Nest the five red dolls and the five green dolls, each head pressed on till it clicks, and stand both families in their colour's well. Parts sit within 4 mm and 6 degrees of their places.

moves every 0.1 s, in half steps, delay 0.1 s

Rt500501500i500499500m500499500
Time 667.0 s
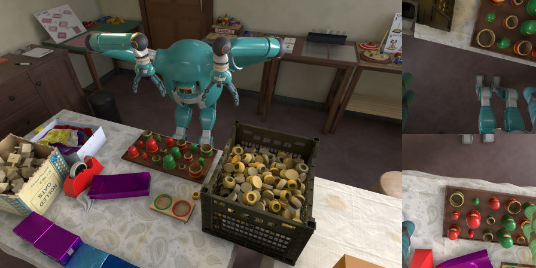C541 R431649497500600501598500480126t500425646i512574647m488574647e367603534 L515645470499600500402499519126t500575645i512426647m488426647e576605509

R500498500499490498500t500509500i500491500m500491500
R500494500499476496500t500512500i500488500m500488500
R498490501501468494500t500511500i500489500m500489500
R497490500501466494500t500508499i500490499m500490499
R500490500498466494500t500506500i500489500m500489500
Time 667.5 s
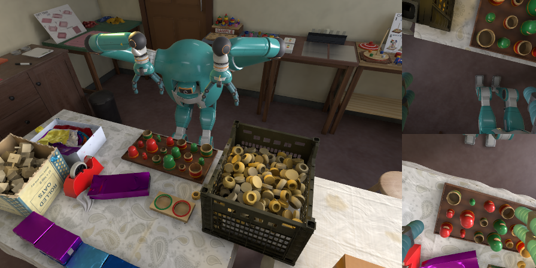C541 R431648497502600501600498495109t500436646i512562647m488562647e366604534 L515645470499600500402499519126t500575645i512426647m488426647e576605509

R500490500498466494500t500506500i500489500m500489500
R500492500499474496500t500506500i500488500m500488500
R500498500500488497500t500507500i500489500m500489500
R500500500t500508500i500489500m500489500
Rt500508500i500488500m500488500
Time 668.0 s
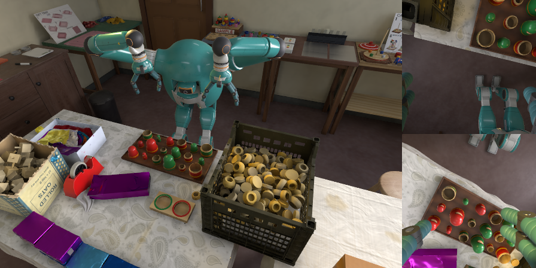C541 R431646497507600501598493519080t500447646i512544647m488544647e365606534 L515645470499600500402499519126t500575645i512426647m488426647e576605509

Rt500509500i500488500m500488500
Rt500509500i500488500m500488500
Rt500509500i500488500m500488500
Rt500511500i500494500m500494500
Rt500512500i500495500m500495500
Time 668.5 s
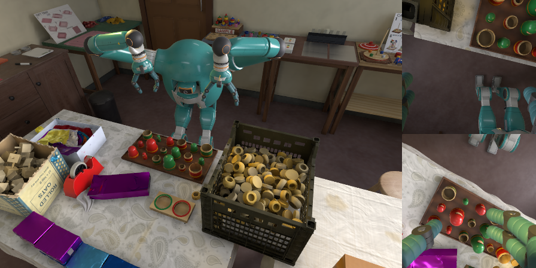C541 R431646497507600501598493519050t500460646i512527647m488527647e365606534 L515645470499600500402499519126t500575645i512426647m488426647e576605509

Rt500512500 B501502500
Rt500503499i500495499m500495499 B502504500
Rt500511496i500490497m500490497 B503507500
Rt500503499i500498499m500498499 B504511500
Rt500510498i500495499m500495499 B505514500
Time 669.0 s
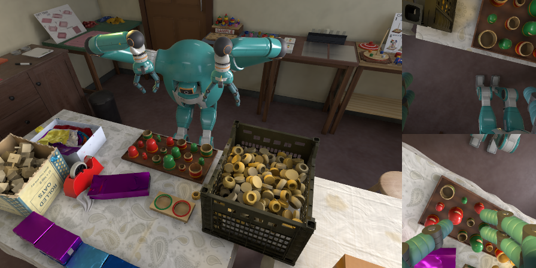C541 R432646496507600501598493519032t500472645i512521646m488521646e366606533 L516645469499600500402499519126t500575645i512426647m488426647e577605508

Rt500499502i500505502m500505502 B506517500
B508520500
Ri500505501m500505501 B509522500
B510524500
B511527500
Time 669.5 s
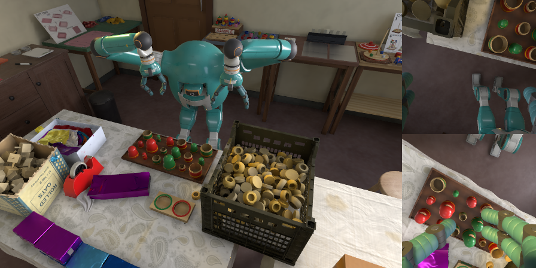C541 R442646489507600501598493519030t500475645i512523647m488523647e375606528 L526645463499600500402499519126t500575645i512426647m488426647e586605502

B512529500
B512531500
B513533501
B514535501
B514537500
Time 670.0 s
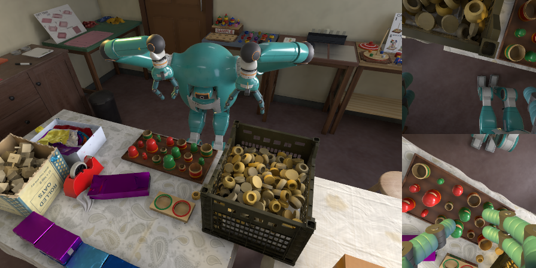C541 R457646480507600501598493519031t500475646i512524647m488524647e389606518 L542645454499600500402499519126t500575645i512426647m488426647e600605493

B515538500
B515538500
B516539500
B516540500
B516540500
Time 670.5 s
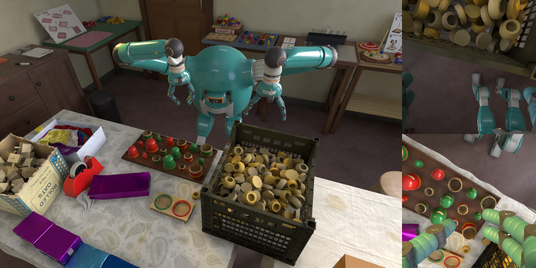C541 R476646467507600501598493519031t500475646i512524647m488524647e408606506 L560645441499600500402499519126t500575645i512426647m488426647e619605481

B515539500
B515539500
B515539500
B515538500
B515537501
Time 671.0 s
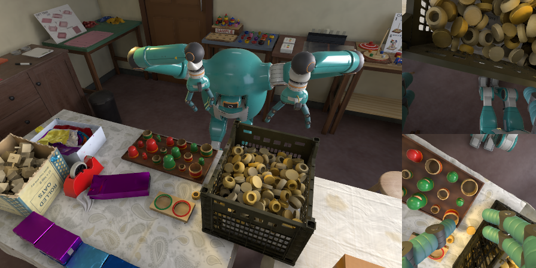C541 R496646455507600501598493519031t500475646i512524647m488524647e427606494 L580645429499600500402499519126t500575645i512426647m488426647e638605469

B515536501
B514534500
B513532500
B512531500
B511529500
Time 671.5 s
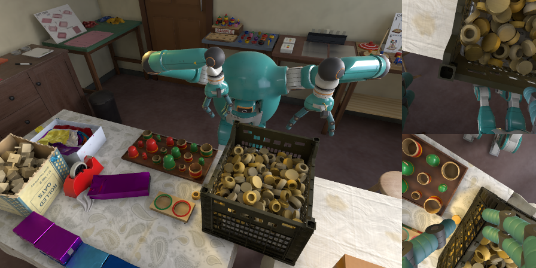C541 R513646444507600501598493520031t500475646i512524647m488524647e444606482 L597645418499600500402499519126t500575645i512426647m488426647e655605458

B510526500
B509523500
B509521500
B507518500
B506516500
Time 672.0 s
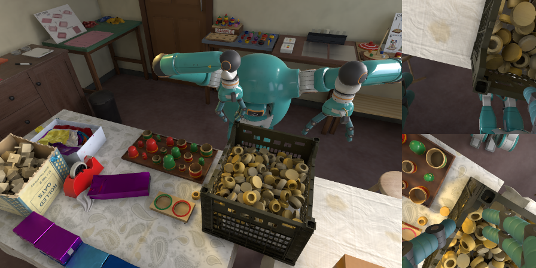C541 R524646436507600501598493520031t500475646i512524647m488524647e457606474 L609645410499600500402499519126t500575645i512426647m488426647e668605450

B505513500
B504509500
B502506500
hold
hold
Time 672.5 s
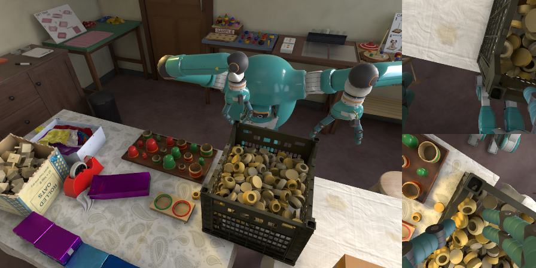C541 R529646433507600501598493520031t500475646i512524647m488524647e463606471 L614645407499600500402499519126t500575645i512426647m488426647e674605446

hold
hold
hold
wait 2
R498498501
R489492505
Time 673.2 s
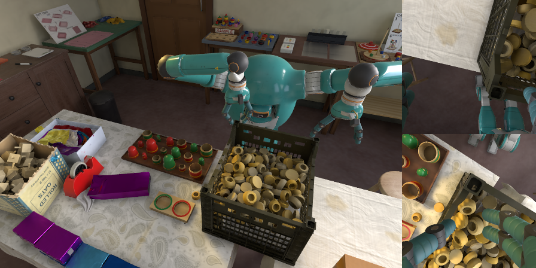C541 R529646434507600501598493520031t500475646i512524647m488524647e463606471 L613645408499600500402499519126t500575645i512426647m488426647e674605446

R475488513
R448494530
R423506543
R407516549
R406520550e436526585
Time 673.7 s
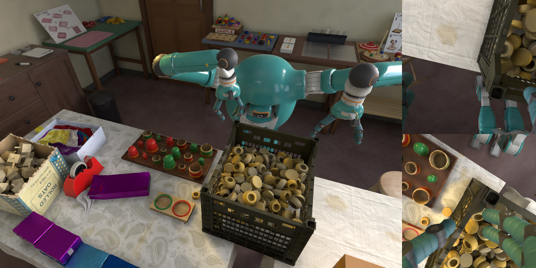C541 R521644438507600501598493520031t500475646i512524647m488524647e454608479 L614645407499600500402499519126t500575645i512426647m488426647e674605446

R407522552e442526594
R407524552e450530595
R407528549e457534595
R407530549
R409532551
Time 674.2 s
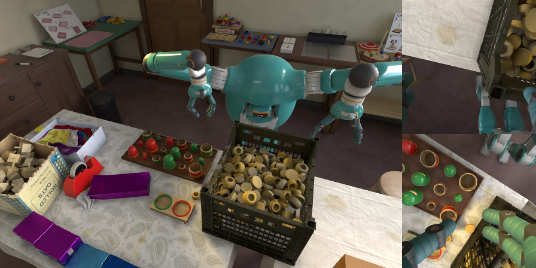C541 R496650451507600501598493520031t500475646i512524647m488524647e439617504 L614645408499600500402499519126t500575645i512426647m488426647e674605446

R409532551
R410534550
R410536550
R411538547e506528587
R411542547
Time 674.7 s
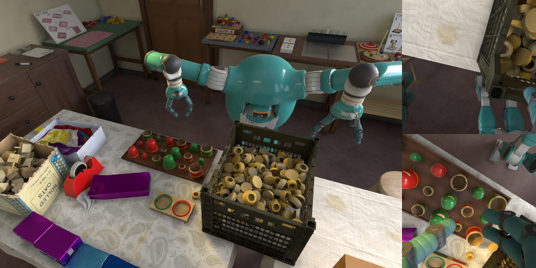C541 R471659465508600501598492520031t500475646i512524647m488524647e435625531 L613645408499600500402499519126t500575645i512426647m488426647e674605446

R413544547
R413548547
R418554544
R423562540e518516549
R436574534e515516538
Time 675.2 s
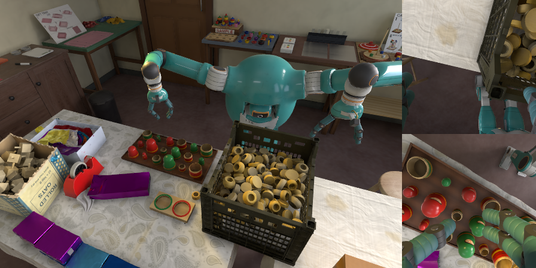C541 R444673478508600501598492520031t500475646i512524647m488524647e439630552 L613645408499600500402499519126t500575645i512426647m488426647e674605446

R453580524e511508526
R473566514e507504517
R492544506
R498522501
hold
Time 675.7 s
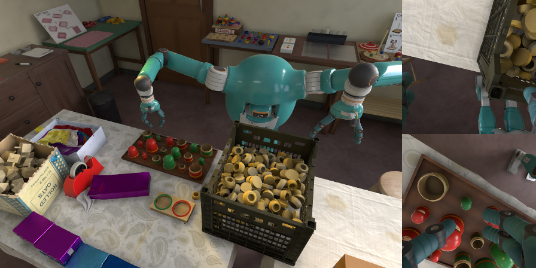C541 R434690484507600501598493520031t500475646i512524647m488524647e442632558 L613645408499600500402499519126t500575645i512426647m488426647e674605446

R500500500
hold
R502504499t500504500i500496500m500496500
R500526497t500505500i500495500m500495500
R498554497t500505500i500495500m500495500
R498574497t500505500i500495500m500495500
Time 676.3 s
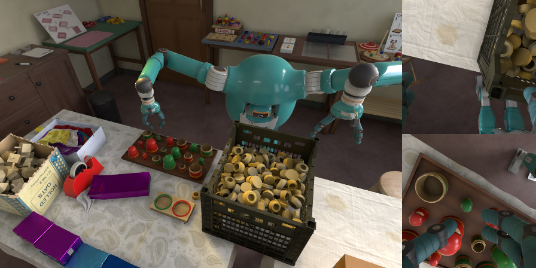C541 R433693484507600501598493520026t500478646i512521647m488521647e442632558 L614645408499600500402499519126t500575645i512426647m488426647e674605446

R499580498t500505500i500495500m500495500e493504487
R499554498t500505500i500495500m500495500
R500520497t500505500i500495500m500495500
R500504500t500505500i500495500m500495500
Rt500505500i500495500m500495500
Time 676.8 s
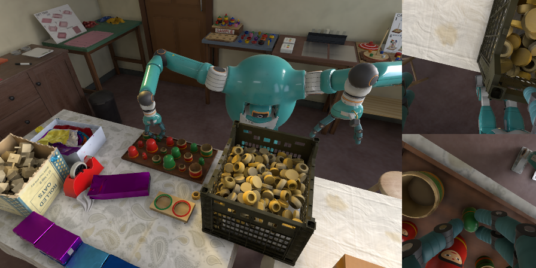C541 R433708484507600501598493520013t500485646i512515647m488515647e441632555 L613645407499600500402499519126t500575645i512426647m488426647e674605446

Rt500501499i500499499m500499499
Rt500505497i500496498m500497498
Rt500509496i500493497m500494497
Rt500511495i500491496m500492497
hold
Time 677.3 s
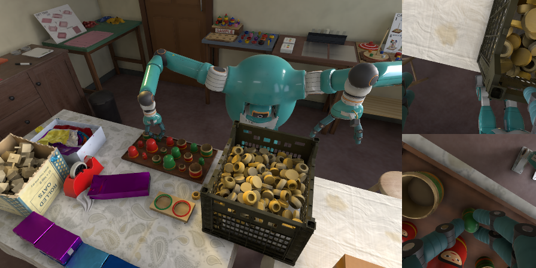C541 R433709484507600501598493520008t500487645i512513647m488512646e441632555 L613645408499600500402499519126t500575645i512426647m488426647e674605446

hold
R500488500
R502474499
R508458484
R514450465
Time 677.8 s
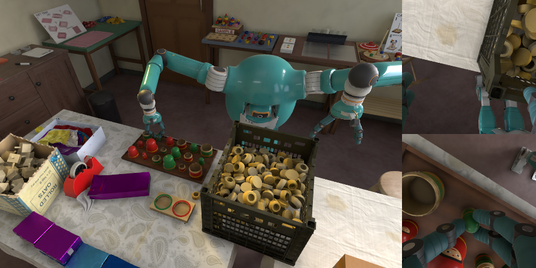C541 R433707484507600501598493520007t500488645i512513646m488511646e441632556 L613645407499600500402499519126t500575645i512426647m488426647e674605446

R524458441
R531472426
R533488422
R529500427500502500500
R519512452
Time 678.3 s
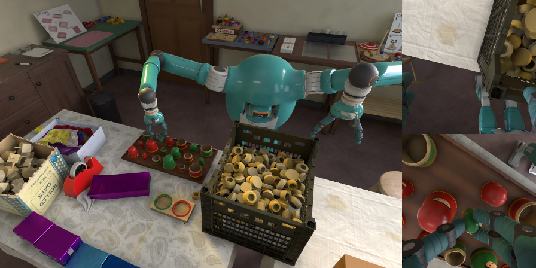C541 R440697468507600501598493520007t500488645i512513646m488511646e436629542 L613645407499600500402499519126t500575645i512426647m488426647e674605446

R510516476
R503512493
hold
R500500500
hold
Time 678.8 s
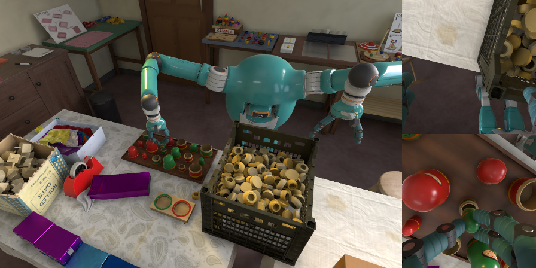C541 R443700461507600502598493519007t500488645i512513646m488511646e435628535 L613645408499600500402499519126t500575645i512426647m488426647e674605446

hold
R500504500497500500500
R500510500496500498500
R501520502497500500500
R500528500
R500530500
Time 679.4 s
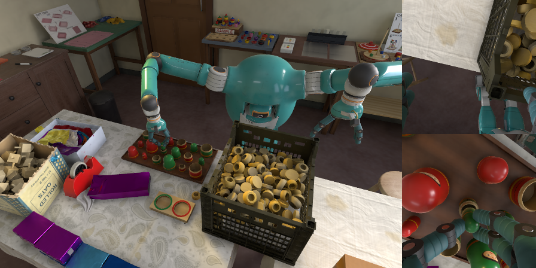C541 R443702461508600499598493519007t500488645i512513646m488511646e435628535 L613645408499600500402499519126t500575645i512426647m488426647e674605446

R497528500
R500520500
R500512500
hold
hold
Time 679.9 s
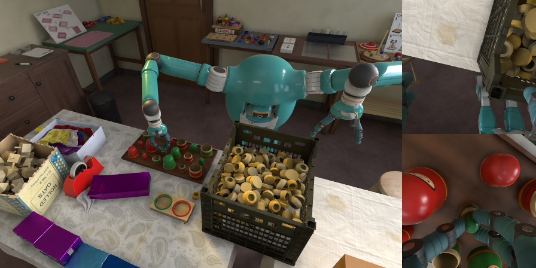C541 R443708461507600499598493519007t500488645i512513646m488511646e435628534 L613645408499600500402499519126t500575645i512426647m488426647e674605446

Rt500507497i500493498m500495498
R500498500t500502499i500498499m500498499
Rt500499500i500501500m500501500
R500496500t500498500i500502500m500502500
R500486500t500497500i500503500m500504500
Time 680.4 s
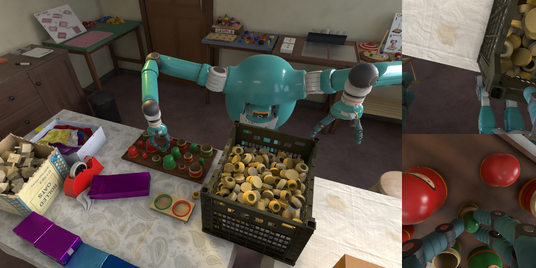C541 R443708461507600499598493519010t500486645i512514646m488512646e435628534 L613645408499600500402499519126t500575645i512426647m488426647e674605446

R503474500t500496500i500504500m500504500
R520454493t500488500i500512500m500513500e500504503
R540444484501500502500t500487500i500512500m500513500e497502490
R565458473e495498466
R584484467t500495500
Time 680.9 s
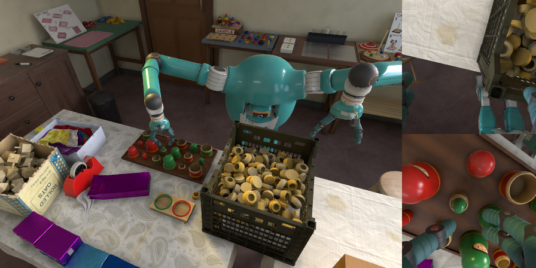C541 R447699460507600499598493519030t500476645i512523646m488523646e435629534 L613645408499600500402499519126t500575645i512426647m488426647e674605446

R594502462
R594512462503498500500
R592518461
R592522461500500500500
R589522463
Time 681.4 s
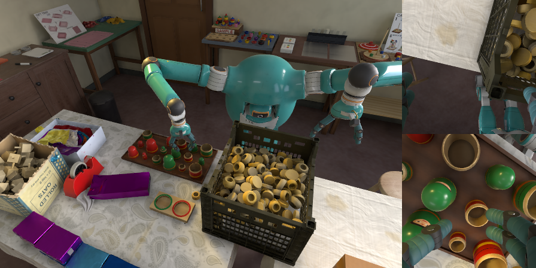C541 R474700449506600501598494520040t500471645i512528646m488528646e434626516 L613645408500600500402499519126t500575645i512426647m488426647e674605446

R581522469500500500500e520492414
R560518477e519490434
R538510485
R517506493
R505502497500500500500
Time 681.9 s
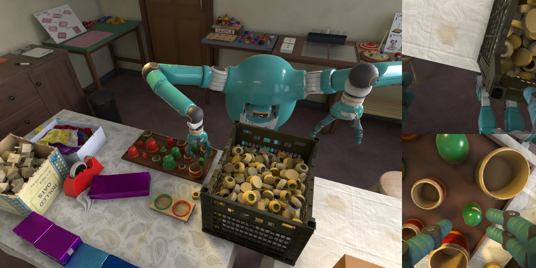C541 R491704443505600501598495520040t500471645i512528646m488528646e438624496 L614645407499600500402499519126t500575645i512426647m488426647e674605446

R500500500
hold
R500502500t500504500i500496500m500497500
R502512499i500495500m500496500
R502522499t500504500m500496500
R502530499t500504500i500496500m500496500
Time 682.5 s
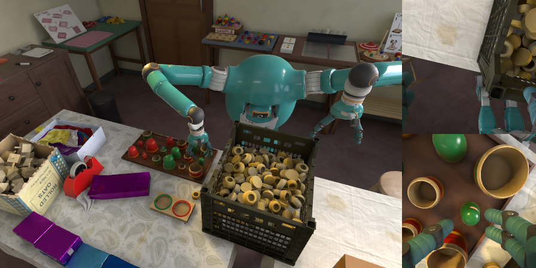C541 R491705443505600501598495520035t500474645i512525646m488526646e439625495 L613645408499600500402499519126t500575645i512426647m488426647e674605446

R502532499t500504500i500496500m500496500
R500522500t500504500i500496500m500496500
R500510500t500504500i500496500m500496500
Rt500504500i500496500m500496500
R500502500t500504500i500496500m500496500
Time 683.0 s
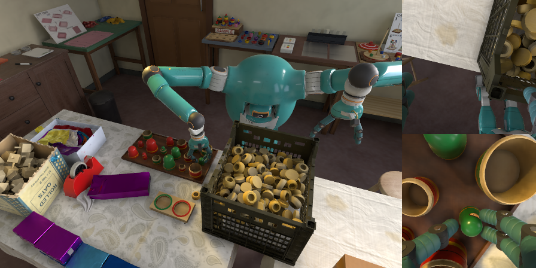C541 R491711443505600501598495519024t500479645i512520646m488520646e439627493 L613645407499600500402499519126t500575645i512426647m488426647e674605446

Rt500504500i500496500m500496500
Rt500499500i500500501m500501500
Rt500510496i500492497m500493497
Rt500521490i500484493m500485494
Rt500528485i500478490m500478491
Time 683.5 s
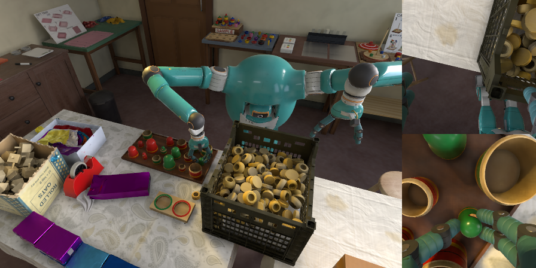C541 R491712443505600501598495520017t500483645i512516646m488517646e439627493 L613645408499600500402499519126t500575645i512426647m488426647e674605446

Rt500526486
Ri500478490
Rt500525487
R500498500
R500484500
R497468502
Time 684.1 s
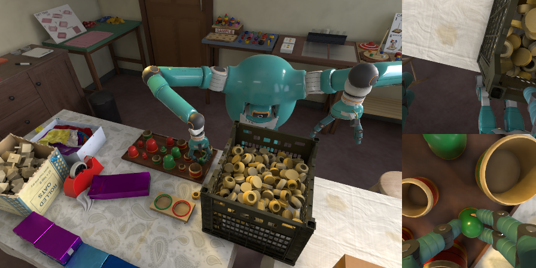C541 R491712443505600501598495520014t500485644i512516646m488515645e439627493 L613645408499600500402499519126t500575645i512426647m488426647e674605446

R480448510
R457438519
R432448529
R414464537
R405474539
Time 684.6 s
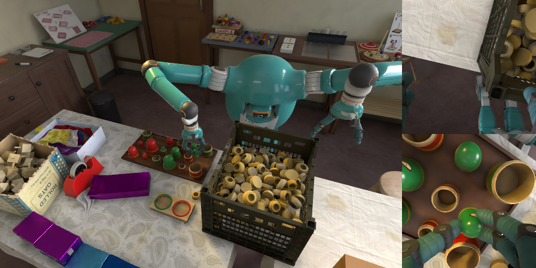C541 R485700445505600501598495520014t500485644i512516646m488515645e436625505 L614645407499600500402499519126t500575645i512426647m488426647e674605446

R403480540
R403488540
R403494540500500500500
R408504536
R416512533e503514549
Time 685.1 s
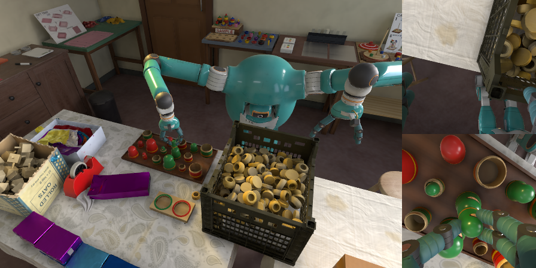C541 R459694455506600501598494520014t500485644i512516646m488515645e434627529 L613645408499600500402499519126t500575645i512426647m488426647e674605446

R443522524
R473526510
R491520504
hold
hold
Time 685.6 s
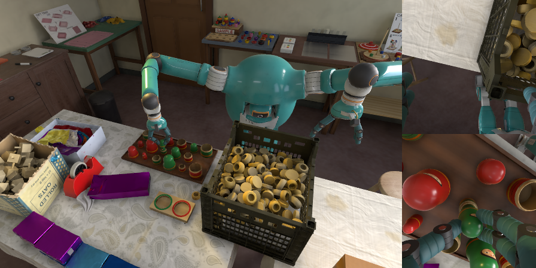C541 R443699461506600501598494520014t500485644i512516646m488515645e435629535 L613645407499600500402499519126t500575645i512426647m488426647e674605446

hold
R499504498500500497500
R498512497501500494500
R499522498502500496500
R499530498t500524488i500477489
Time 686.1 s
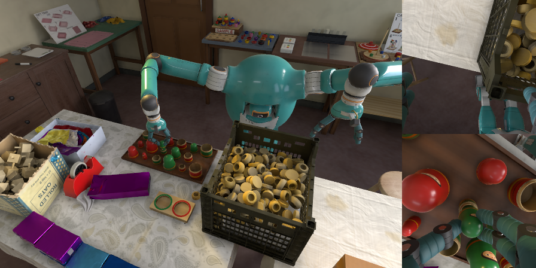C541 R443701461508600502598492519014t500485644i512516646m488515645e435629535 L613645408499600500402499519126t500575645i512426647m488426647e674605446

R500526500
R500518500
R500514500
R500512500
R500510500
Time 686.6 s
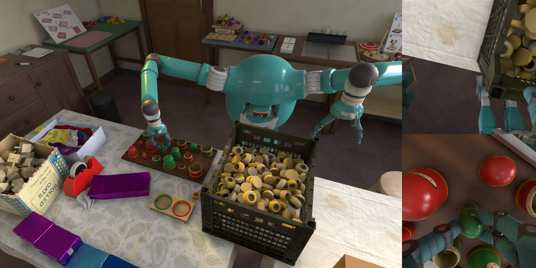C541 R443706461508600502598492520014t500485644i512516646m488515645e434629533 L613645408499600500402499519126t500575645i512426647m488426647e674605446

R500510500
R500510500
hold
hold
R498490501
R498468497500498500500
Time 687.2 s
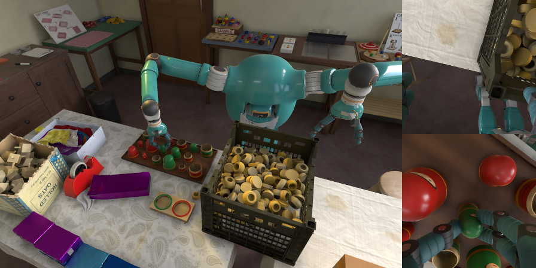C541 R443707461508600502598492520014t500485644i512516646m488515645e434629533 L614645408499600500402499519126t500575645i512426647m488426647e674605446

R493448480499490498500
R485440462500482500500
R478462442500474500500
R475488434500470500500
R479502446500474500500
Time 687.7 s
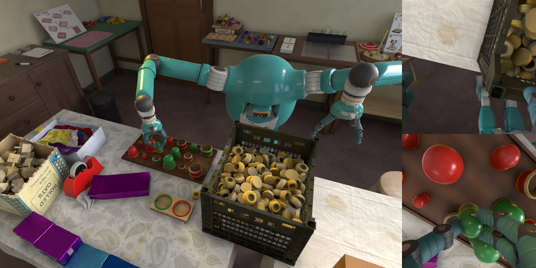C541 R439696452508600503594491534014t500485644i512516646m488515645e434627527 L614645408499600500402499519126t500575645i512426647m488426647e674605446

R487504465500484500500
R494502482498492501500
hold
hold
hold
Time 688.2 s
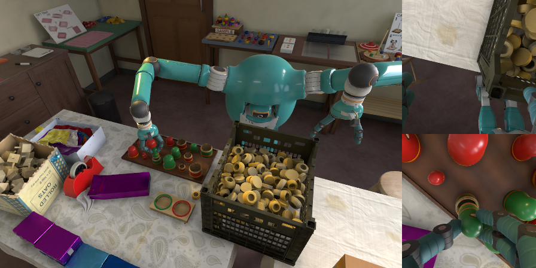C541 R437696445508600504589492544014t500485644i512516646m488515645e434627518 L613645408499600500402499519126t500575645i512426647m488426647e674605446

R498506501501500502500
R497510502504500502500
R498516501
R500522500
R500524500
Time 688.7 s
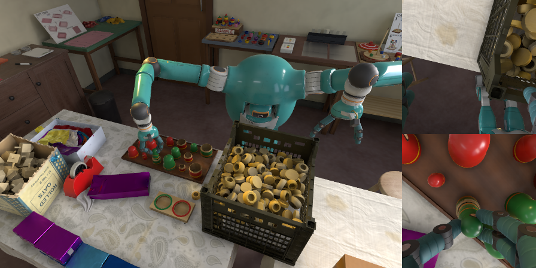C541 R437699445507600505589492544014t500485644i512516646m488515645e434627517 L613645407499600500402499519126t500575645i512426647m488426647e674605446

R500522500
R500522500
R500522500
R499516498
R499510498
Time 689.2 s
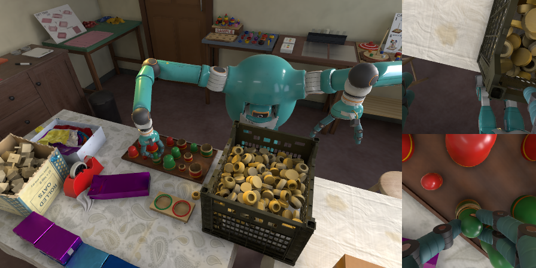C541 R437705445507600505589492544014t500485644i512516646m488515645e434628515 L613645408499600500402499519126t500575645i512426647m488426647e674605446

hold
hold
Rt500519492i500482492m500485494
R500500500t500506498i500494498m500495499
R500498500t500499500i500501500m500501500
R500496500t500498500i500502500m500502500
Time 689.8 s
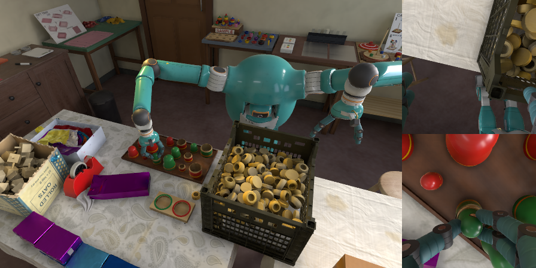C541 R436706445507600505589492544015t500484644i512516646m488515645e434628515 L613645408499600500402499519126t500575645i512426647m488426647e674605446

R501488502t500498500i500503500m500503500
R504474502498500501500t500497500i500504500m500504500
R517454507498498501500t500487500i500513500m500514500
R534444517498494501500t500486500i500513500
R560458526498490501500
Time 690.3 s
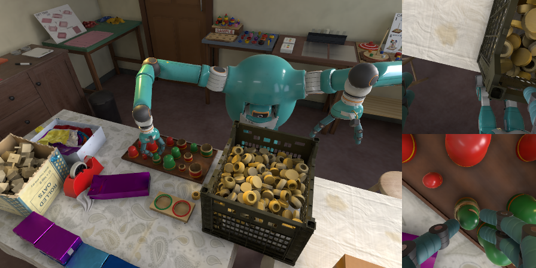C541 R437701445506600505589492544023t500480645i512520646m488520646e434627517 L613645407499600500402499519126t500575645i512426647m488426647e674605446

R581482533500488500500t500495500m500504500
R590502536500486500500m500502501
R591512538500484500500
R591518538498484501500t500500501
R590520536500486500500
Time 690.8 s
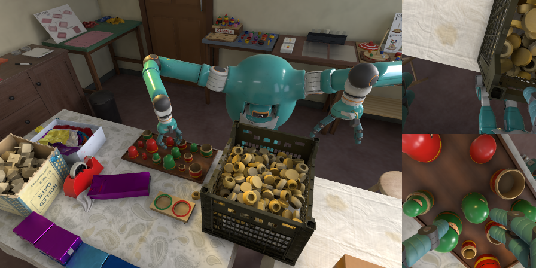C541 R459695455504600504583494555048t500467645i512532646m488532647e434627524 L613645408499600500402499519126t500575645i512426647m488426647e674605446

R586522534499486498500
R577522531499486498500
R557518525500490500500
R538512515500494500500
R517506507
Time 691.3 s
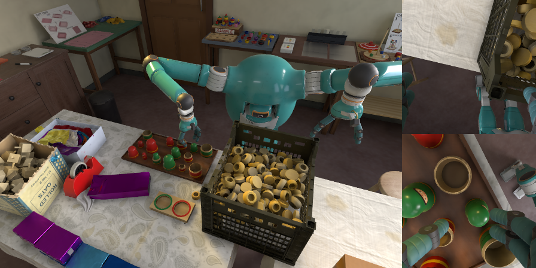C541 R480701464503600503576496565048t500467646i512532646m488532647e434626521 L613645408499600500402499519126t500575645i512426647m488426647e674605446

R504502502
hold
hold
hold
R500514500t500505500i500496501m500495500
R499528498
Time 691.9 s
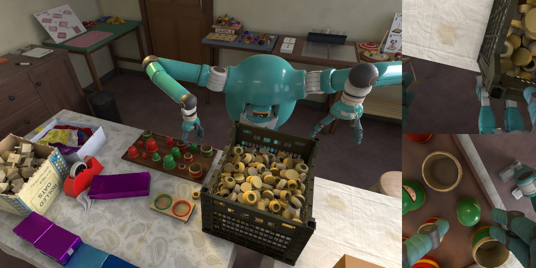C541 R482701465503600503575495566048t500467646i512532646m488532647e434627520 L613645408499600500402499519126t500575645i512426647m488426647e674605446

R499536498t500506500i500495500m500495500
R499536498498500501500t500506500i500494500m500495500
R500526500t500506500i500494500m500494500
R500512500t500506500i500495500m500495500
R500502500t500506500i500494500m500494500
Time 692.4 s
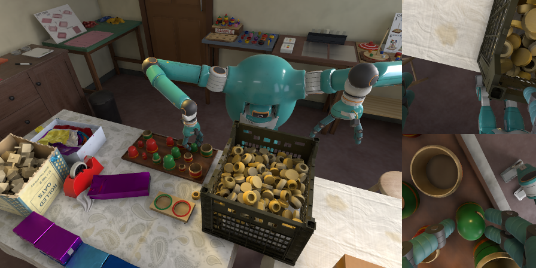C541 R482710465503600503575496566033t500476646i512525647m488525647e434628518 L613645407499600500402499519126t500575645i512426647m488426647e674605446

Rt500506500i500494500m500494500
Rt500502499i500499499m500499499
Rt500512495i500492497m500491497
Rt500523489i500483493m500483493
Rt500530485i500477491m500477491
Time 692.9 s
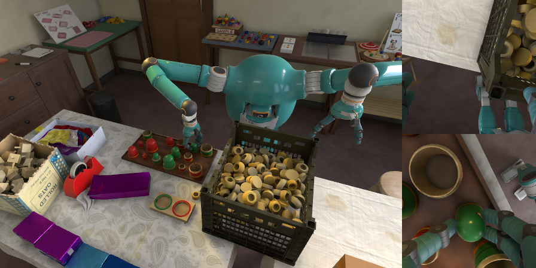C541 R482710465503600503575496566026t500479646i512522647m488522647e434628518 L613645408499600500402499519126t500575645i512426647m488426647e674605446

Rt500528486m500477491
hold
hold
R500486500m500477491
R497470500
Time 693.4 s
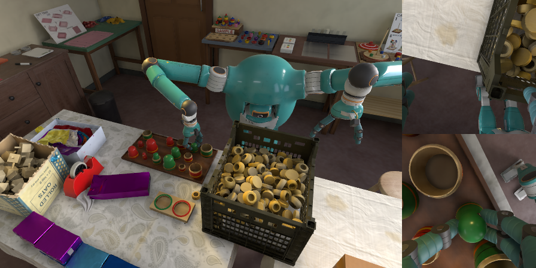C541 R482710465503600503575496566022t500482645i512521646m488521646e434628518 L613645408499600500402499519126t500575645i512426647m488426647e674605446

R485448493500502500500
R466434487500506500500
R442438478500510500500
R423454469502512499500
R412468463502514499500
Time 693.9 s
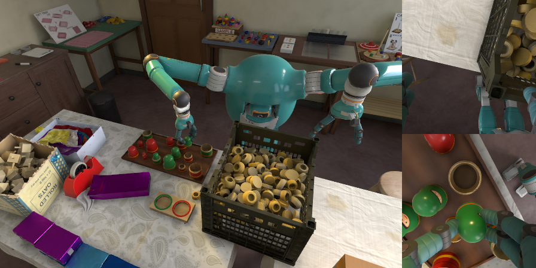C541 R472695461503600502579496562022t500482645i512521646m488521646e434626524 L613645408499600500402499519126t500575645i512426647m488426647e674605446

R409478462500516500500
R408486460498516501500
R408492460500516500500
R410498464500514500500
R418504468500514503500
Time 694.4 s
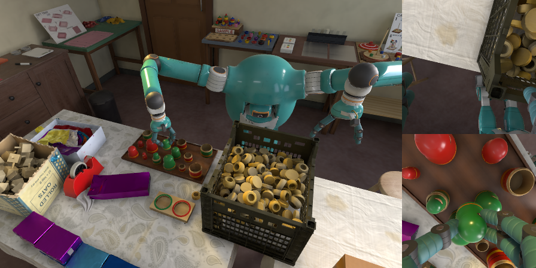C541 R448691450505600502587495550022t500482645i512521646m488521646e434626524 L613645408499600500402499519126t500575645i512426647m488426647e674605446

R441512476500510503500
R467516485
R485510493498502501500
hold
hold
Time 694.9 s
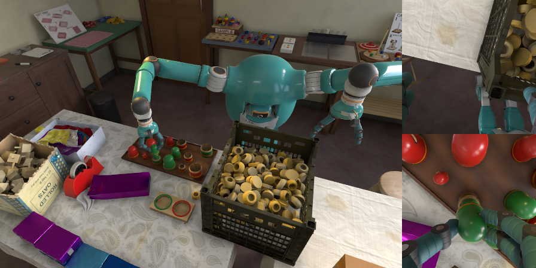C541 R437693445504600502589495544022t500482645i512521646m488521646e434627519 L613645407499600500402499519126t500575645i512426647m488426647e674605446

hold
R502504499
R502512499499500498500
R500522500
R500528500
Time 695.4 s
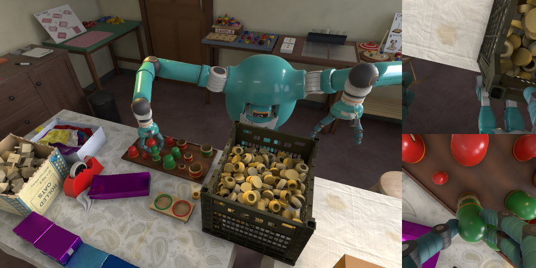C541 R437695445505600501590495544022t500482645i512521646m488521646e434627519 L613645408499600500402499519126t500575645i512426647m488426647e674605446

R500532500
R500532500
R500524500
R500516500
R500512500
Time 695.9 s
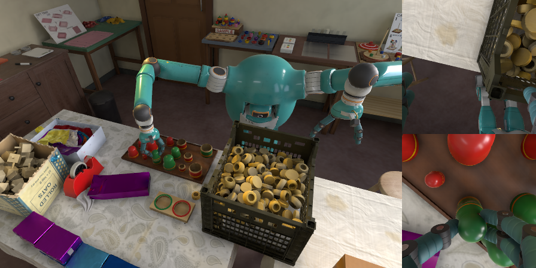C541 R437702445505600501590495544022t500482645i512521646m488521646e434628518 L613645407499600500402499519126t500575645i512426647m488426647e674605446

R500512500
R500510500
R498512501t500526487m500476490
hold
hold
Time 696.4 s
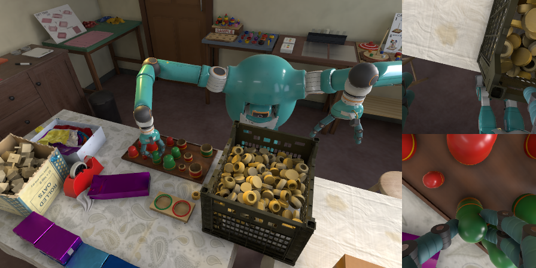C541 R437704445505600501589495544022t500482644i512521646m488521646e434628518 L614645408499600500402499519126t500575645i512426647m488426647e674605446

R500492500
R500470503
R497436507
R494414519
R481422546
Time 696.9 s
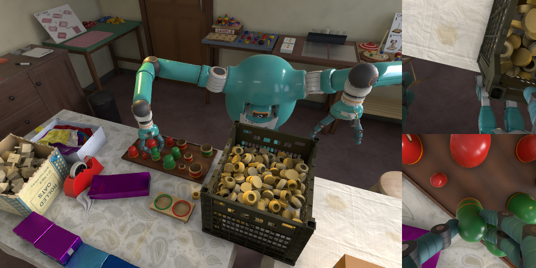C541 R436697446505600501590495544022t500482645i512521646m488521646e434627520 L613645407499600500402499519126t500575645i512426647m488426647e674605446

R468442572e505500573
R464468590
R461490597
R458506599
R460514598
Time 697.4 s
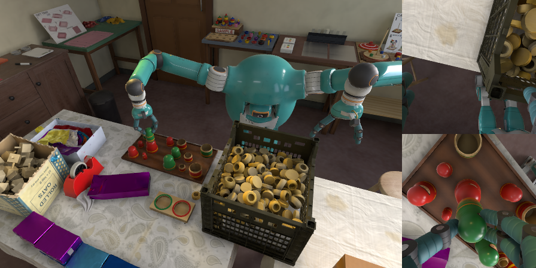C541 R427684467505600500590496544022t500482645i512521646m488521646e436627539 L613645408499600500402499519126t500575645i512426647m488426647e674605446

R462522594e526512575
R465528584e525512563
R474528560e519508543
R485526533
R494516512
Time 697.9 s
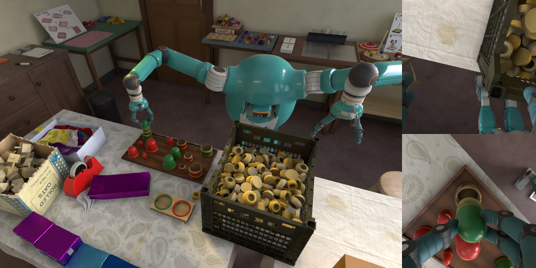C541 R418690488505600501590495544022t500482645i512521646m488521646e442629558 L613645408499600500402499519126t500575645i512426647m488426647e674605446

R498506504
hold
hold
R500504503
R498510504
R498518504
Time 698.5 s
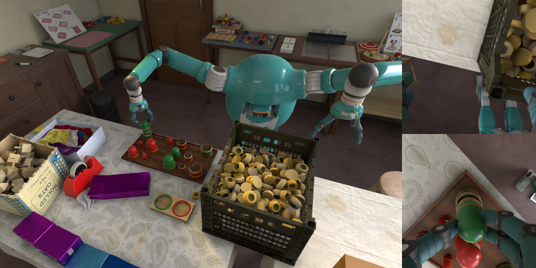C541 R417692490505600501590495544022t500482645i512521646m488521646e443629559 L613645407499600500402499519126t500575645i512426647m488426647e674605446

R498524501
R500526500
R502526499
R502526499
R500524500
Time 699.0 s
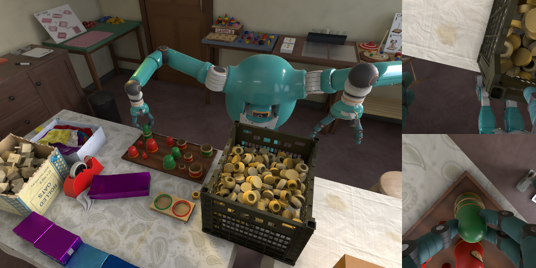C541 R417699490505600501590495544022t500482645i512521646m488521646e443629559 L613645408499600500402499519126t500575645i512426647m488426647e674605446

R500518500
R500510500
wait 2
Rt500520491i500483494m500482493
R500498500t500507497i500494498m500494498
Rt500499500i500501500m500501500
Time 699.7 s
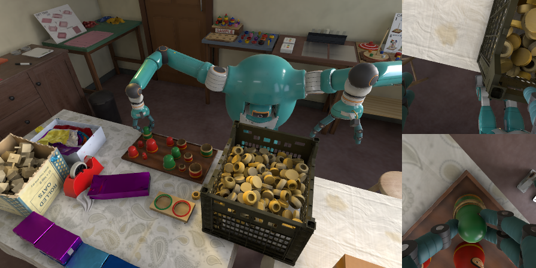C541 R417702490505600501590495544022t500482645i512521646m488521646e443629558 L613645408499600500402499519126t500575645i512426647m488426647e674605446

R500496500t500498500i500502500m500502500
R500486500t500498500i500503500m500503500
R503476498t500497500i500504500m500504500
R523468481500502500500t500486500i500512500m500512500e498504497
R546464462500504500500t500485500i500512500e492504486
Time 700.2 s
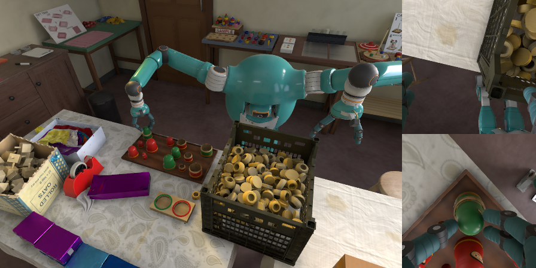C541 R417699490505600501590495544029t500478645i512524646m488524646e443629558 L613645408499600500402499519126t500575645i512426647m488426647e674605446

R564476445500506500500t500488500i500509500e486498471
R572494439500508500500m500504500e482492458
R575504434500508500500e479494446
R577506435500508500500e478496442
R577510435500506500500e479496436
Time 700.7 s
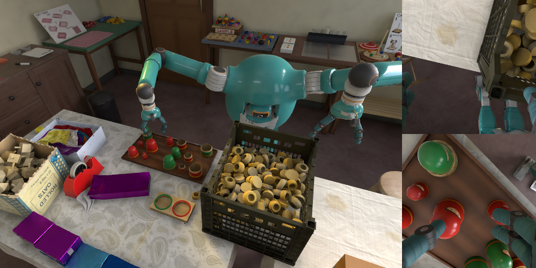C541 R436695474504600501592496538055t500463645i512536646m488535646e439628550 L613645408499600500402499519126t500575645i512426647m488426647e674605446

R577512435500506500500
R573512438500506500500
R568512441500506500500
R550510457500506500500
R532506472
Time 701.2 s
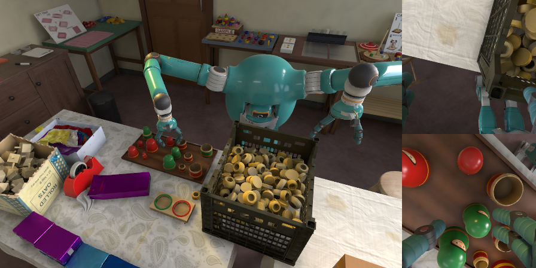C541 R456698458503600501594496533055t500463645i512536646m488536646e435627531 L613645407499600500402499519126t500575645i512426647m488426647e674605446

R513502488
hold
R500500500
hold
R500504500t500504500i500496500m500496500
R502516499t500505500i500495500m500495500
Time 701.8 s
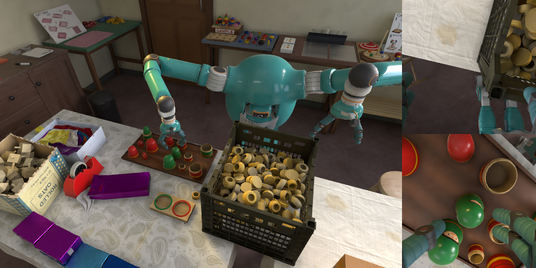C541 R459699455504600501595496532055t500463645i512536646m488535646e434627526 L613645408499600500402499519126t500575645i512426647m488426647e674605446

R503530498502500499500
R502540499t500504500i500495500m500495500
R500542500t500504500i500495500m500495500
R500530500t500504500m500495500
R500514500t500504500i500496500m500495500
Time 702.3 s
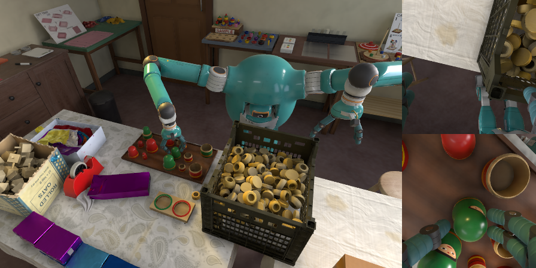C541 R459708455504600502595495532041t500470645i512528646m488528647e434627523 L613645407499600500402499519126t500575645i512426647m488426647e674605446

Rt500504500i500496500m500495500
Rt500504500i500496500m500495500
R500500500t500504500i500496500m500495500
Rt500499500i500501500m500499500
Rt500511497i500493498m500492497
Rt500522492i500484495m500483494
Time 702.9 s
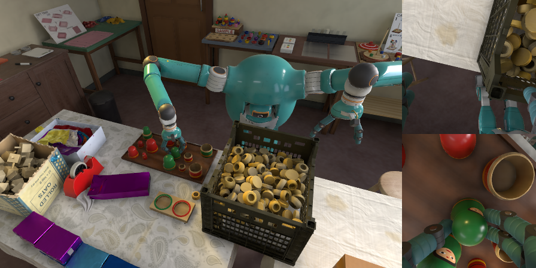C541 R459708455504600502595496532033t500474645i512524647m488524647e434628523 L613645408499600500402499519126t500575645i512426647m488426647e674605446

Rt500530487i500478492m500477491
hold
Ri500478492m500476491
hold
R500498500i500477492
R500486500
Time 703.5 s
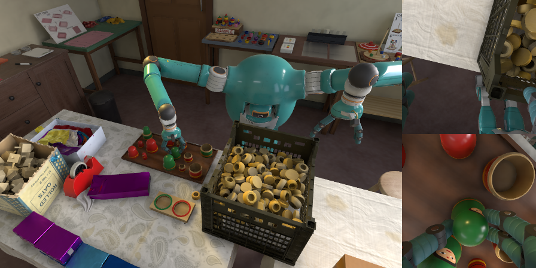C541 R459708455504600502595496532029t500476645i512523646m488523646e434628523 L613645408499600500402499519126t500575645i512426647m488426647e674605446

R495468503
R478452521
R455444540
R438450554e510506579
R430458560
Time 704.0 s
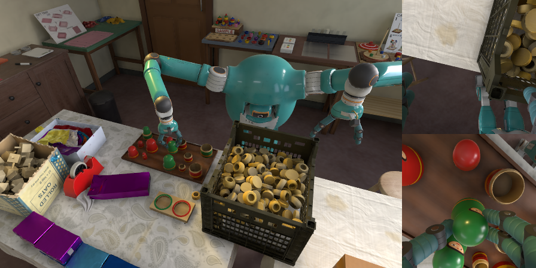C541 R454699459504600501595496532029t500476645i512523646m488522646e435627531 L613645407499600500402499519126t500575645i512426647m488426647e674605446

R426464565
R423468568
R423472568
R423476568500498500500
R423480565e519512548
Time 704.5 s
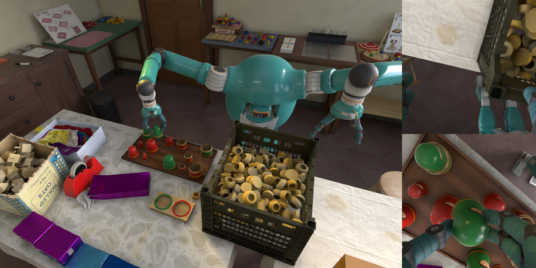C541 R434689476504600501595496532029t500476645i512523646m488522646e439628551 L613645408499600500402499519126t500575645i512426647m488426647e674605446

R430486560
R448498545
R468506528
R485508510
hold
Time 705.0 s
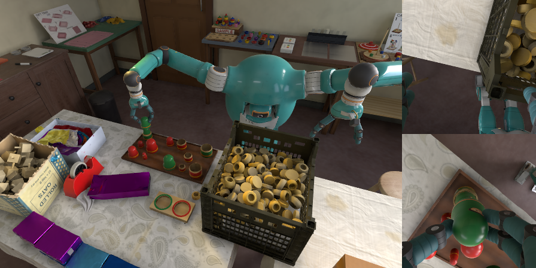C541 R419686489505600501594495533029t500476645i512523646m488522646e443630559 L613645408499600500402499519126t500575645i512426647m488426647e674605446

hold
hold
R502504499
R500512500502500499500
R500524500
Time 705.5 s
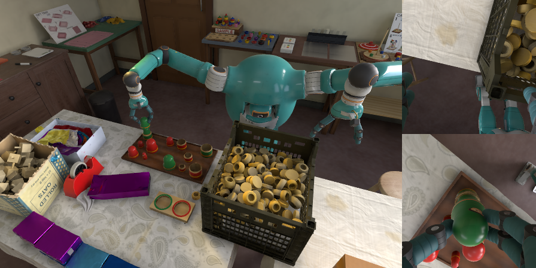C541 R418688490504600501594496533029t500476645i512523646m488522646e443630559 L613645408499600500402499519126t500575645i512426647m488426647e674605446

R499536498
R500542500
R500540500
R500530500
R500520500e498508501
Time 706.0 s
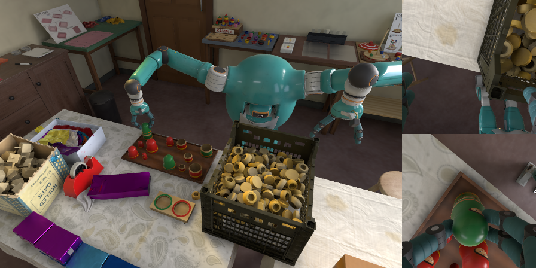C541 R418697490505600502594495533029t500476645i512523646m488522646e443630559 L613645408499600500402499519126t500575645i512426647m488426647e674605446

R500512500
R500510500
R500510500
R500512500
hold
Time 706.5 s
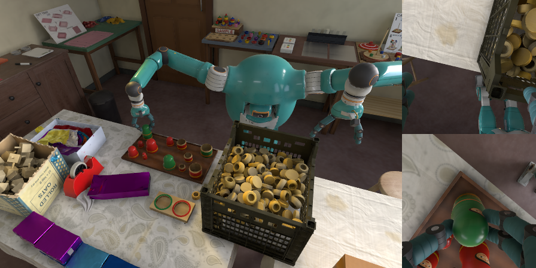C541 R418700490504600502594495533029t500476644i512523646m488523646e443631558 L614645408499600500402499519126t500575645i512426647m488426647e674605446

hold
R500492500
R504474499
R523452491
R547440483
R569450473e498502497
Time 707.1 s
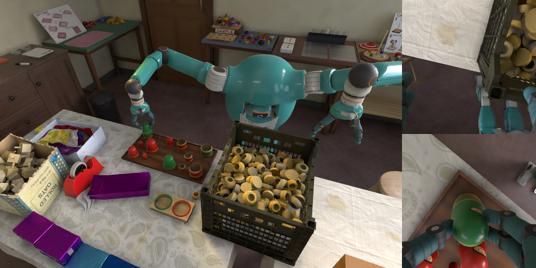C541 R420695489505600502594495533029t500477644i512523646m488523646e443630559 L613645407499600500402499519126t500575645i512426647m488426647e674605446

R583468465e493504490
R592482461e490498483
R594488462e487494472
R595492461e483494463
R594494460e481492457
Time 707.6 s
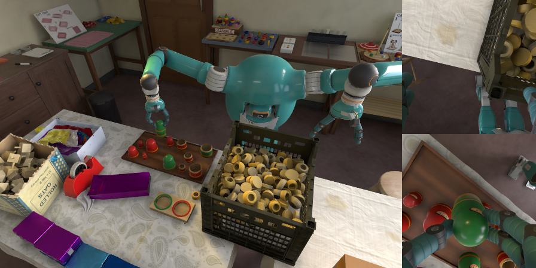C541 R442686481504600502594496533029t500477644i512523646m488523646e441629555 L613645408499600500402499519126t500575645i512426647m488426647e674605446

R592496461499502498500e481492447
R594498462e480494438
R595498461
R594502460
R594504460
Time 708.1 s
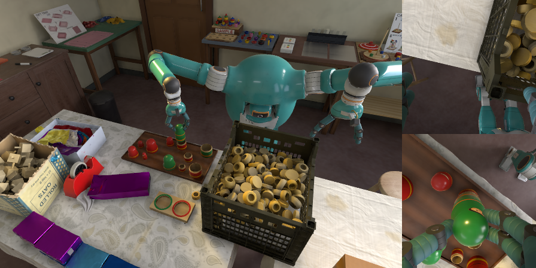C541 R468685470504600501595496532029t500477644i512523646m488523646e436627539 L613645408499600500402499519126t500575645i512426647m488426647e674605446

R594502462
R592502464
R583504465
R562504473
R540502484
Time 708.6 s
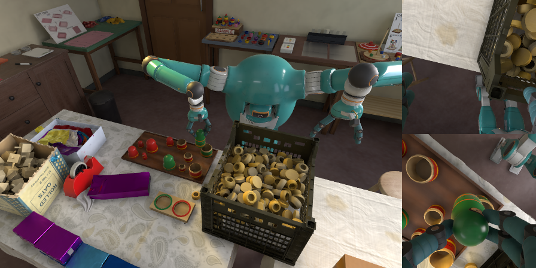C541 R491686461505600502595495532029t500477644i512523646m488523646e435624511 L613645408500600500402500519126t500575645i512426647m488426647e674605446

R520500493
hold
hold
hold
R497504500
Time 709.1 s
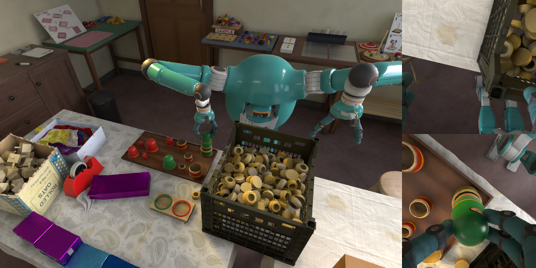C541 R498687458505600501595495532029t500477644i512523646m488523646e436624505 L613645408499600500402499519126t500575645i512426647m488426647e674605446

R497510500
R497520500
R500528500
R500532500
R500532500
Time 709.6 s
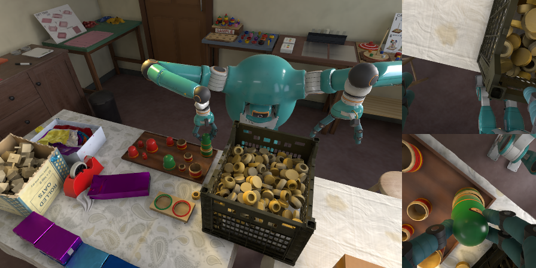C541 R498690458505600501595495532029t500477644i512523646m488523646e436625504 L613645408499600500402499519126t500575645i512426647m488426647e674605446

R500530500e501502494
R500528500e503502493
R500520500e503504493
R500512500e500502497
hold
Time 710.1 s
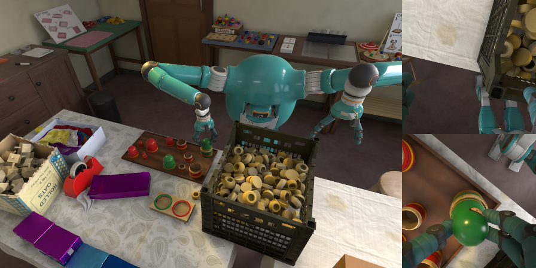C541 R498698458505600502595495532029t500477644i512523646m488523646e436626503 L613645408499600500402499519126t500575645i512426647m488426647e674605446

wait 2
Rt500514495i500488496m500487496
R500498500t500500499i500499500m500499500
Rt500499500i500501500m500501500
R500496500t500498500i500503500m500503500
R500486500t500498500i500504500m500504500
R497474500t500492500i500508500m500509500
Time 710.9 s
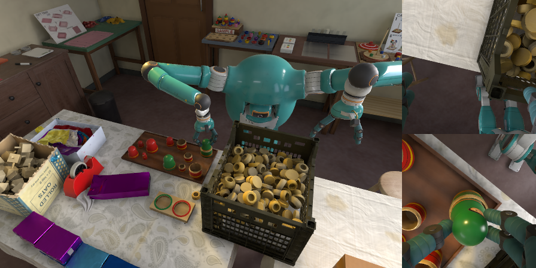C541 R498698458505600502595494532035t500473645i512525646m488525647e436626503 L613645407499600500402499519126t500575645i512426647m488426647e674605446

R484456494t500486501i500514500m500515500
R465444486m500512500
R440460474500500503500
R419486467
R410506464
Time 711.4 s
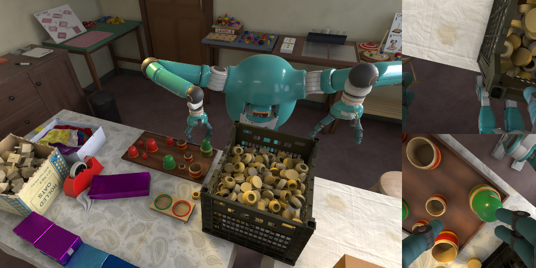C541 R488688454504600501595496532062t500460646i512539646m488539647e436624509 L614645408499600500402499519126t500575645i512426647m488426647e674605446

R408514465
R410520464
R412524463
R416526465
R423524469
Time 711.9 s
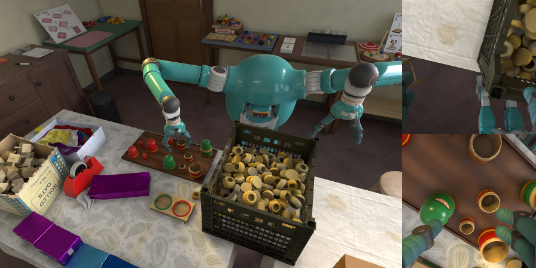C541 R466692445504600501595495532063t500459646i512540646m488539647e434626513 L613645408499600500402499519126t500575645i512426647m488426647e674605446

R442518478500500503500
R464512484
R484506492
hold
R500500500498500501500
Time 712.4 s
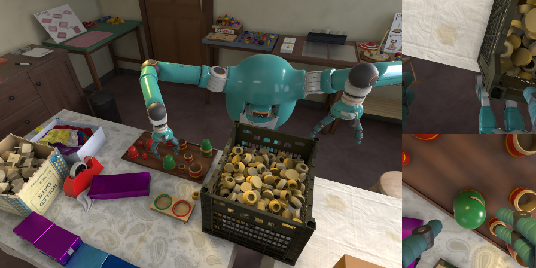C541 R453696439503600502595496532063t500459646i512540646m488539647e434628511 L613645407499600500402499519126t500575645i512426647m488426647e674605446

hold
R500502500t500504500i500496500m500496500
R503516500t500505500i500495500m500495500
R503532500t500505500m500495500
R502544499t500505500i500495500m500495500
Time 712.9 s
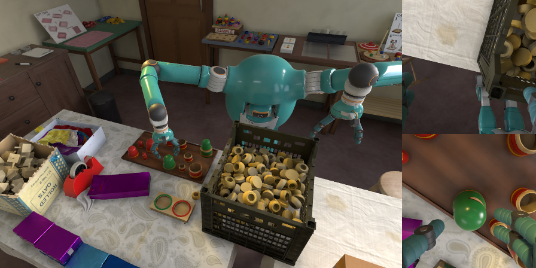C541 R453699439503600501595497532057t500463646i512536646m488536647e434628511 L613645408499600500402499519126t500575645i512426647m488426647e674605446

R499548498t500505500i500495500m500495500
R500534500t500505500i500495500m500495500
R500514500t500505500i500495500m500495500
Rt500505500i500495500m500495500
Rt500505500i500495500m500495500
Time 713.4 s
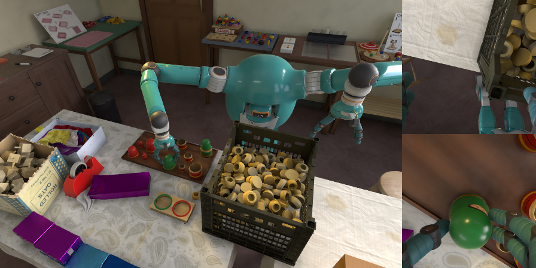C541 R453707439503600501595497532045t500469646i512531646m488530647e434630510 L613645407499600500402499519126t500575645i512426647m488426647e674605446

R500500500t500501500i500500501m500499500
Rt500512497i500492499m500492498
Rt500523492i500483495m500483495
Rt500531487i500476492m500476492
Rt500529488
Rt500530488i500476492m500475492
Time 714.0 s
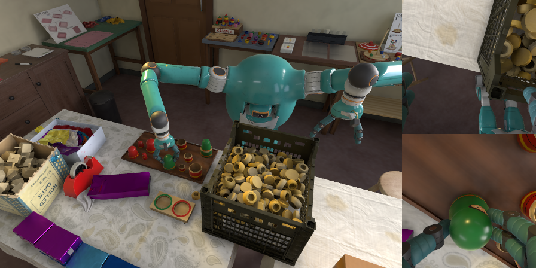C541 R453707439503600501595497532038t500473645i512528647m488527646e434630510 L613645408499600500402499519126t500575645i512426647m488426647e674605446

Rt500529488
hold
R500498500
R501486502
R507470503
R530456511
R554446523
R571442530
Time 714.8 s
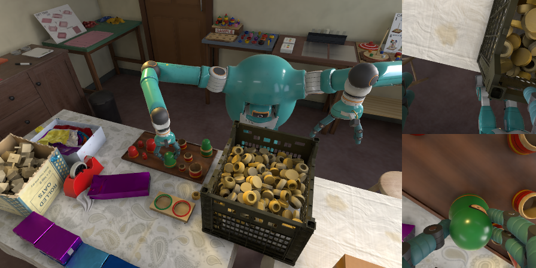C541 R456701440503600501595497532037t500473645i512528646m488527646e434629511 L613645407499600500402499519126t500575645i512426647m488426647e674605446

R579446534
R582450535
R583450534e505482494
R586454534
R586458534500498500500
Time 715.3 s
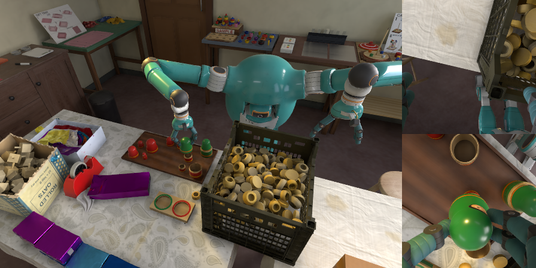C541 R476687449503600500595497532037t500473645i512528646m488527646e435625513 L613645408499600500402499519126t500575645i512426647m488426647e674605446

R584468535
R578476533
R555498522
R527516510
R508516504
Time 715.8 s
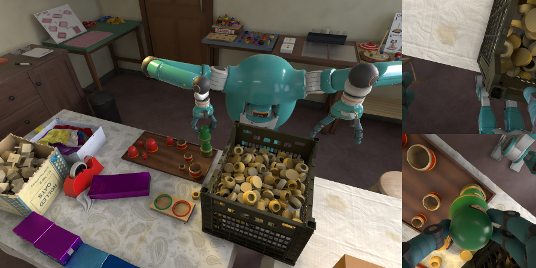C541 R497679458502600500594498533037t500473645i512528646m488527646e437622505 L614645408499600500402499519126t500575645i512426647m488426647e674605446

hold
hold
hold
R499504498500500497500
R499512498502500496500
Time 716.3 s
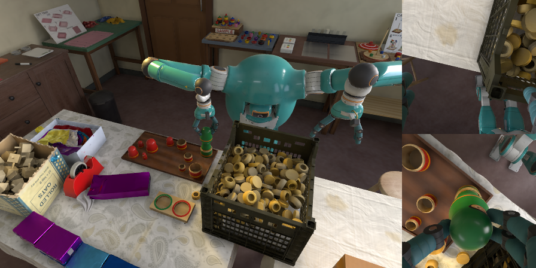C541 R498681458503600500594497533037t500473645i512528646m488527646e437622505 L613645408499600500402499519126t500575645i512426647m488426647e674605446

R499524498
R499532498
R500536500
R500538500
R502538499
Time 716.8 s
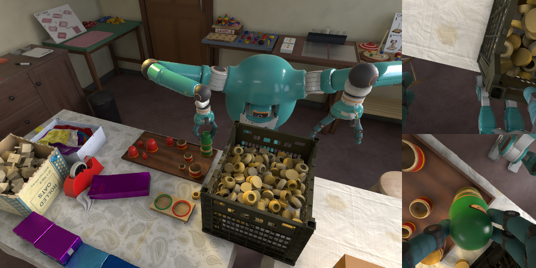C541 R498689458504600502594495533037t500473645i512528646m488527646e436624504 L613645408499600500402499519126t500575645i512426647m488426647e674605446

R500534500
R500526500
R500518500
R500514500
R500510500
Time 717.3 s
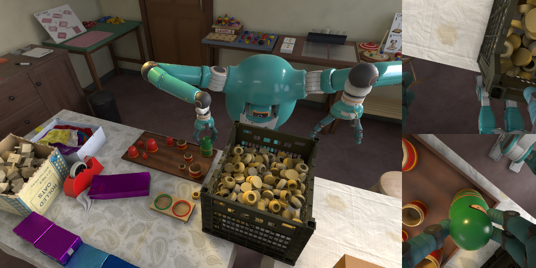C541 R498696458505600501594495533037t500473645i512528646m488527646e436626503 L613645408499600500402499519126t500575645i512426647m488426647e674605446

R500510500
R500512500
hold
hold
R498492501
R499468498e501482509
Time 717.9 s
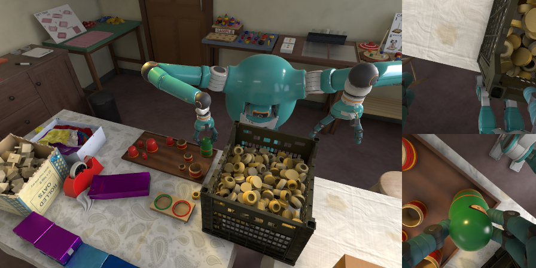C541 R498697458505600501594495533037t500473645i512527646m488527646e436626503 L614645408499600500402499519126t500575645i512426647m488426647e674605446

R490440485e504478509
R479424468
R463436445
R450456423
R441472414
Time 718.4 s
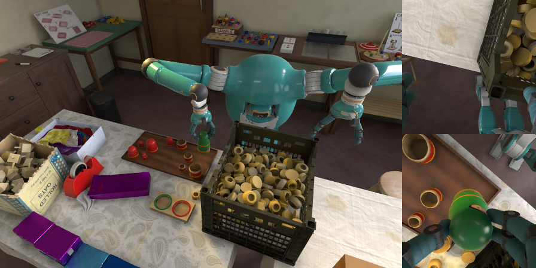C541 R493683451504600501594495533037t500473645i512527646m488527646e437623503 L614645408499600500402499519126t500575645i512426647m488426647e674605446

R441480412
R441488412
R439492411e516500454
R437496409e519498452
R440498410
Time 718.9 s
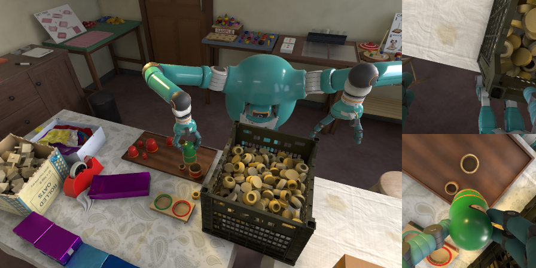C541 R478678427505600502594495533037t500473645i512527646m488527646e440623493 L613645408499600500402499519126t500575645i512426647m488426647e674605446

R440504410
R440508410498502501500
R440512410
R443520413e545516429
R447534420e549524428
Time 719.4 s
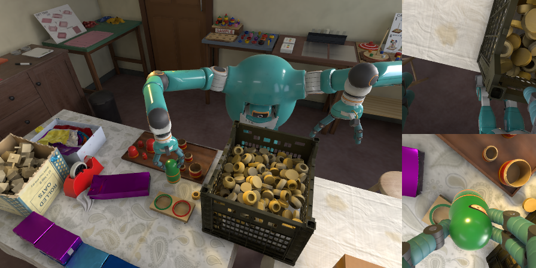C541 R461680403505600502595494532037t500473645i512527646m488527646e448627476 L613645408499600500402499519126t500575645i512426647m488426647e674605446

R454544429e551534431
R470548455498500501500e536530457
R489540481
R499520496
R499508498
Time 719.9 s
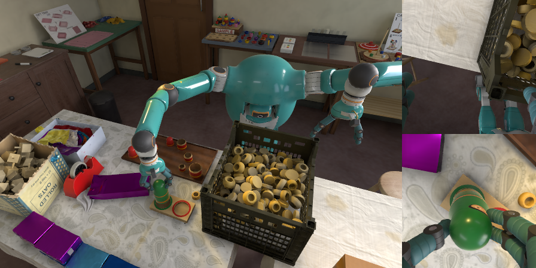C541 R452690388505600502595494532037t500473645i512527646m488527646e458633462 L613645407499600500402499519126t500575645i512426647m488426647e674605446

hold
R500500500
hold
hold
R503504500497500500500
R503510500494500499500
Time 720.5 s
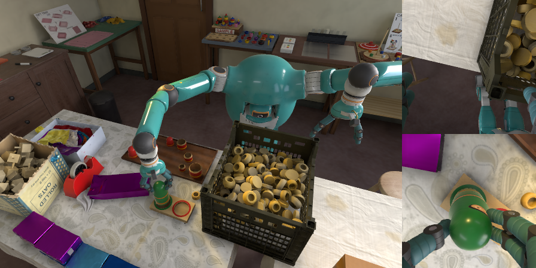C541 R452691388505600501595495532037t500473645i512527646m488527646e458634462 L613645408499600500402499519126t500575645i512426647m488426647e674605446

R500514500
R500516500
R502518499t500528489i500475492
R502518499
R500514500
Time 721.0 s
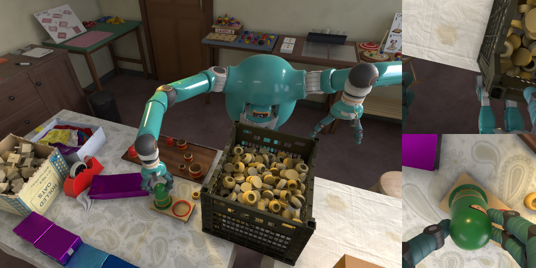C541 R452695388505600499595496532037t500473645i512527646m488527646e456635464 L613645407499600500402499519126t500575645i512426647m488426647e674605446

R500508500
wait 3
Rt500515496i500487497m500487497
Rt500499500i500499500m500499500
R500498500t500499500i500501500m500501500
R498496501t500498500i500503500m500503500
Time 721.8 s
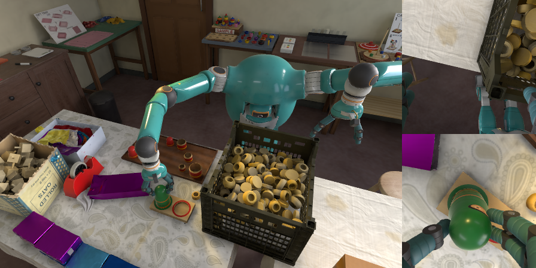C541 R452697388505600499595496532040t500471645i512528647m488528647e456636464 L613645408499600500402499519126t500575645i512426647m488426647e674605446

R498484501t500498500i500504500m500504500
R497468507t500495500i500505500m500505500
R485456530i500503500m500504500
R470456558502500499500m500502500
R458476582e444476577
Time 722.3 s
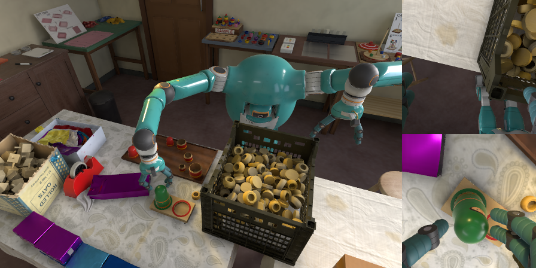C541 R450690392505600499595496532050t500466645i512533647m488533647e454633466 L614645407499600500402499519126t500575645i512426647m488426647e674605446

R454500594e441484589
R454518600502500499500e446492596
R452524598
R452528598502500499500
R451530597
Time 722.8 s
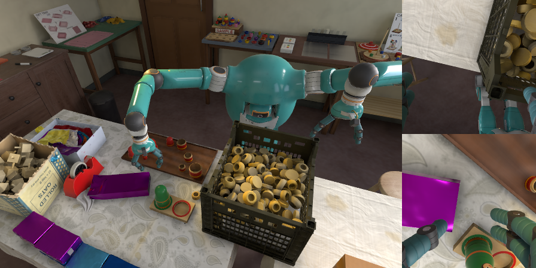C541 R437692418505600500595495532051t500466645i512533647m488533647e439630491 L613645408499600500402499519126t500575645i512426647m488426647e674605446

R451532597
R453532595503500498500
R454534594
R457532588
R467526568
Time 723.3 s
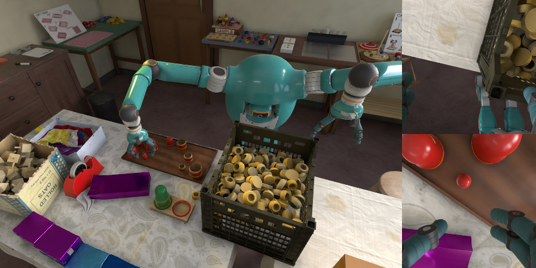C541 R424700443507600501595493532051t500466645i512533647m488533647e434629514 L613645408499600500402499519126t500575645i512426647m488426647e674605446

R479516542503500500500
R490508520
hold
hold
hold
R500504500t500505500i500495500m500495500
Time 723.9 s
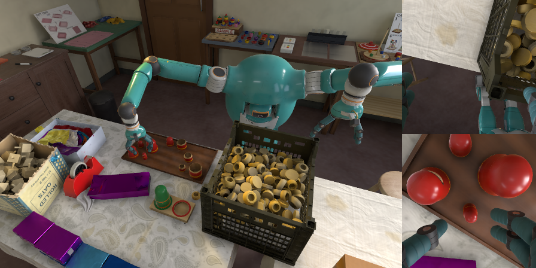C541 R420703452506600502595493532051t500466645i512533647m488533647e434628522 L613645408499600500402499519126t500575645i512426647m488426647e674605446

R503508500499498498500
R503510500t500505500i500495500m500495500
R500510500500500500500t500505500i500495500m500495500
R500510500t500505500i500495500m500495500
R500510500t500505500i500495500m500495500
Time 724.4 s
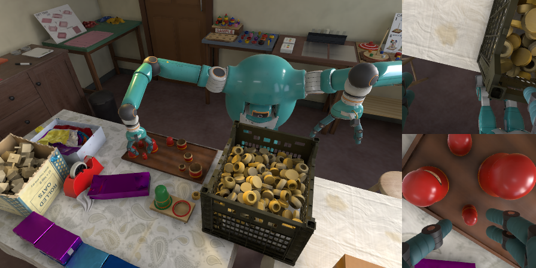C541 R420706452507600502594493532038t500472645i512527647m488527647e434628522 L613645408499600500402499519126t500575645i512426647m488426647e674605446

R500510500t500505500i500495500m500495500
R500510500t500505500i500495500m500495500
R500510500t500505500i500495500m500495500
R500510500t500505500i500495500m500495500
R500508500t500505500i500495500m500495500
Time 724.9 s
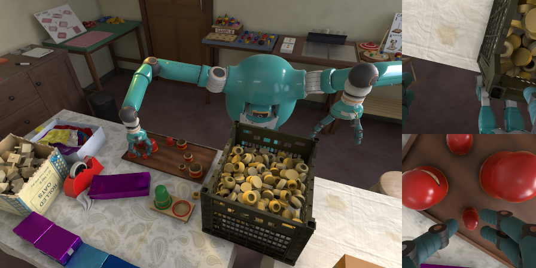C541 R421708452507600502594493532023t500480645i512520647m488520647e433628521 L613645408499600500402499519126t500575645i512426647m488426647e674605446

R500506500t500505500i500495500m500495500
Rt500505500i500495500m500495500
Rt500505500i500495500m500495500
Rt500505500i500495500m500495500
Rt500500499i500499500m500494500
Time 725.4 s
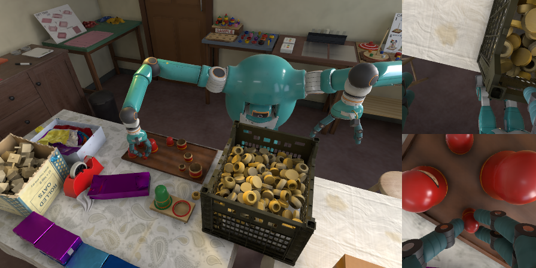C541 R420709452507600502594493532010t500486646i512514647m488514647e433629521 L613645408499600500402499519126t500575645i512426647m488426647e674605446

Rt500504498i500497498m500497498
Rt500508496i500494497m500495497
Rt500511496i500493497m500495497
Rt500508497i500495498m500496498
Ri500494498
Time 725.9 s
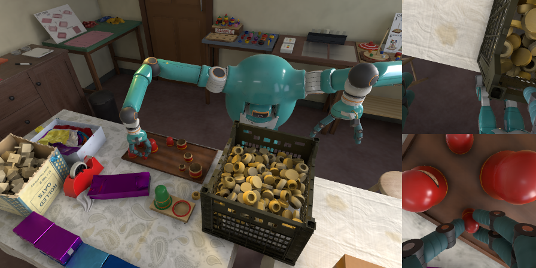C541 R421709452507600502594493532007t500488645i512513646m488512646e433629521 L613645408499600500402499519126t500575645i512426647m488426647e674605446

hold
Rm500495498
hold
R500498500
R500488500t500508497i500493497
R506474498
R532468487500496500500m500494498
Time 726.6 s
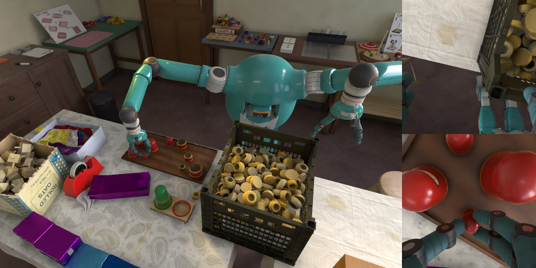C541 R421709452507600502594493532008t500488645i512513646m488512646e433628521 L613645408499600500402499519126t500575645i512426647m488426647e674605446

R560470477500490500500
R579474466500486500500
R586480463500486500500t500509497i500492498
R589486463500486500500
R588488464500488500500t500509496i500492497
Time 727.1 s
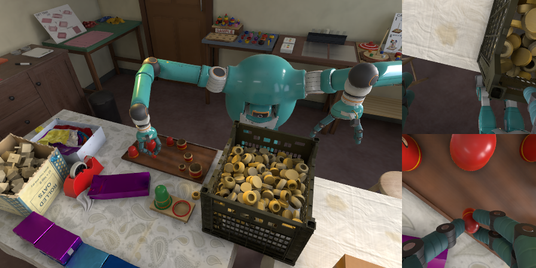C541 R434701446507600502592493539007t500488645i512513646m488512646e434628518 L613645408499600500402499519126t500575645i512426647m488426647e674605446

R591488462502486499500m500493498e505500449
R589490463502486499500t500509496
R586494463500486500500
R577502467500488500500
R554508476499492498500
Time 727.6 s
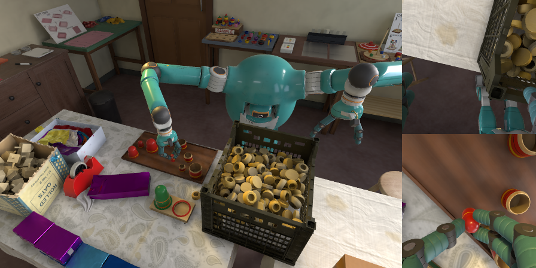C541 R461698436506600504585493552007t500488645i512513646m488511647e435629505 L614645407499600500402499519126t500575645i512426647m488426647e674605446

R531514488499496498500
R514510495
hold
hold
hold
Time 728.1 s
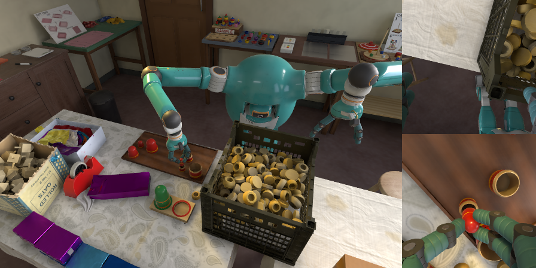C541 R469700432506600504583493555007t500488645i512513646m488511647e436630499 L613645408499600500402499519126t500575645i512426647m488426647e674605446

hold
R498506501499500498500
R497512502498500497500
R497520502
R500526500
R502528499
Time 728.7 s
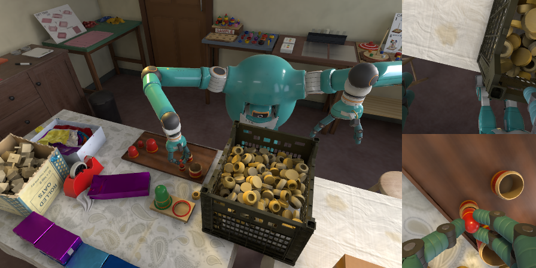C541 R468703433508600502583492555007t500488645i512513646m488511647e436630500 L613645408499600500402499519126t500575645i512426647m488426647e674605446

R499528498
R497520500
R500510500
R500504500
hold
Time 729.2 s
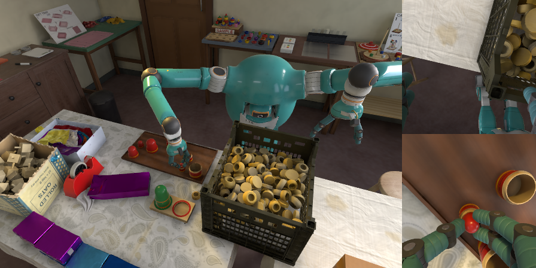C541 R469708432508600502583492555007t500488645i512512646m488511646e436632499 L613645408499600500402499519126t500575645i512426647m488426647e674605446

hold
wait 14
Rt500505498i500496499m500497499
R501500502t500501500i500499500m500499500
R501498502t500499500i500502500m500502500
R500496500t500498500i500503500m500503500
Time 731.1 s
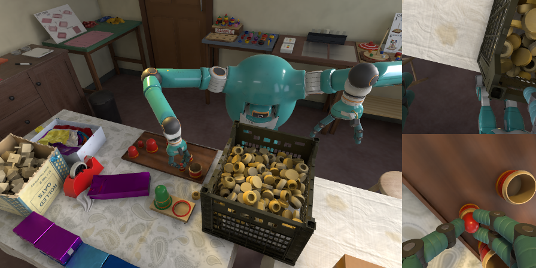C541 R469708432508600502583492555008t500487645i512513646m488511647e436632499 L613645408499600500402499519126t500575645i512426647m488426647e674605446

R500486500t500496500i500504500m500504500
R495474503t500492500i500508500m500509500
R476460517t500486500i500513500m500514500
R454454535501502502500
R436460548501504502500i500507500
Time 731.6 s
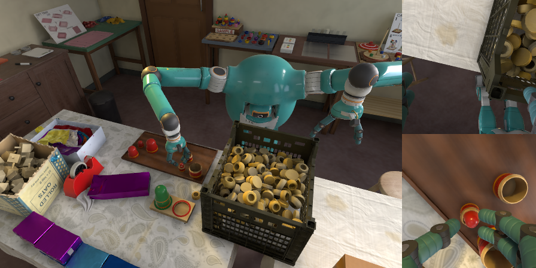C541 R466703434508600503583492555025t500479646i512521647m488520647e435631502 L614645407499600500402499519126t500575645i512426647m488426647e674605446

R425470556500506500500
R420480560500506500500
R420484560501506502500
R418488561501504502500
R418490561501504502500
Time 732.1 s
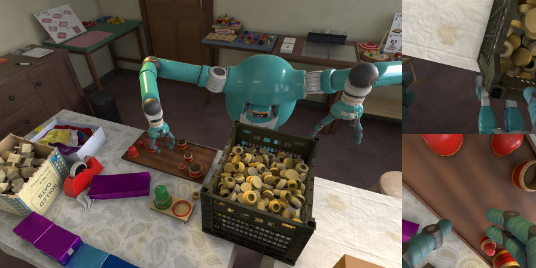C541 R446695448507600502586493551040t500471646i512528647m488528647e434627521 L613645408499600500402499519126t500575645i512426647m488426647e674605446

R418496561501506502500e506498557
R418500561501506502500
R420504560500506500500
R420512560501506502500
R430528553501504502500
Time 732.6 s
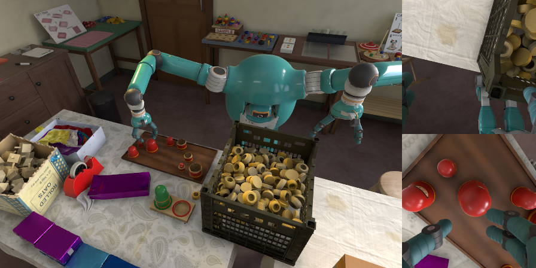C541 R424694465506600502588493547040t500471646i512528647m488528647e436625537 L613645408499600500402499519126t500575645i512426647m488426647e674605446

R441542545501504502500
R463544527
R484536509
R499520498
R502506499
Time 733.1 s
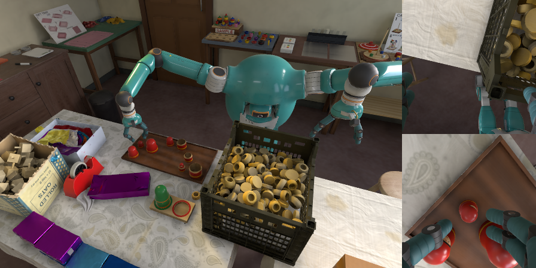C541 R411703474506600503589494544040t500471646i512528647m488528647e437625539 L613645408499600500402499519126t500575645i512426647m488426647e674605446

hold
hold
R500510500t500504500i500496500m500495500
R500524500500500503500t500505500i500495500
R500532500t500505500i500495500m500495500
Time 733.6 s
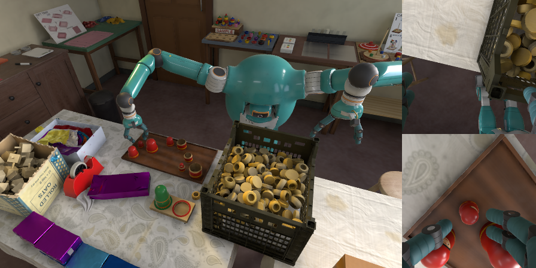C541 R411705474505600503589494544039t500472646i512528647m488527647e437625539 L613645408499600500402499519126t500575645i512426647m488426647e674605446

R498532501t500505500i500495500m500495500
R498522501t500505500i500495500m500495500
R500510500t500505500i500495500m500495500
R502504499t500505500i500495500m500495500
Rt500505500i500495500m500495500
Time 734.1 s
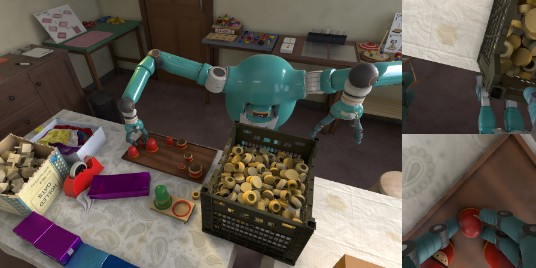C541 R411711474504600502590495544023t500480645i512520647m488519647e436625538 L613645407499600500402499519126t500575645i512426647m488426647e674605446

R500500500t500505500i500495500m500495500
Rt500505499i500497499m500496499
Rt500516493i500489495m500488495
Rt500525486i500481491m500480490
Rt500528484i500479490m500478489
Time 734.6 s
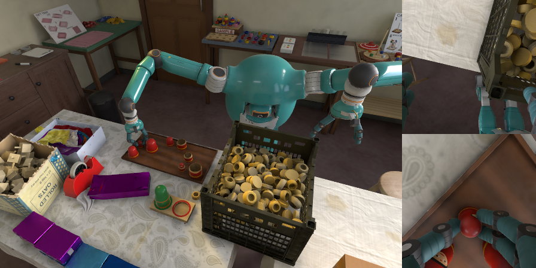C541 R411711474504600502590495544017t500483646i512517647m488517647e436625538 L613645408499600500402499519126t500575645i512426647m488426647e674605446

Rt500528485i500478491m500477490
hold
hold
R500484500m500476489
R500464500
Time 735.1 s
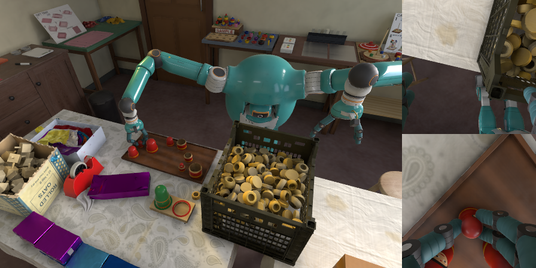C541 R411712474504600502590495544014t500485645i512516646m488516646e436625538 L613645408499600500402499519126t500575645i512426647m488426647e674605446

R506436495
R516418488e503502515
R537422473
R558436458
R575460446
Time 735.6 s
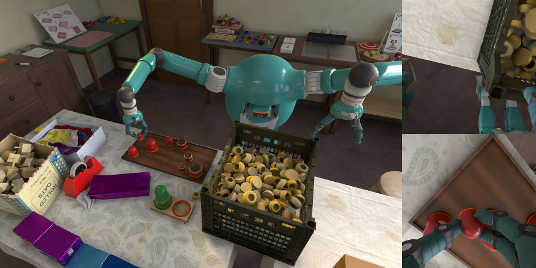C541 R413697472504600502590496544014t500485645i512516646m488516646e437625541 L613645408499600500402499519126t500575645i512426647m488426647e674605446

R583482438
R585498437
R585506437
R585514437
R585518437
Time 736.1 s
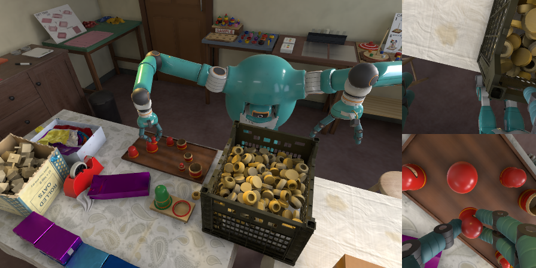C541 R437690456504600503590495544014t500485645i512516646m488516646e435625529 L613645408499600500402499519126t500575645i512426647m488426647e674605446

R582520436
R583524438
R580526440
R574526445e510508424
R557520456
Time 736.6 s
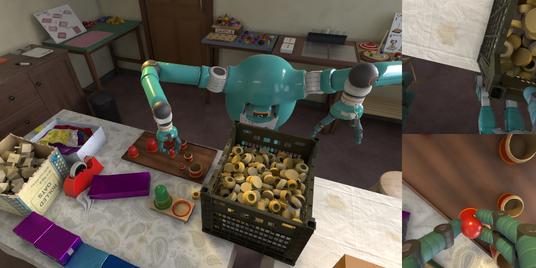C541 R458695441504600503590495544014t500485645i512516646m488516646e434629509 L613645408499600500402499519126t500575645i512426647m488426647e674605446

R536512472
R516508488
hold
hold
hold
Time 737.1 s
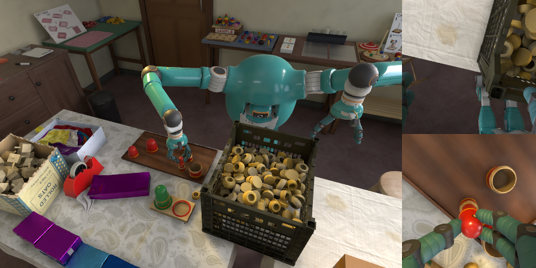C541 R469699433504600502590495544014t500485645i512516646m488516646e436630499 L613645408499600500402499519126t500575645i512426647m488426647e674605446

R498504501500500497500
R498512501502500496500
R497524500502500496500
R499530498502500499500
R500526500
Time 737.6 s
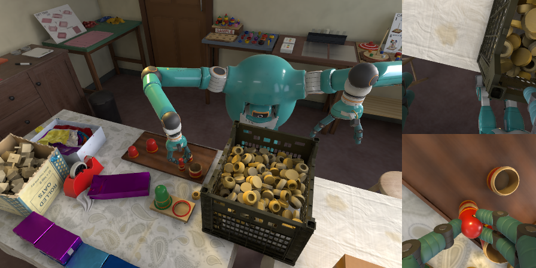C541 R468703433507600504589492544014t500485645i512516646m488516646e436631499 L613645408499600500402499519126t500575645i512426647m488426647e674605446

R500518500t500526486i500478490
R500512500
R500512500
R500510500
R500512500
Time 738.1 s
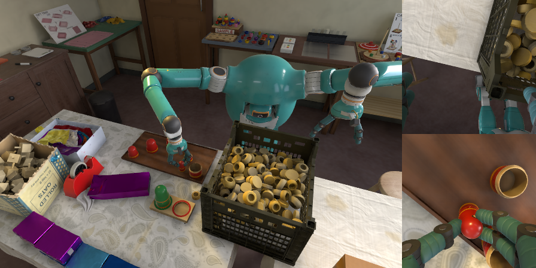C541 R469707433506600503589493544014t500485645i512516646m488516646e436632498 L614645408499600500402499519126t500575645i512426647m488426647e674605446

hold
R498510501
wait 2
R498494501
R501476504
R506450515
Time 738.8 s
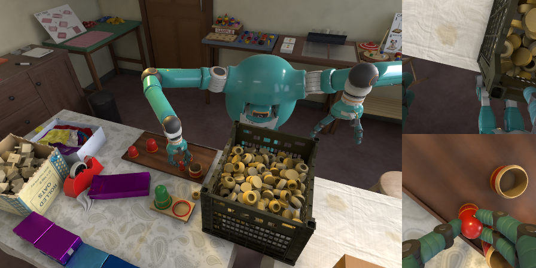C541 R469706433506600504589493544014t500485645i512515646m488516646e436632498 L614645408499600500402499519126t500575645i512426647m488426647e674605446

R512438531
R524456554
R530484569
R525500559
R517504537
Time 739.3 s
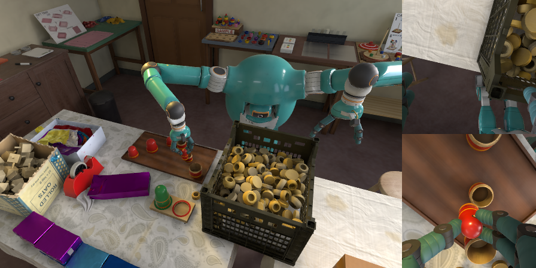C541 R473696443506600503590493544014t500485645i512515646m488516646e435628508 L613645408499600500402499519126t500575645i512426647m488426647e674605446

R507504517
hold
hold
hold
R503506500
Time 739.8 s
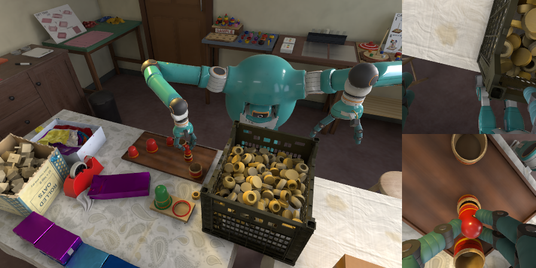C541 R475696448506600503589493544014t500485645i512515646m488516646e434628511 L613645407499600500402499519126t500575645i512426647m488426647e674605446

R503510500
R500516500
R500520500
R500522500
R500522500
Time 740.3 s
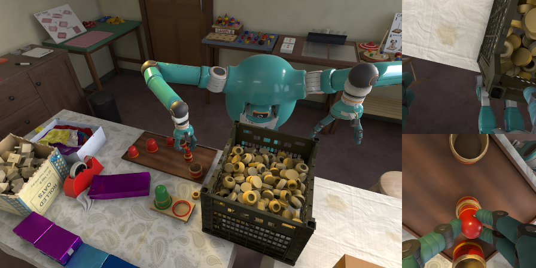C541 R475700449507600504589492544014t500485645i512515646m488516646e434628511 L613645408499600500402499519126t500575645i512426647m488426647e674605446

R500524500
R500522500
R500516500
R500510500
hold
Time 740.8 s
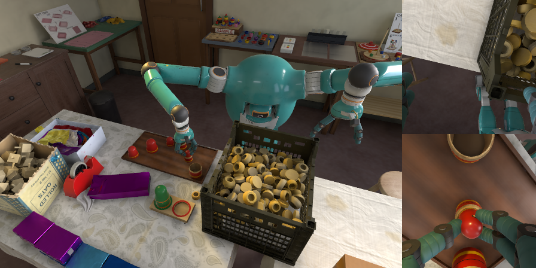C541 R475705449507600504589492544014t500485645i512515646m488516646e434630510 L613645408499600500402499519126t500575645i512426647m488426647e674605446

hold
Rt500513495i500488496m500487496
R499500498t500501500i500499500m500499500
Rt500499500i500501500m500501500
R500496500t500498500i500503500m500503500
R500484500t500497499i500503499m500504499
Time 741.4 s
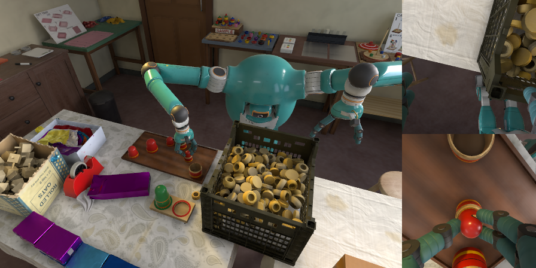C541 R475705448507600504589492544017t500483645i512517647m488517647e434630510 L614645408499600500402499519126t500575645i512426647m488426647e674605446

R496470505t500492500i500508500m500508500
R473464531498496501500t500485500i500514500m500513500
R450468558498492501500i500512500
R433484575500490503500t500492500i500507500
R428502581501490502500e511488608
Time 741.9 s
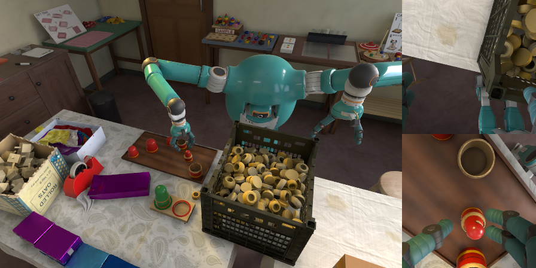C541 R471699453506600503589493546038t500472645i512527646m488527647e434627520 L614645407499600500402499519126t500575645i512426647m488426647e674605446

R428512581501490502500
R433516575498490501500
R447514560498492501500
R466508539500494503500
R484506519
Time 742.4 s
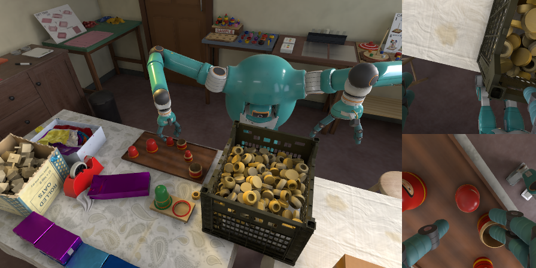C541 R453700473504600502584495554048t500467645i512531646m488532647e439624546 L613645408499600500402499519126t500575645i512426647m488426647e674605446

Ri500501500
hold
hold
R501512502t500505500i500495500m500495500
R501526502500500497500i500495500
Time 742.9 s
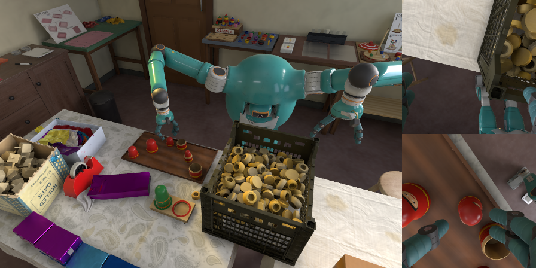C541 R449702477503600502583496556048t500467645i512532646m488532647e440623548 L613645408499600500402499519126t500575645i512426647m488426647e674605446

R501536502m500495500
R498538501500500500500t500504500i500496500m500495500
R500526500t500504500i500496500m500495500
R500512500t500504500i500496500m500495500
Rt500504500i500496500m500495500
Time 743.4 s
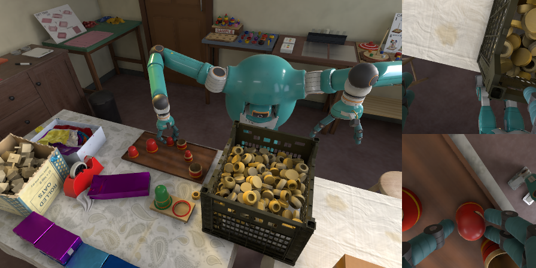C541 R450709477504600503583495556035t500474645i512526646m488525647e439623545 L613645407499600500402499519126t500575645i512426647m488426647e674605446

Rt500504500i500496500m500495500
Rt500504500i500496500m500495500
Rt500499500i500496500m500495500
Rt500505498i500497499m500496498
Rt500517493i500489496m500488495
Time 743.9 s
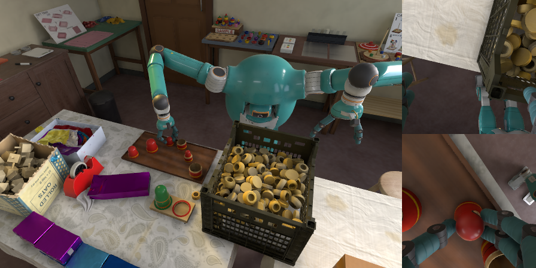C541 R450710477504600503583495556027t500476646i512521647m488519647e439623545 L613645408499600500402499519126t500575645i512426647m488426647e674605446

Rt500528488i500482493m500481492
Rt500529487i500480492m500479492
Ri500479492m500479491
Rm500478491
R500498500
R500486500i500478491
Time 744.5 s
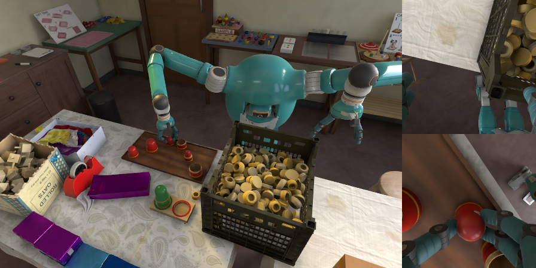C541 R450710477504600503583495556022t500480644i512520646m488518646e439623545 L613645408499600500402499519126t500575645i512426647m488426647e674605446

R503468498e503506510
R511444487e500506507
R523430474e495506489
R541436454
R557452435
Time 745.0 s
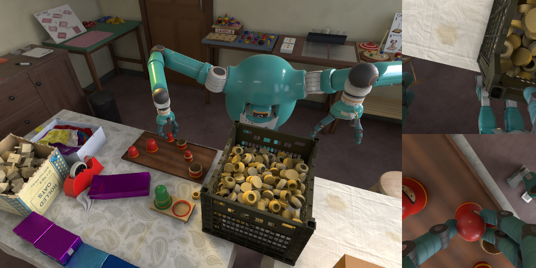C541 R451701475504600502583496555022t500480644i512520646m488518646e439624546 L613645408499600500402499519126t500575645i512426647m488426647e674605446

R564468425
R566480423
R564490425
R560500430
R543510450
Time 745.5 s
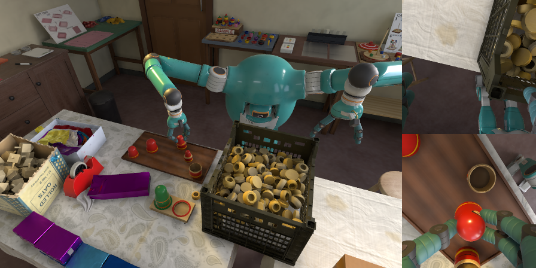C541 R469691456504600503583495555022t500480644i512520646m488518646e434626522 L613645408499600500402499519126t500575645i512426647m488426647e674605446

R525516473
R509512489
hold
hold
hold
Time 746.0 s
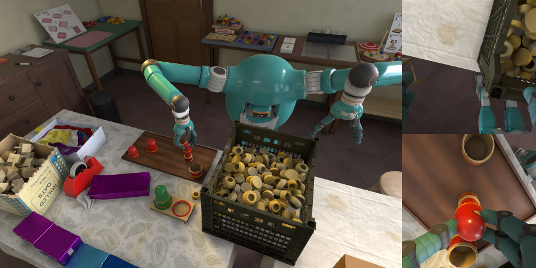C541 R475693448504600503583495555022t500480644i512520646m488518646e434627511 L613645408499600500402499519126t500575645i512426647m488426647e674605446

R501506502500500497500
R501512502
R500520500502500499500
R500528500
R500532500
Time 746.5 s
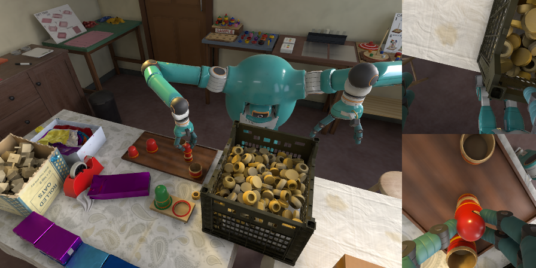C541 R475696448505600504583493555022t500480644i512520646m488518646e434628511 L613645408499600500402499519126t500575645i512426647m488426647e674605446

R500532500
R500524500
R500518500
R500514500
R500512500
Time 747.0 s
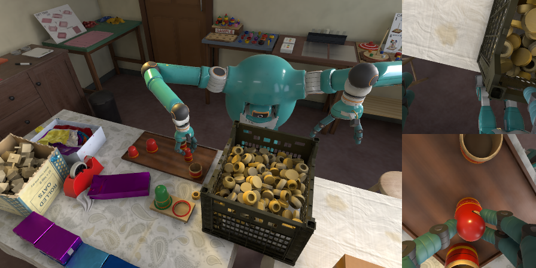C541 R475703448505600504583493555022t500480644i512520646m488518646e434629510 L613645408499600500402499519126t500575645i512426647m488426647e674605446

R500512500
R500512500
hold
hold
R498496501
R498480504
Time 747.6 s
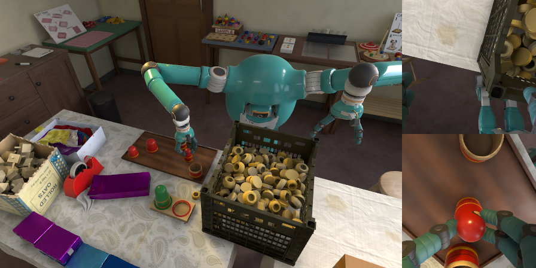C541 R476704448505600503583494555022t500480644i512520646m488518646e434630509 L614645408499600500402499519126t500575645i512426647m488426647e674605446

R493456515
R487440534
R478446555
R470462571
R468478575
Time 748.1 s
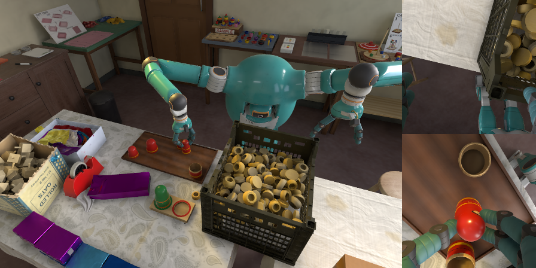C541 R473693455505600503583494555022t500480644i512520646m488518646e434626519 L614645408499600500402499519126t500575645i512426647m488426647e674605446

R471490570e511498588
R481502548
R489512525
R495512511
hold
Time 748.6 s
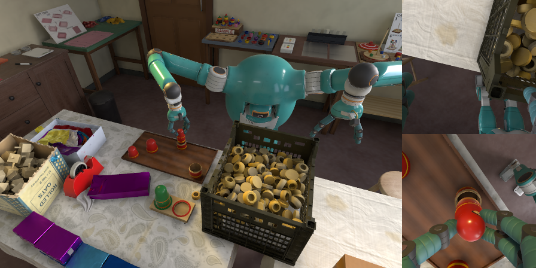C541 R466691470505600503583494555022t500480644i512520646m488518646e436625538 L613645408499600500402499519126t500575645i512426647m488426647e674605446

hold
R500504500
R500510500501500502500
R500518500
R500524500
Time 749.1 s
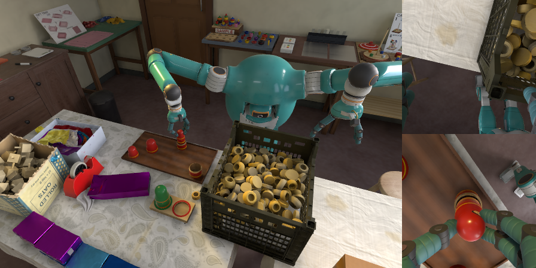C541 R466693470505600504583494555022t500480644i512520646m488518646e436625538 L613645408499600500402499519126t500575645i512426647m488426647e674605446

R500528500
R500526500
R500526500
R500526500
R500518500
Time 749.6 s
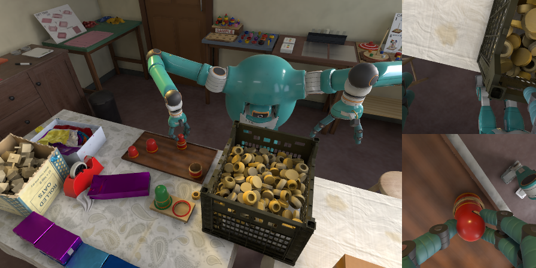C541 R466700470505600504583494555022t500480644i512520646m488518646e436625536 L613645408499600500402499519126t500575645i512426647m488426647e674605446

R500510500
hold
hold
Rt500520492i500483494m500483494
R500498500t500507498i500494499m500494499
Rt500499500i500501500m500501500
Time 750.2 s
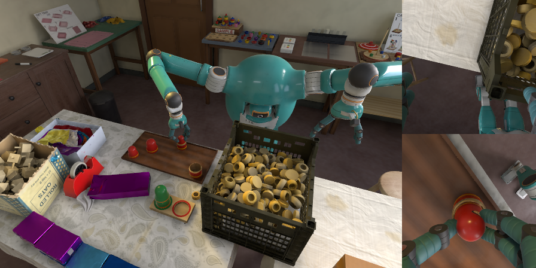C541 R466702470505600504583494555022t500480645i512520646m488518646e436625536 L613645408499600500402499519126t500575645i512426647m488426647e674605446

R500496500t500498500i500502500m500502500
R500486500t500497499i500503499m500503499
R496474498t500497500i500504500m500504500
R478456496498500501500t500487500i500512500m500514500
R455444493t500487501i500512501m500514501
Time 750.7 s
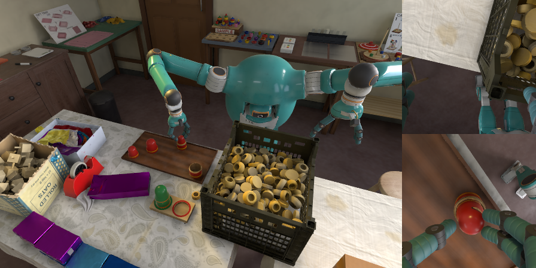C541 R465698470504600504583494556031t500476645i512524646m488523646e436625537 L613645408499600500402499519126t500575645i512426647m488426647e674605446

R430458489m500511500
R411482485
R401500482i500502500
R400508481e495508489
R403514481498500501500
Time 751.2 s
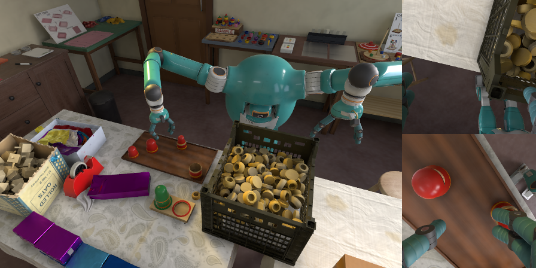C541 R446691467505600503583494555055t500464645i512535647m488536647e437624539 L613645408499600500402499519126t500575645i512426647m488426647e674605446

R401516482
R401518482
R403520481
R407520483
R414520483498500504500
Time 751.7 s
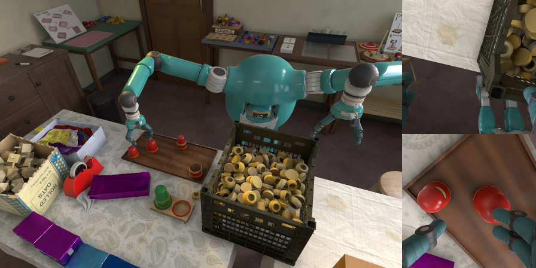C541 R417696461505600503583494555055t500463645i512536647m488536646e435626532 L613645408499600500402499519126t500575645i512426647m488426647e674605446

R435516488
R460510492
R482504496
hold
hold
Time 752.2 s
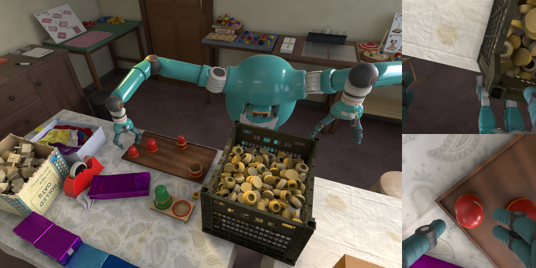C541 R404699458504600502583496556055t500463645i512536647m488536646e434627525 L613645408499600500402499519126t500575645i512426647m488426647e674605446

R500500500
R500504500t500504500i500496500m500496500
R502516499t500505500i500495500m500495500
R503530498t500505500i500495500m500495500
R503540498t500505500i500495500m500495500
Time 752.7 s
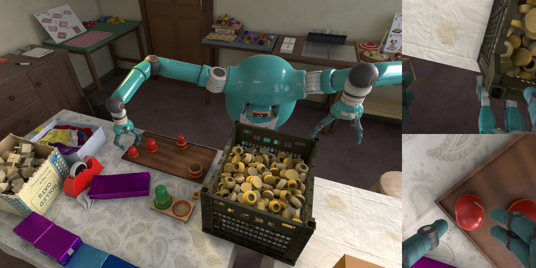C541 R404700458503600502583496555050t500466646i512533647m488533647e434628524 L613645408499600500402499519126t500575645i512426647m488426647e674605446

R500544500t500505500i500495500m500495500
R500530500t500505500i500495500m500495500
R500514500t500505500i500495500m500495500
Rt500505500i500495500m500495500
Rt500505500i500495500m500495500
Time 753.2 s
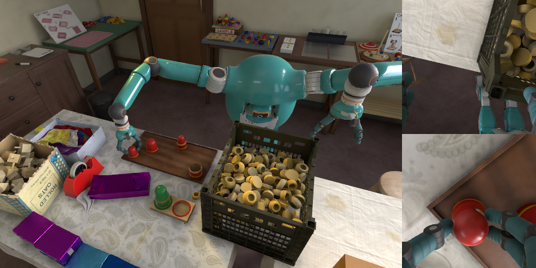C541 R405709458503600502583496555035t500474646i512526647m488526647e433629523 L613645408499600500402499519126t500575645i512426647m488426647e674605446

Rt500505499i500496499m500496499
Rt500516494i500488496m500488496
Rt500527489i500480493m500480493
Rt500530486i500477492m500478492
Ri500477492m500477492
hold
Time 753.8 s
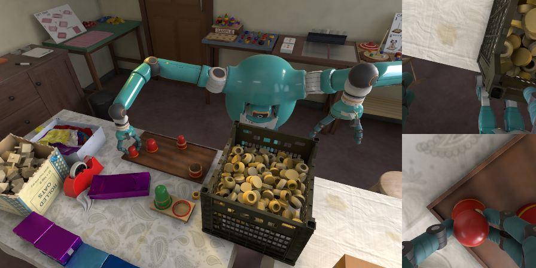C541 R405709458503600502583496556030t500477645i512524646m488524646e433629523 L613645408499600500402499519126t500575645i512426647m488426647e674605446

Ri500476491
hold
R500498500
R500484500
R503466500
R514440502
R529420506
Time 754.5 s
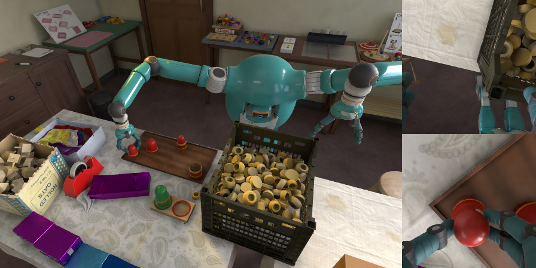C541 R405705458503600502583496556030t500477645i512524646m488524646e434628524 L613645407499600500402499519126t500575645i512426647m488426647e674605446

R555424512
R579442517
R594458518e508496546
R603470520e506502540
R604480519
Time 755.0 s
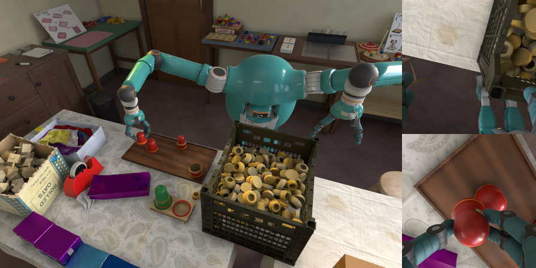C541 R422688462502600502583497556030t500477645i512524646m488524646e436625534 L613645408499600500402499519126t500575645i512426647m488426647e674605446

R606488520
R606492520
R606496520
R604502519
R596508517
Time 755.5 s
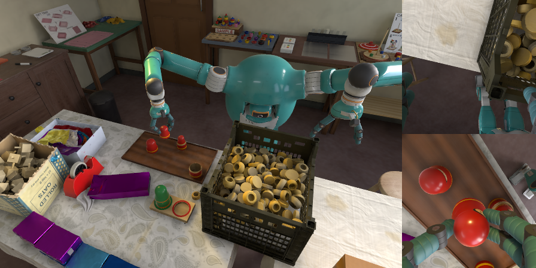C541 R450684467502600502583497556030t500477645i512524646m488524646e437624541 L613645408499600500402499519126t500575645i512426647m488426647e674605446

R571516513
R540518508
R517512503
hold
hold
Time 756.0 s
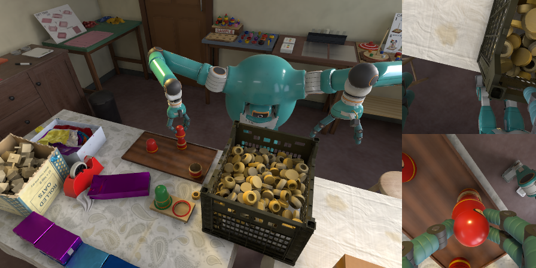C541 R466687471503600502583497555030t500477645i512524646m488524646e437624540 L613645408499600500402499519126t500575645i512426647m488426647e674605446

R500500500
hold
R500506500502500499500
R500512500503500498500
R500526500e497508495
R500538500
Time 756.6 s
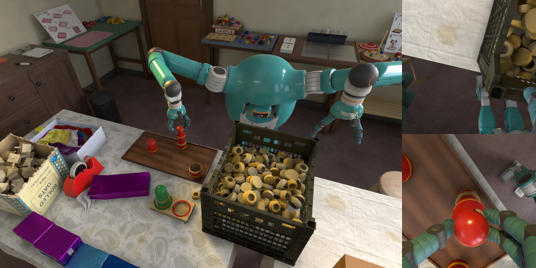C541 R466689471504600503583495555030t500477645i512524646m488524646e437624539 L613645408499600500402499519126t500575645i512426647m488426647e674605446

R500542500
R500542500
R500532500
R500520500
R500512500
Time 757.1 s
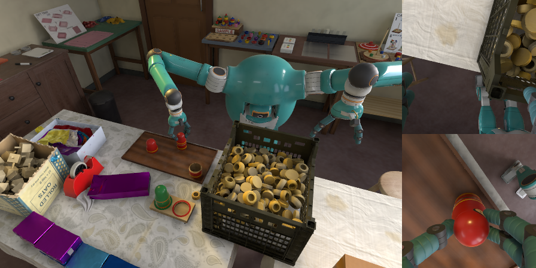C541 R466699471504600504583494555030t500477645i512524646m488524646e436625537 L613645407499600500402499519126t500575645i512426647m488426647e674605446

R500512500
R498512501
R500512500
R500512500t500527488m500476491
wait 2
R500492497
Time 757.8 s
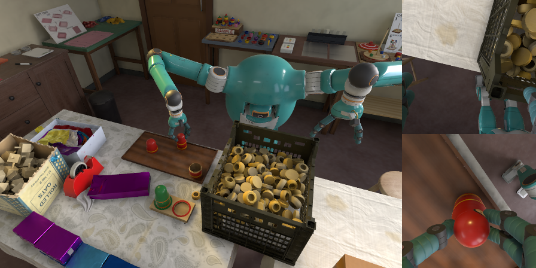C541 R466700471504600503583495555029t500478644i512524646m488524646e436625537 L614645408499600500402499519126t500575645i512426647m488426647e674605446

R505472489
R517460458
R530458429
R538462409
R540468402
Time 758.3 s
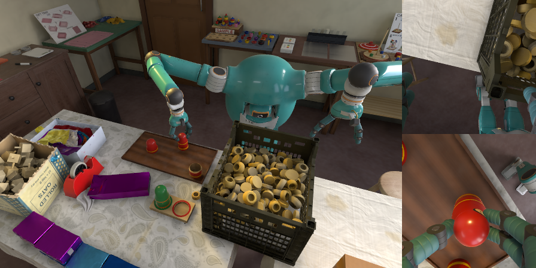C541 R468694465504600503583495555030t500477645i512524646m488524646e435625528 L613645408499600500402499519126t500575645i512426647m488426647e674605446

R542472401e508502384
R542476401
R540480402
R538488409
R529498430
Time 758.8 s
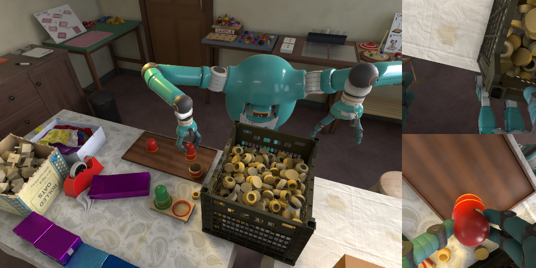C541 R481686436504600504583494555030t500477645i512524646m488524646e438627497 L613645408499600500402499519126t500575645i512426647m488426647e674605446

R518510460
R506510484
hold
R500500500
hold
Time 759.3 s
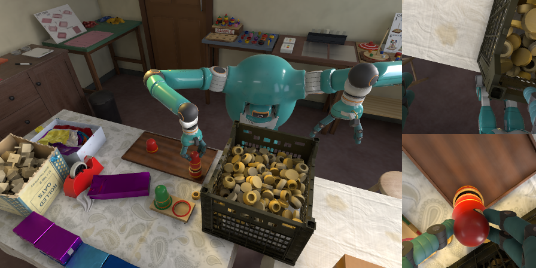C541 R485687425504600504583495555030t500477645i512524646m488524646e441628486 L613645408499600500402499519126t500575645i512426647m488426647e674605446

hold
R498504504
R496510505
R498516504
R500520500
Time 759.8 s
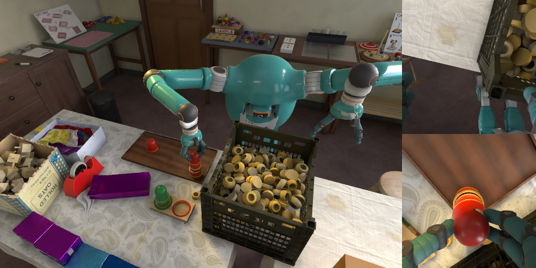C541 R485689426504600503583495555030t500477645i512524646m488524646e441629487 L613645408499600500402499519126t500575645i512426647m488426647e674605446

R500524500
R500524500
R500524500e500500500
R500524500
R500522500
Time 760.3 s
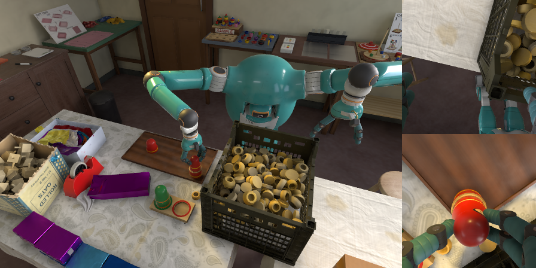C541 R485695426504600503583495555030t500477645i512524646m488524646e441630487 L613645408499600500402499519126t500575645i512426647m488426647e674605446

R500522500
R499518498
R500510500
R500504500
hold
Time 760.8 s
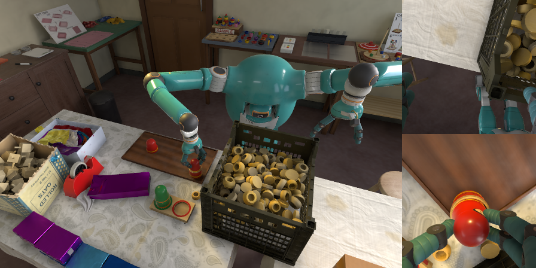C541 R485699426504600503583495555030t500477645i512524646m488524646e441631486 L613645408499600500402499519126t500575645i512426647m488426647e674605446

hold
R500500500t500514495i500487496m500487496
Rt500499500i500499500m500499500
R500498500t500499500i500501500m500501500
R500496500t500498500i500503500m500503500
R498484501t500498500i500504500m500504500
R495470503t500492500i500508500m500508500
R477458519t500486500i500513500m500513500
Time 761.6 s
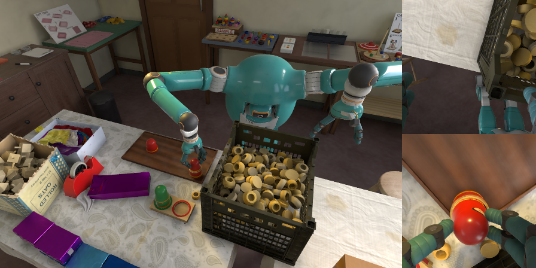C541 R485699426504600503583495555035t500474645i512526647m488527646e441631487 L613645407499600500402499519126t500575645i512426647m488426647e674605446

R452456537
R430470553m500507500
R417492562
R412506566500500500500t500498500
R412510566
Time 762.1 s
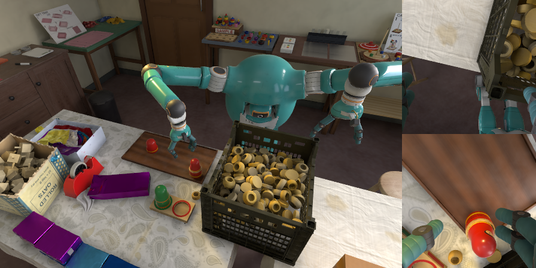C541 R473690435504600503583495555062t500460645i512539647m488539646e436628503 L613645408499600500402499519126t500575645i512426647m488426647e674605446

R412510566
R412512566
R412514566498500501500
R413516565
R415516563e509498565
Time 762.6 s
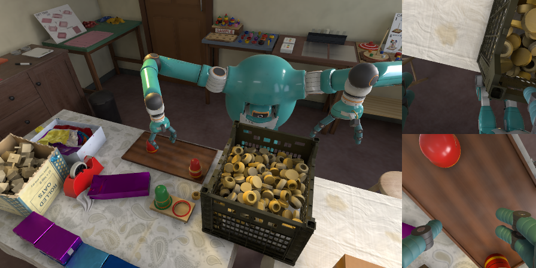C541 R446693454504600502583495555063t500459645i512540647m488539646e435625527 L613645407499600500402499519126t500575645i512426647m488426647e674605446

R420516560501500502500
R438512544
R461508531
R481504514
hold
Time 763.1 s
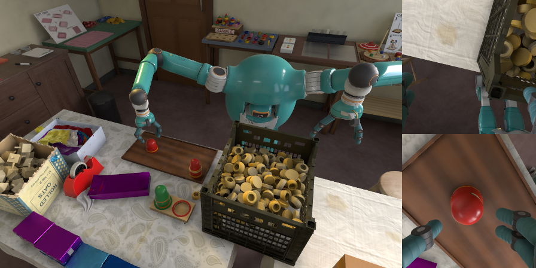C541 R428696467504600502583496556063t500459645i512540647m488539646e437624540 L613645408499600500402499519126t500575645i512426647m488426647e674605446

hold
hold
R502514499498500501500t500505500i500495500m500495500
R502532499497500502500
R502544499i500495500m500495500
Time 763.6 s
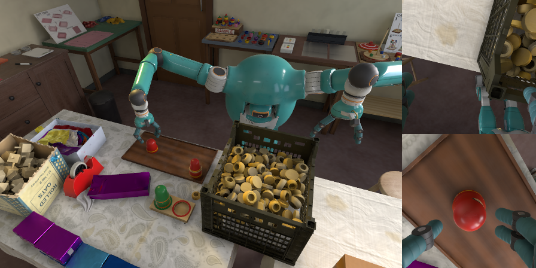C541 R427699468503600502583497556060t500461645i512538647m488538646e437624540 L613645408499600500402499519126t500575645i512426647m488426647e674605446

R502546499t500505500i500495500m500495500
R500532500t500505500i500495500m500495500
R500514500i500495500m500495500
R500504500t500504500i500495500m500495500
Rt500504500i500495500m500495500
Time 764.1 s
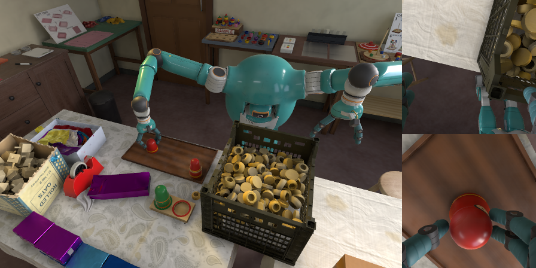C541 R427707468503600501583497556047t500467645i512531647m488531647e436625538 L613645407499600500402499519126t500575645i512426647m488426647e674605446

Rt500504500i500495500m500495500
Rt500499500i500499500m500499500
Rt500511498i500492498m500492498
Rt500522493i500484495m500484495
Rt500531488i500477492m500477492
hold
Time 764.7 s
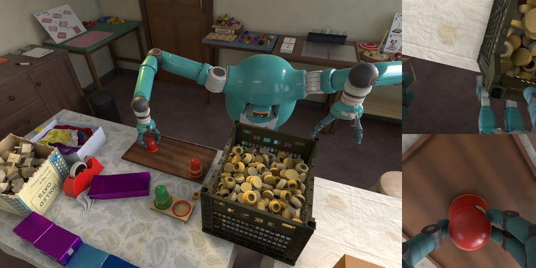C541 R427707468503600501583497556039t500471645i512527646m488527646e436625538 L613645408499600500402499519126t500575645i512426647m488426647e674605446

Ri500477492m500476492
hold
R500496500
R503482498
R510468493
R536458474
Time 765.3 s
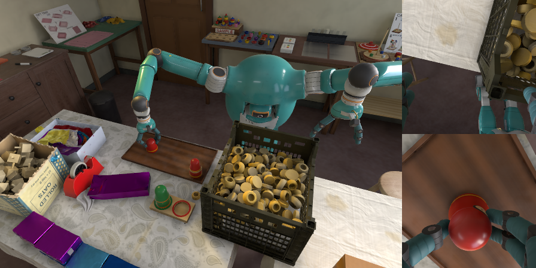C541 R427706468503600501583497556038t500472645i512527646m488527646e437625538 L613645407499600500402499519126t500575645i512426647m488426647e674605446

R563452455
R577452442
R582454439
R585458437
R585460437
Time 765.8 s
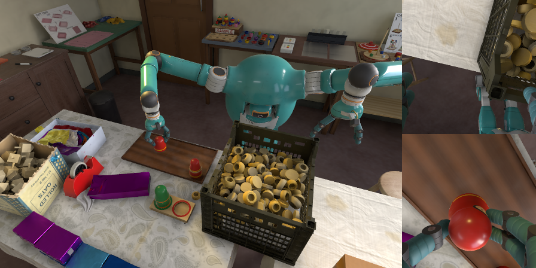C541 R441694457502600501583498556038t500472645i512527646m488527646e435625530 L613645407499600500402499519126t500575645i512426647m488426647e674605446

R585462437
R585462437
R585466437e511500406
R587468435e520490404
R587474435500500500500e526492405
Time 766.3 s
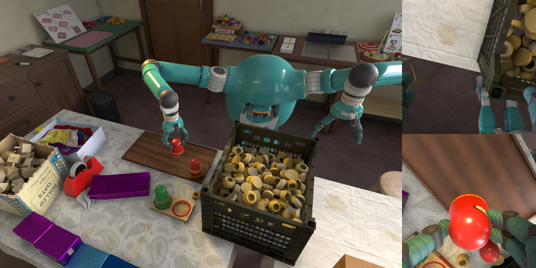C541 R467683439502600501583497555038t500472645i512527646m488527646e435626507 L613645408500600500402500519126t500575645i512426647m488426647e674605446

R581484442
R558504458
R530518476
R510516490
R503506498
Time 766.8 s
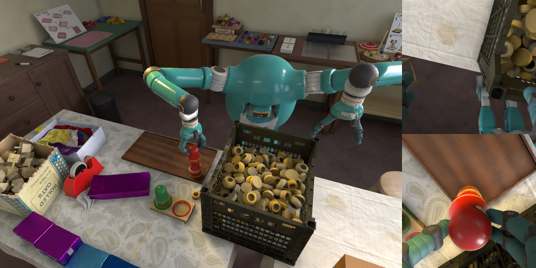C541 R485681426502600502583497555038t500472645i512527646m488527646e441626488 L614645407499600500402499519126t500575645i512426647m488426647e674605446

hold
hold
R500504503499500498500
R500512503499500496500
R498524501
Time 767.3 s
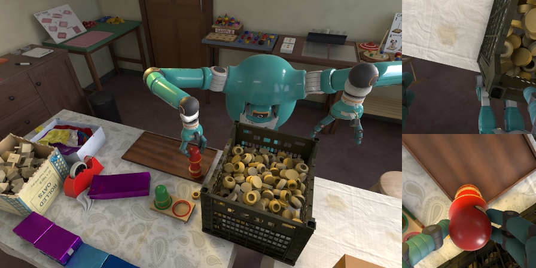C541 R485682426503600501583497555038t500472645i512527646m488527646e441627488 L613645407499600500402499519126t500575645i512426647m488426647e674605446

R500532500
R500538500
R500538500
R500538500
R502536499
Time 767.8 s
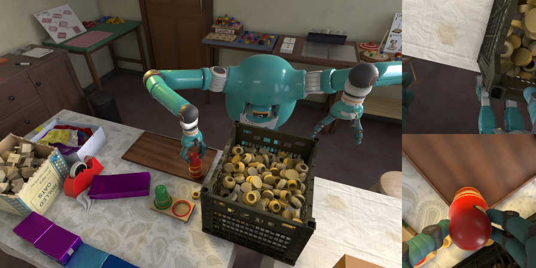C541 R485692426504600501583496555038t500472645i512527646m488527646e440630488 L613645408499600500402499519126t500575645i512426647m488426647e674605446

R500528500
R500518500
R500514500
R500512500
R498514501
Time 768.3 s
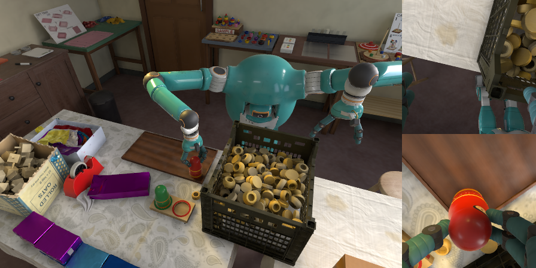C541 R485697426504600501583496555038t500472645i512527646m488527646e440632487 L613645408499600500402499519126t500575645i512426647m488426647e674605446

R498514501
hold
hold
R498494501e503492498
R499470498e504482499
R496438484
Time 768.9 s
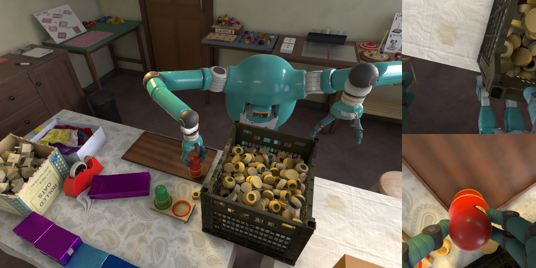C541 R485696426504600501583496555038t500472644i512527646m488527646e440631488 L613645407499600500402499519126t500575645i512426647m488426647e674605446

R489418468
R484426440
R475448414
R470472401
R469486395e551500427
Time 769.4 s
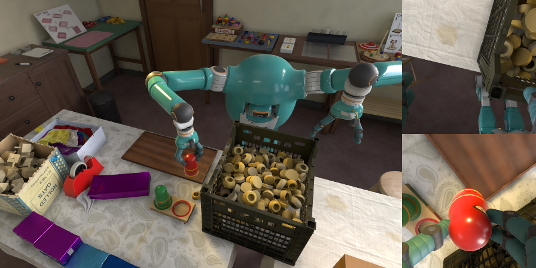C541 R482680414505600501583496555038t500472644i512527646m488527646e445628480 L613645408499600500402499519126t500575645i512426647m488426647e674605446

R469500395e558504424
R470512396e567510422
R472536407
R477552423
R485554454
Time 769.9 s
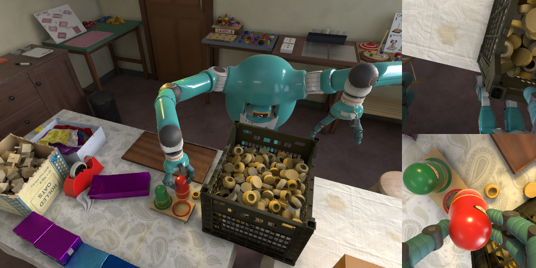C541 R474684385505600502583495555038t500472644i512527646m488527646e462631460 L614645407500600500402499519126t500575645i512426647m488426647e674605446

R493542480
R497524495
hold
hold
hold
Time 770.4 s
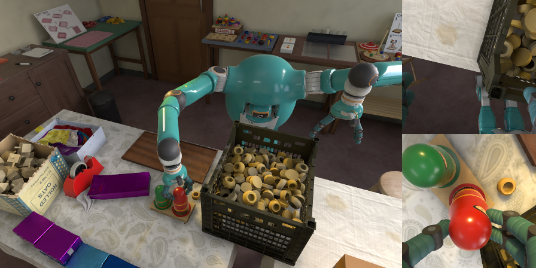C541 R472691380504600501583496555038t500472644i512527646m488527646e467636455 L613645408499600500402499519126t500575645i512426647m488426647e674605446

R500506500498500501500
R499510498496500501500
R499514498
R500516500
R500520500
R500518500
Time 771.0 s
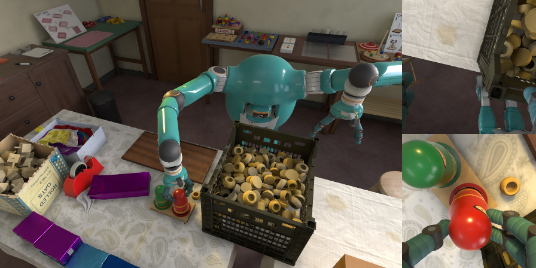C541 R472694380504600499583497556038t500472644i512527646m488527646e465637456 L613645408499600500402499519126t500575645i512426647m488426647e674605446

R500514500
R500508500
hold
R500502500
hold
hold
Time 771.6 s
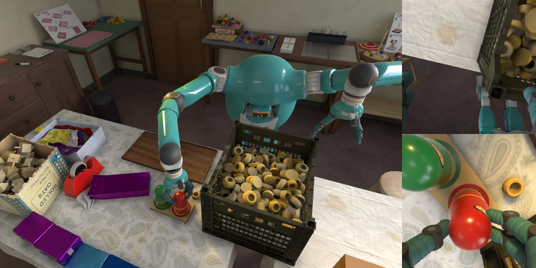C541 R472697380504600499583497556038t500472644i512527646m488527646e465639456 L613645408499600500402499519126t500575645i512426647m488426647e674605446

Rt500515496i500488497m500487497
R500500500t500499500i500499500m500499500
Rt500499500i500501500m500501500
R500498500t500498500i500503500m500503500
R500488500t500498500i500504500m500504500
R500474503t500493500i500509500m500508500
R497452510t500484500i500515500m500515500
R494434522t500486500
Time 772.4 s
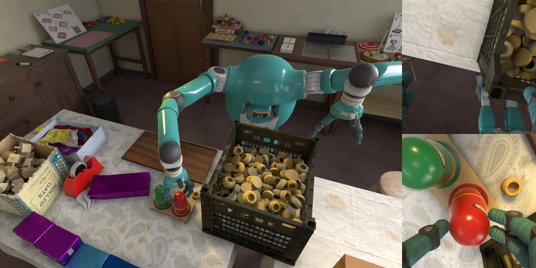C541 R472695380504600499583497556048t500467645i512532646m488532646e465638456 L613645407499600500402499519126t500575645i512426647m488426647e674605446

R488432545i500509500e462462537
R481442566t500497500e446460558
R478456575
R479466574
R485474555
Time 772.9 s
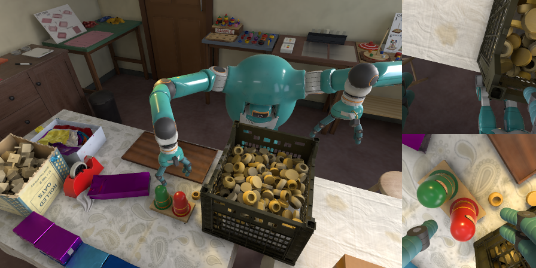C541 R468679393503600499583498555074t500454645i512545646m488545646e454629468 L613645408499600500402499519126t500575645i512426647m488426647e674605446

R490486534
R494494516
hold
hold
hold
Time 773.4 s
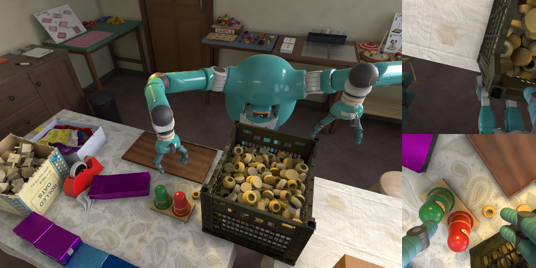C541 R466675402504600499583498555074t500454645i512545646m488545646e448627476 L613645408499600500402499519126t500575645i512426647m488426647e674605446

hold
hold
hold
hold
hold
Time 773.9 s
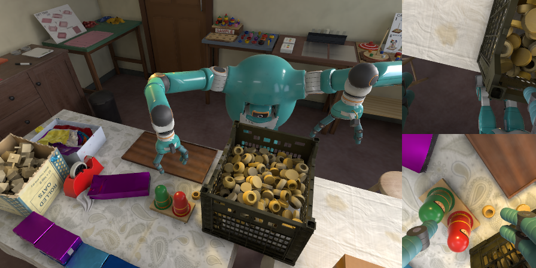C541 R466675402504600499583497555074t500454645i512545646m488545646e448627475 L613645408499600500402499519126t500575645i512426647m488426647e674605446

hold
hold
hold
hold
hold
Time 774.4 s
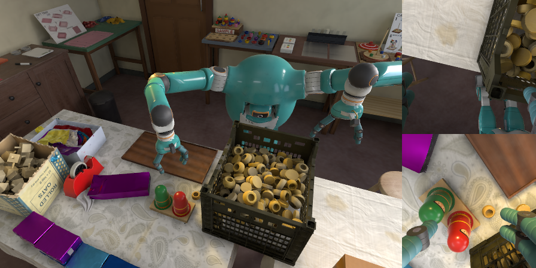C541 R466675402504600499583497555074t500454645i512545646m488545646e448627475 L613645408499600500402499519126t500575645i512426647m488426647e674605446

done
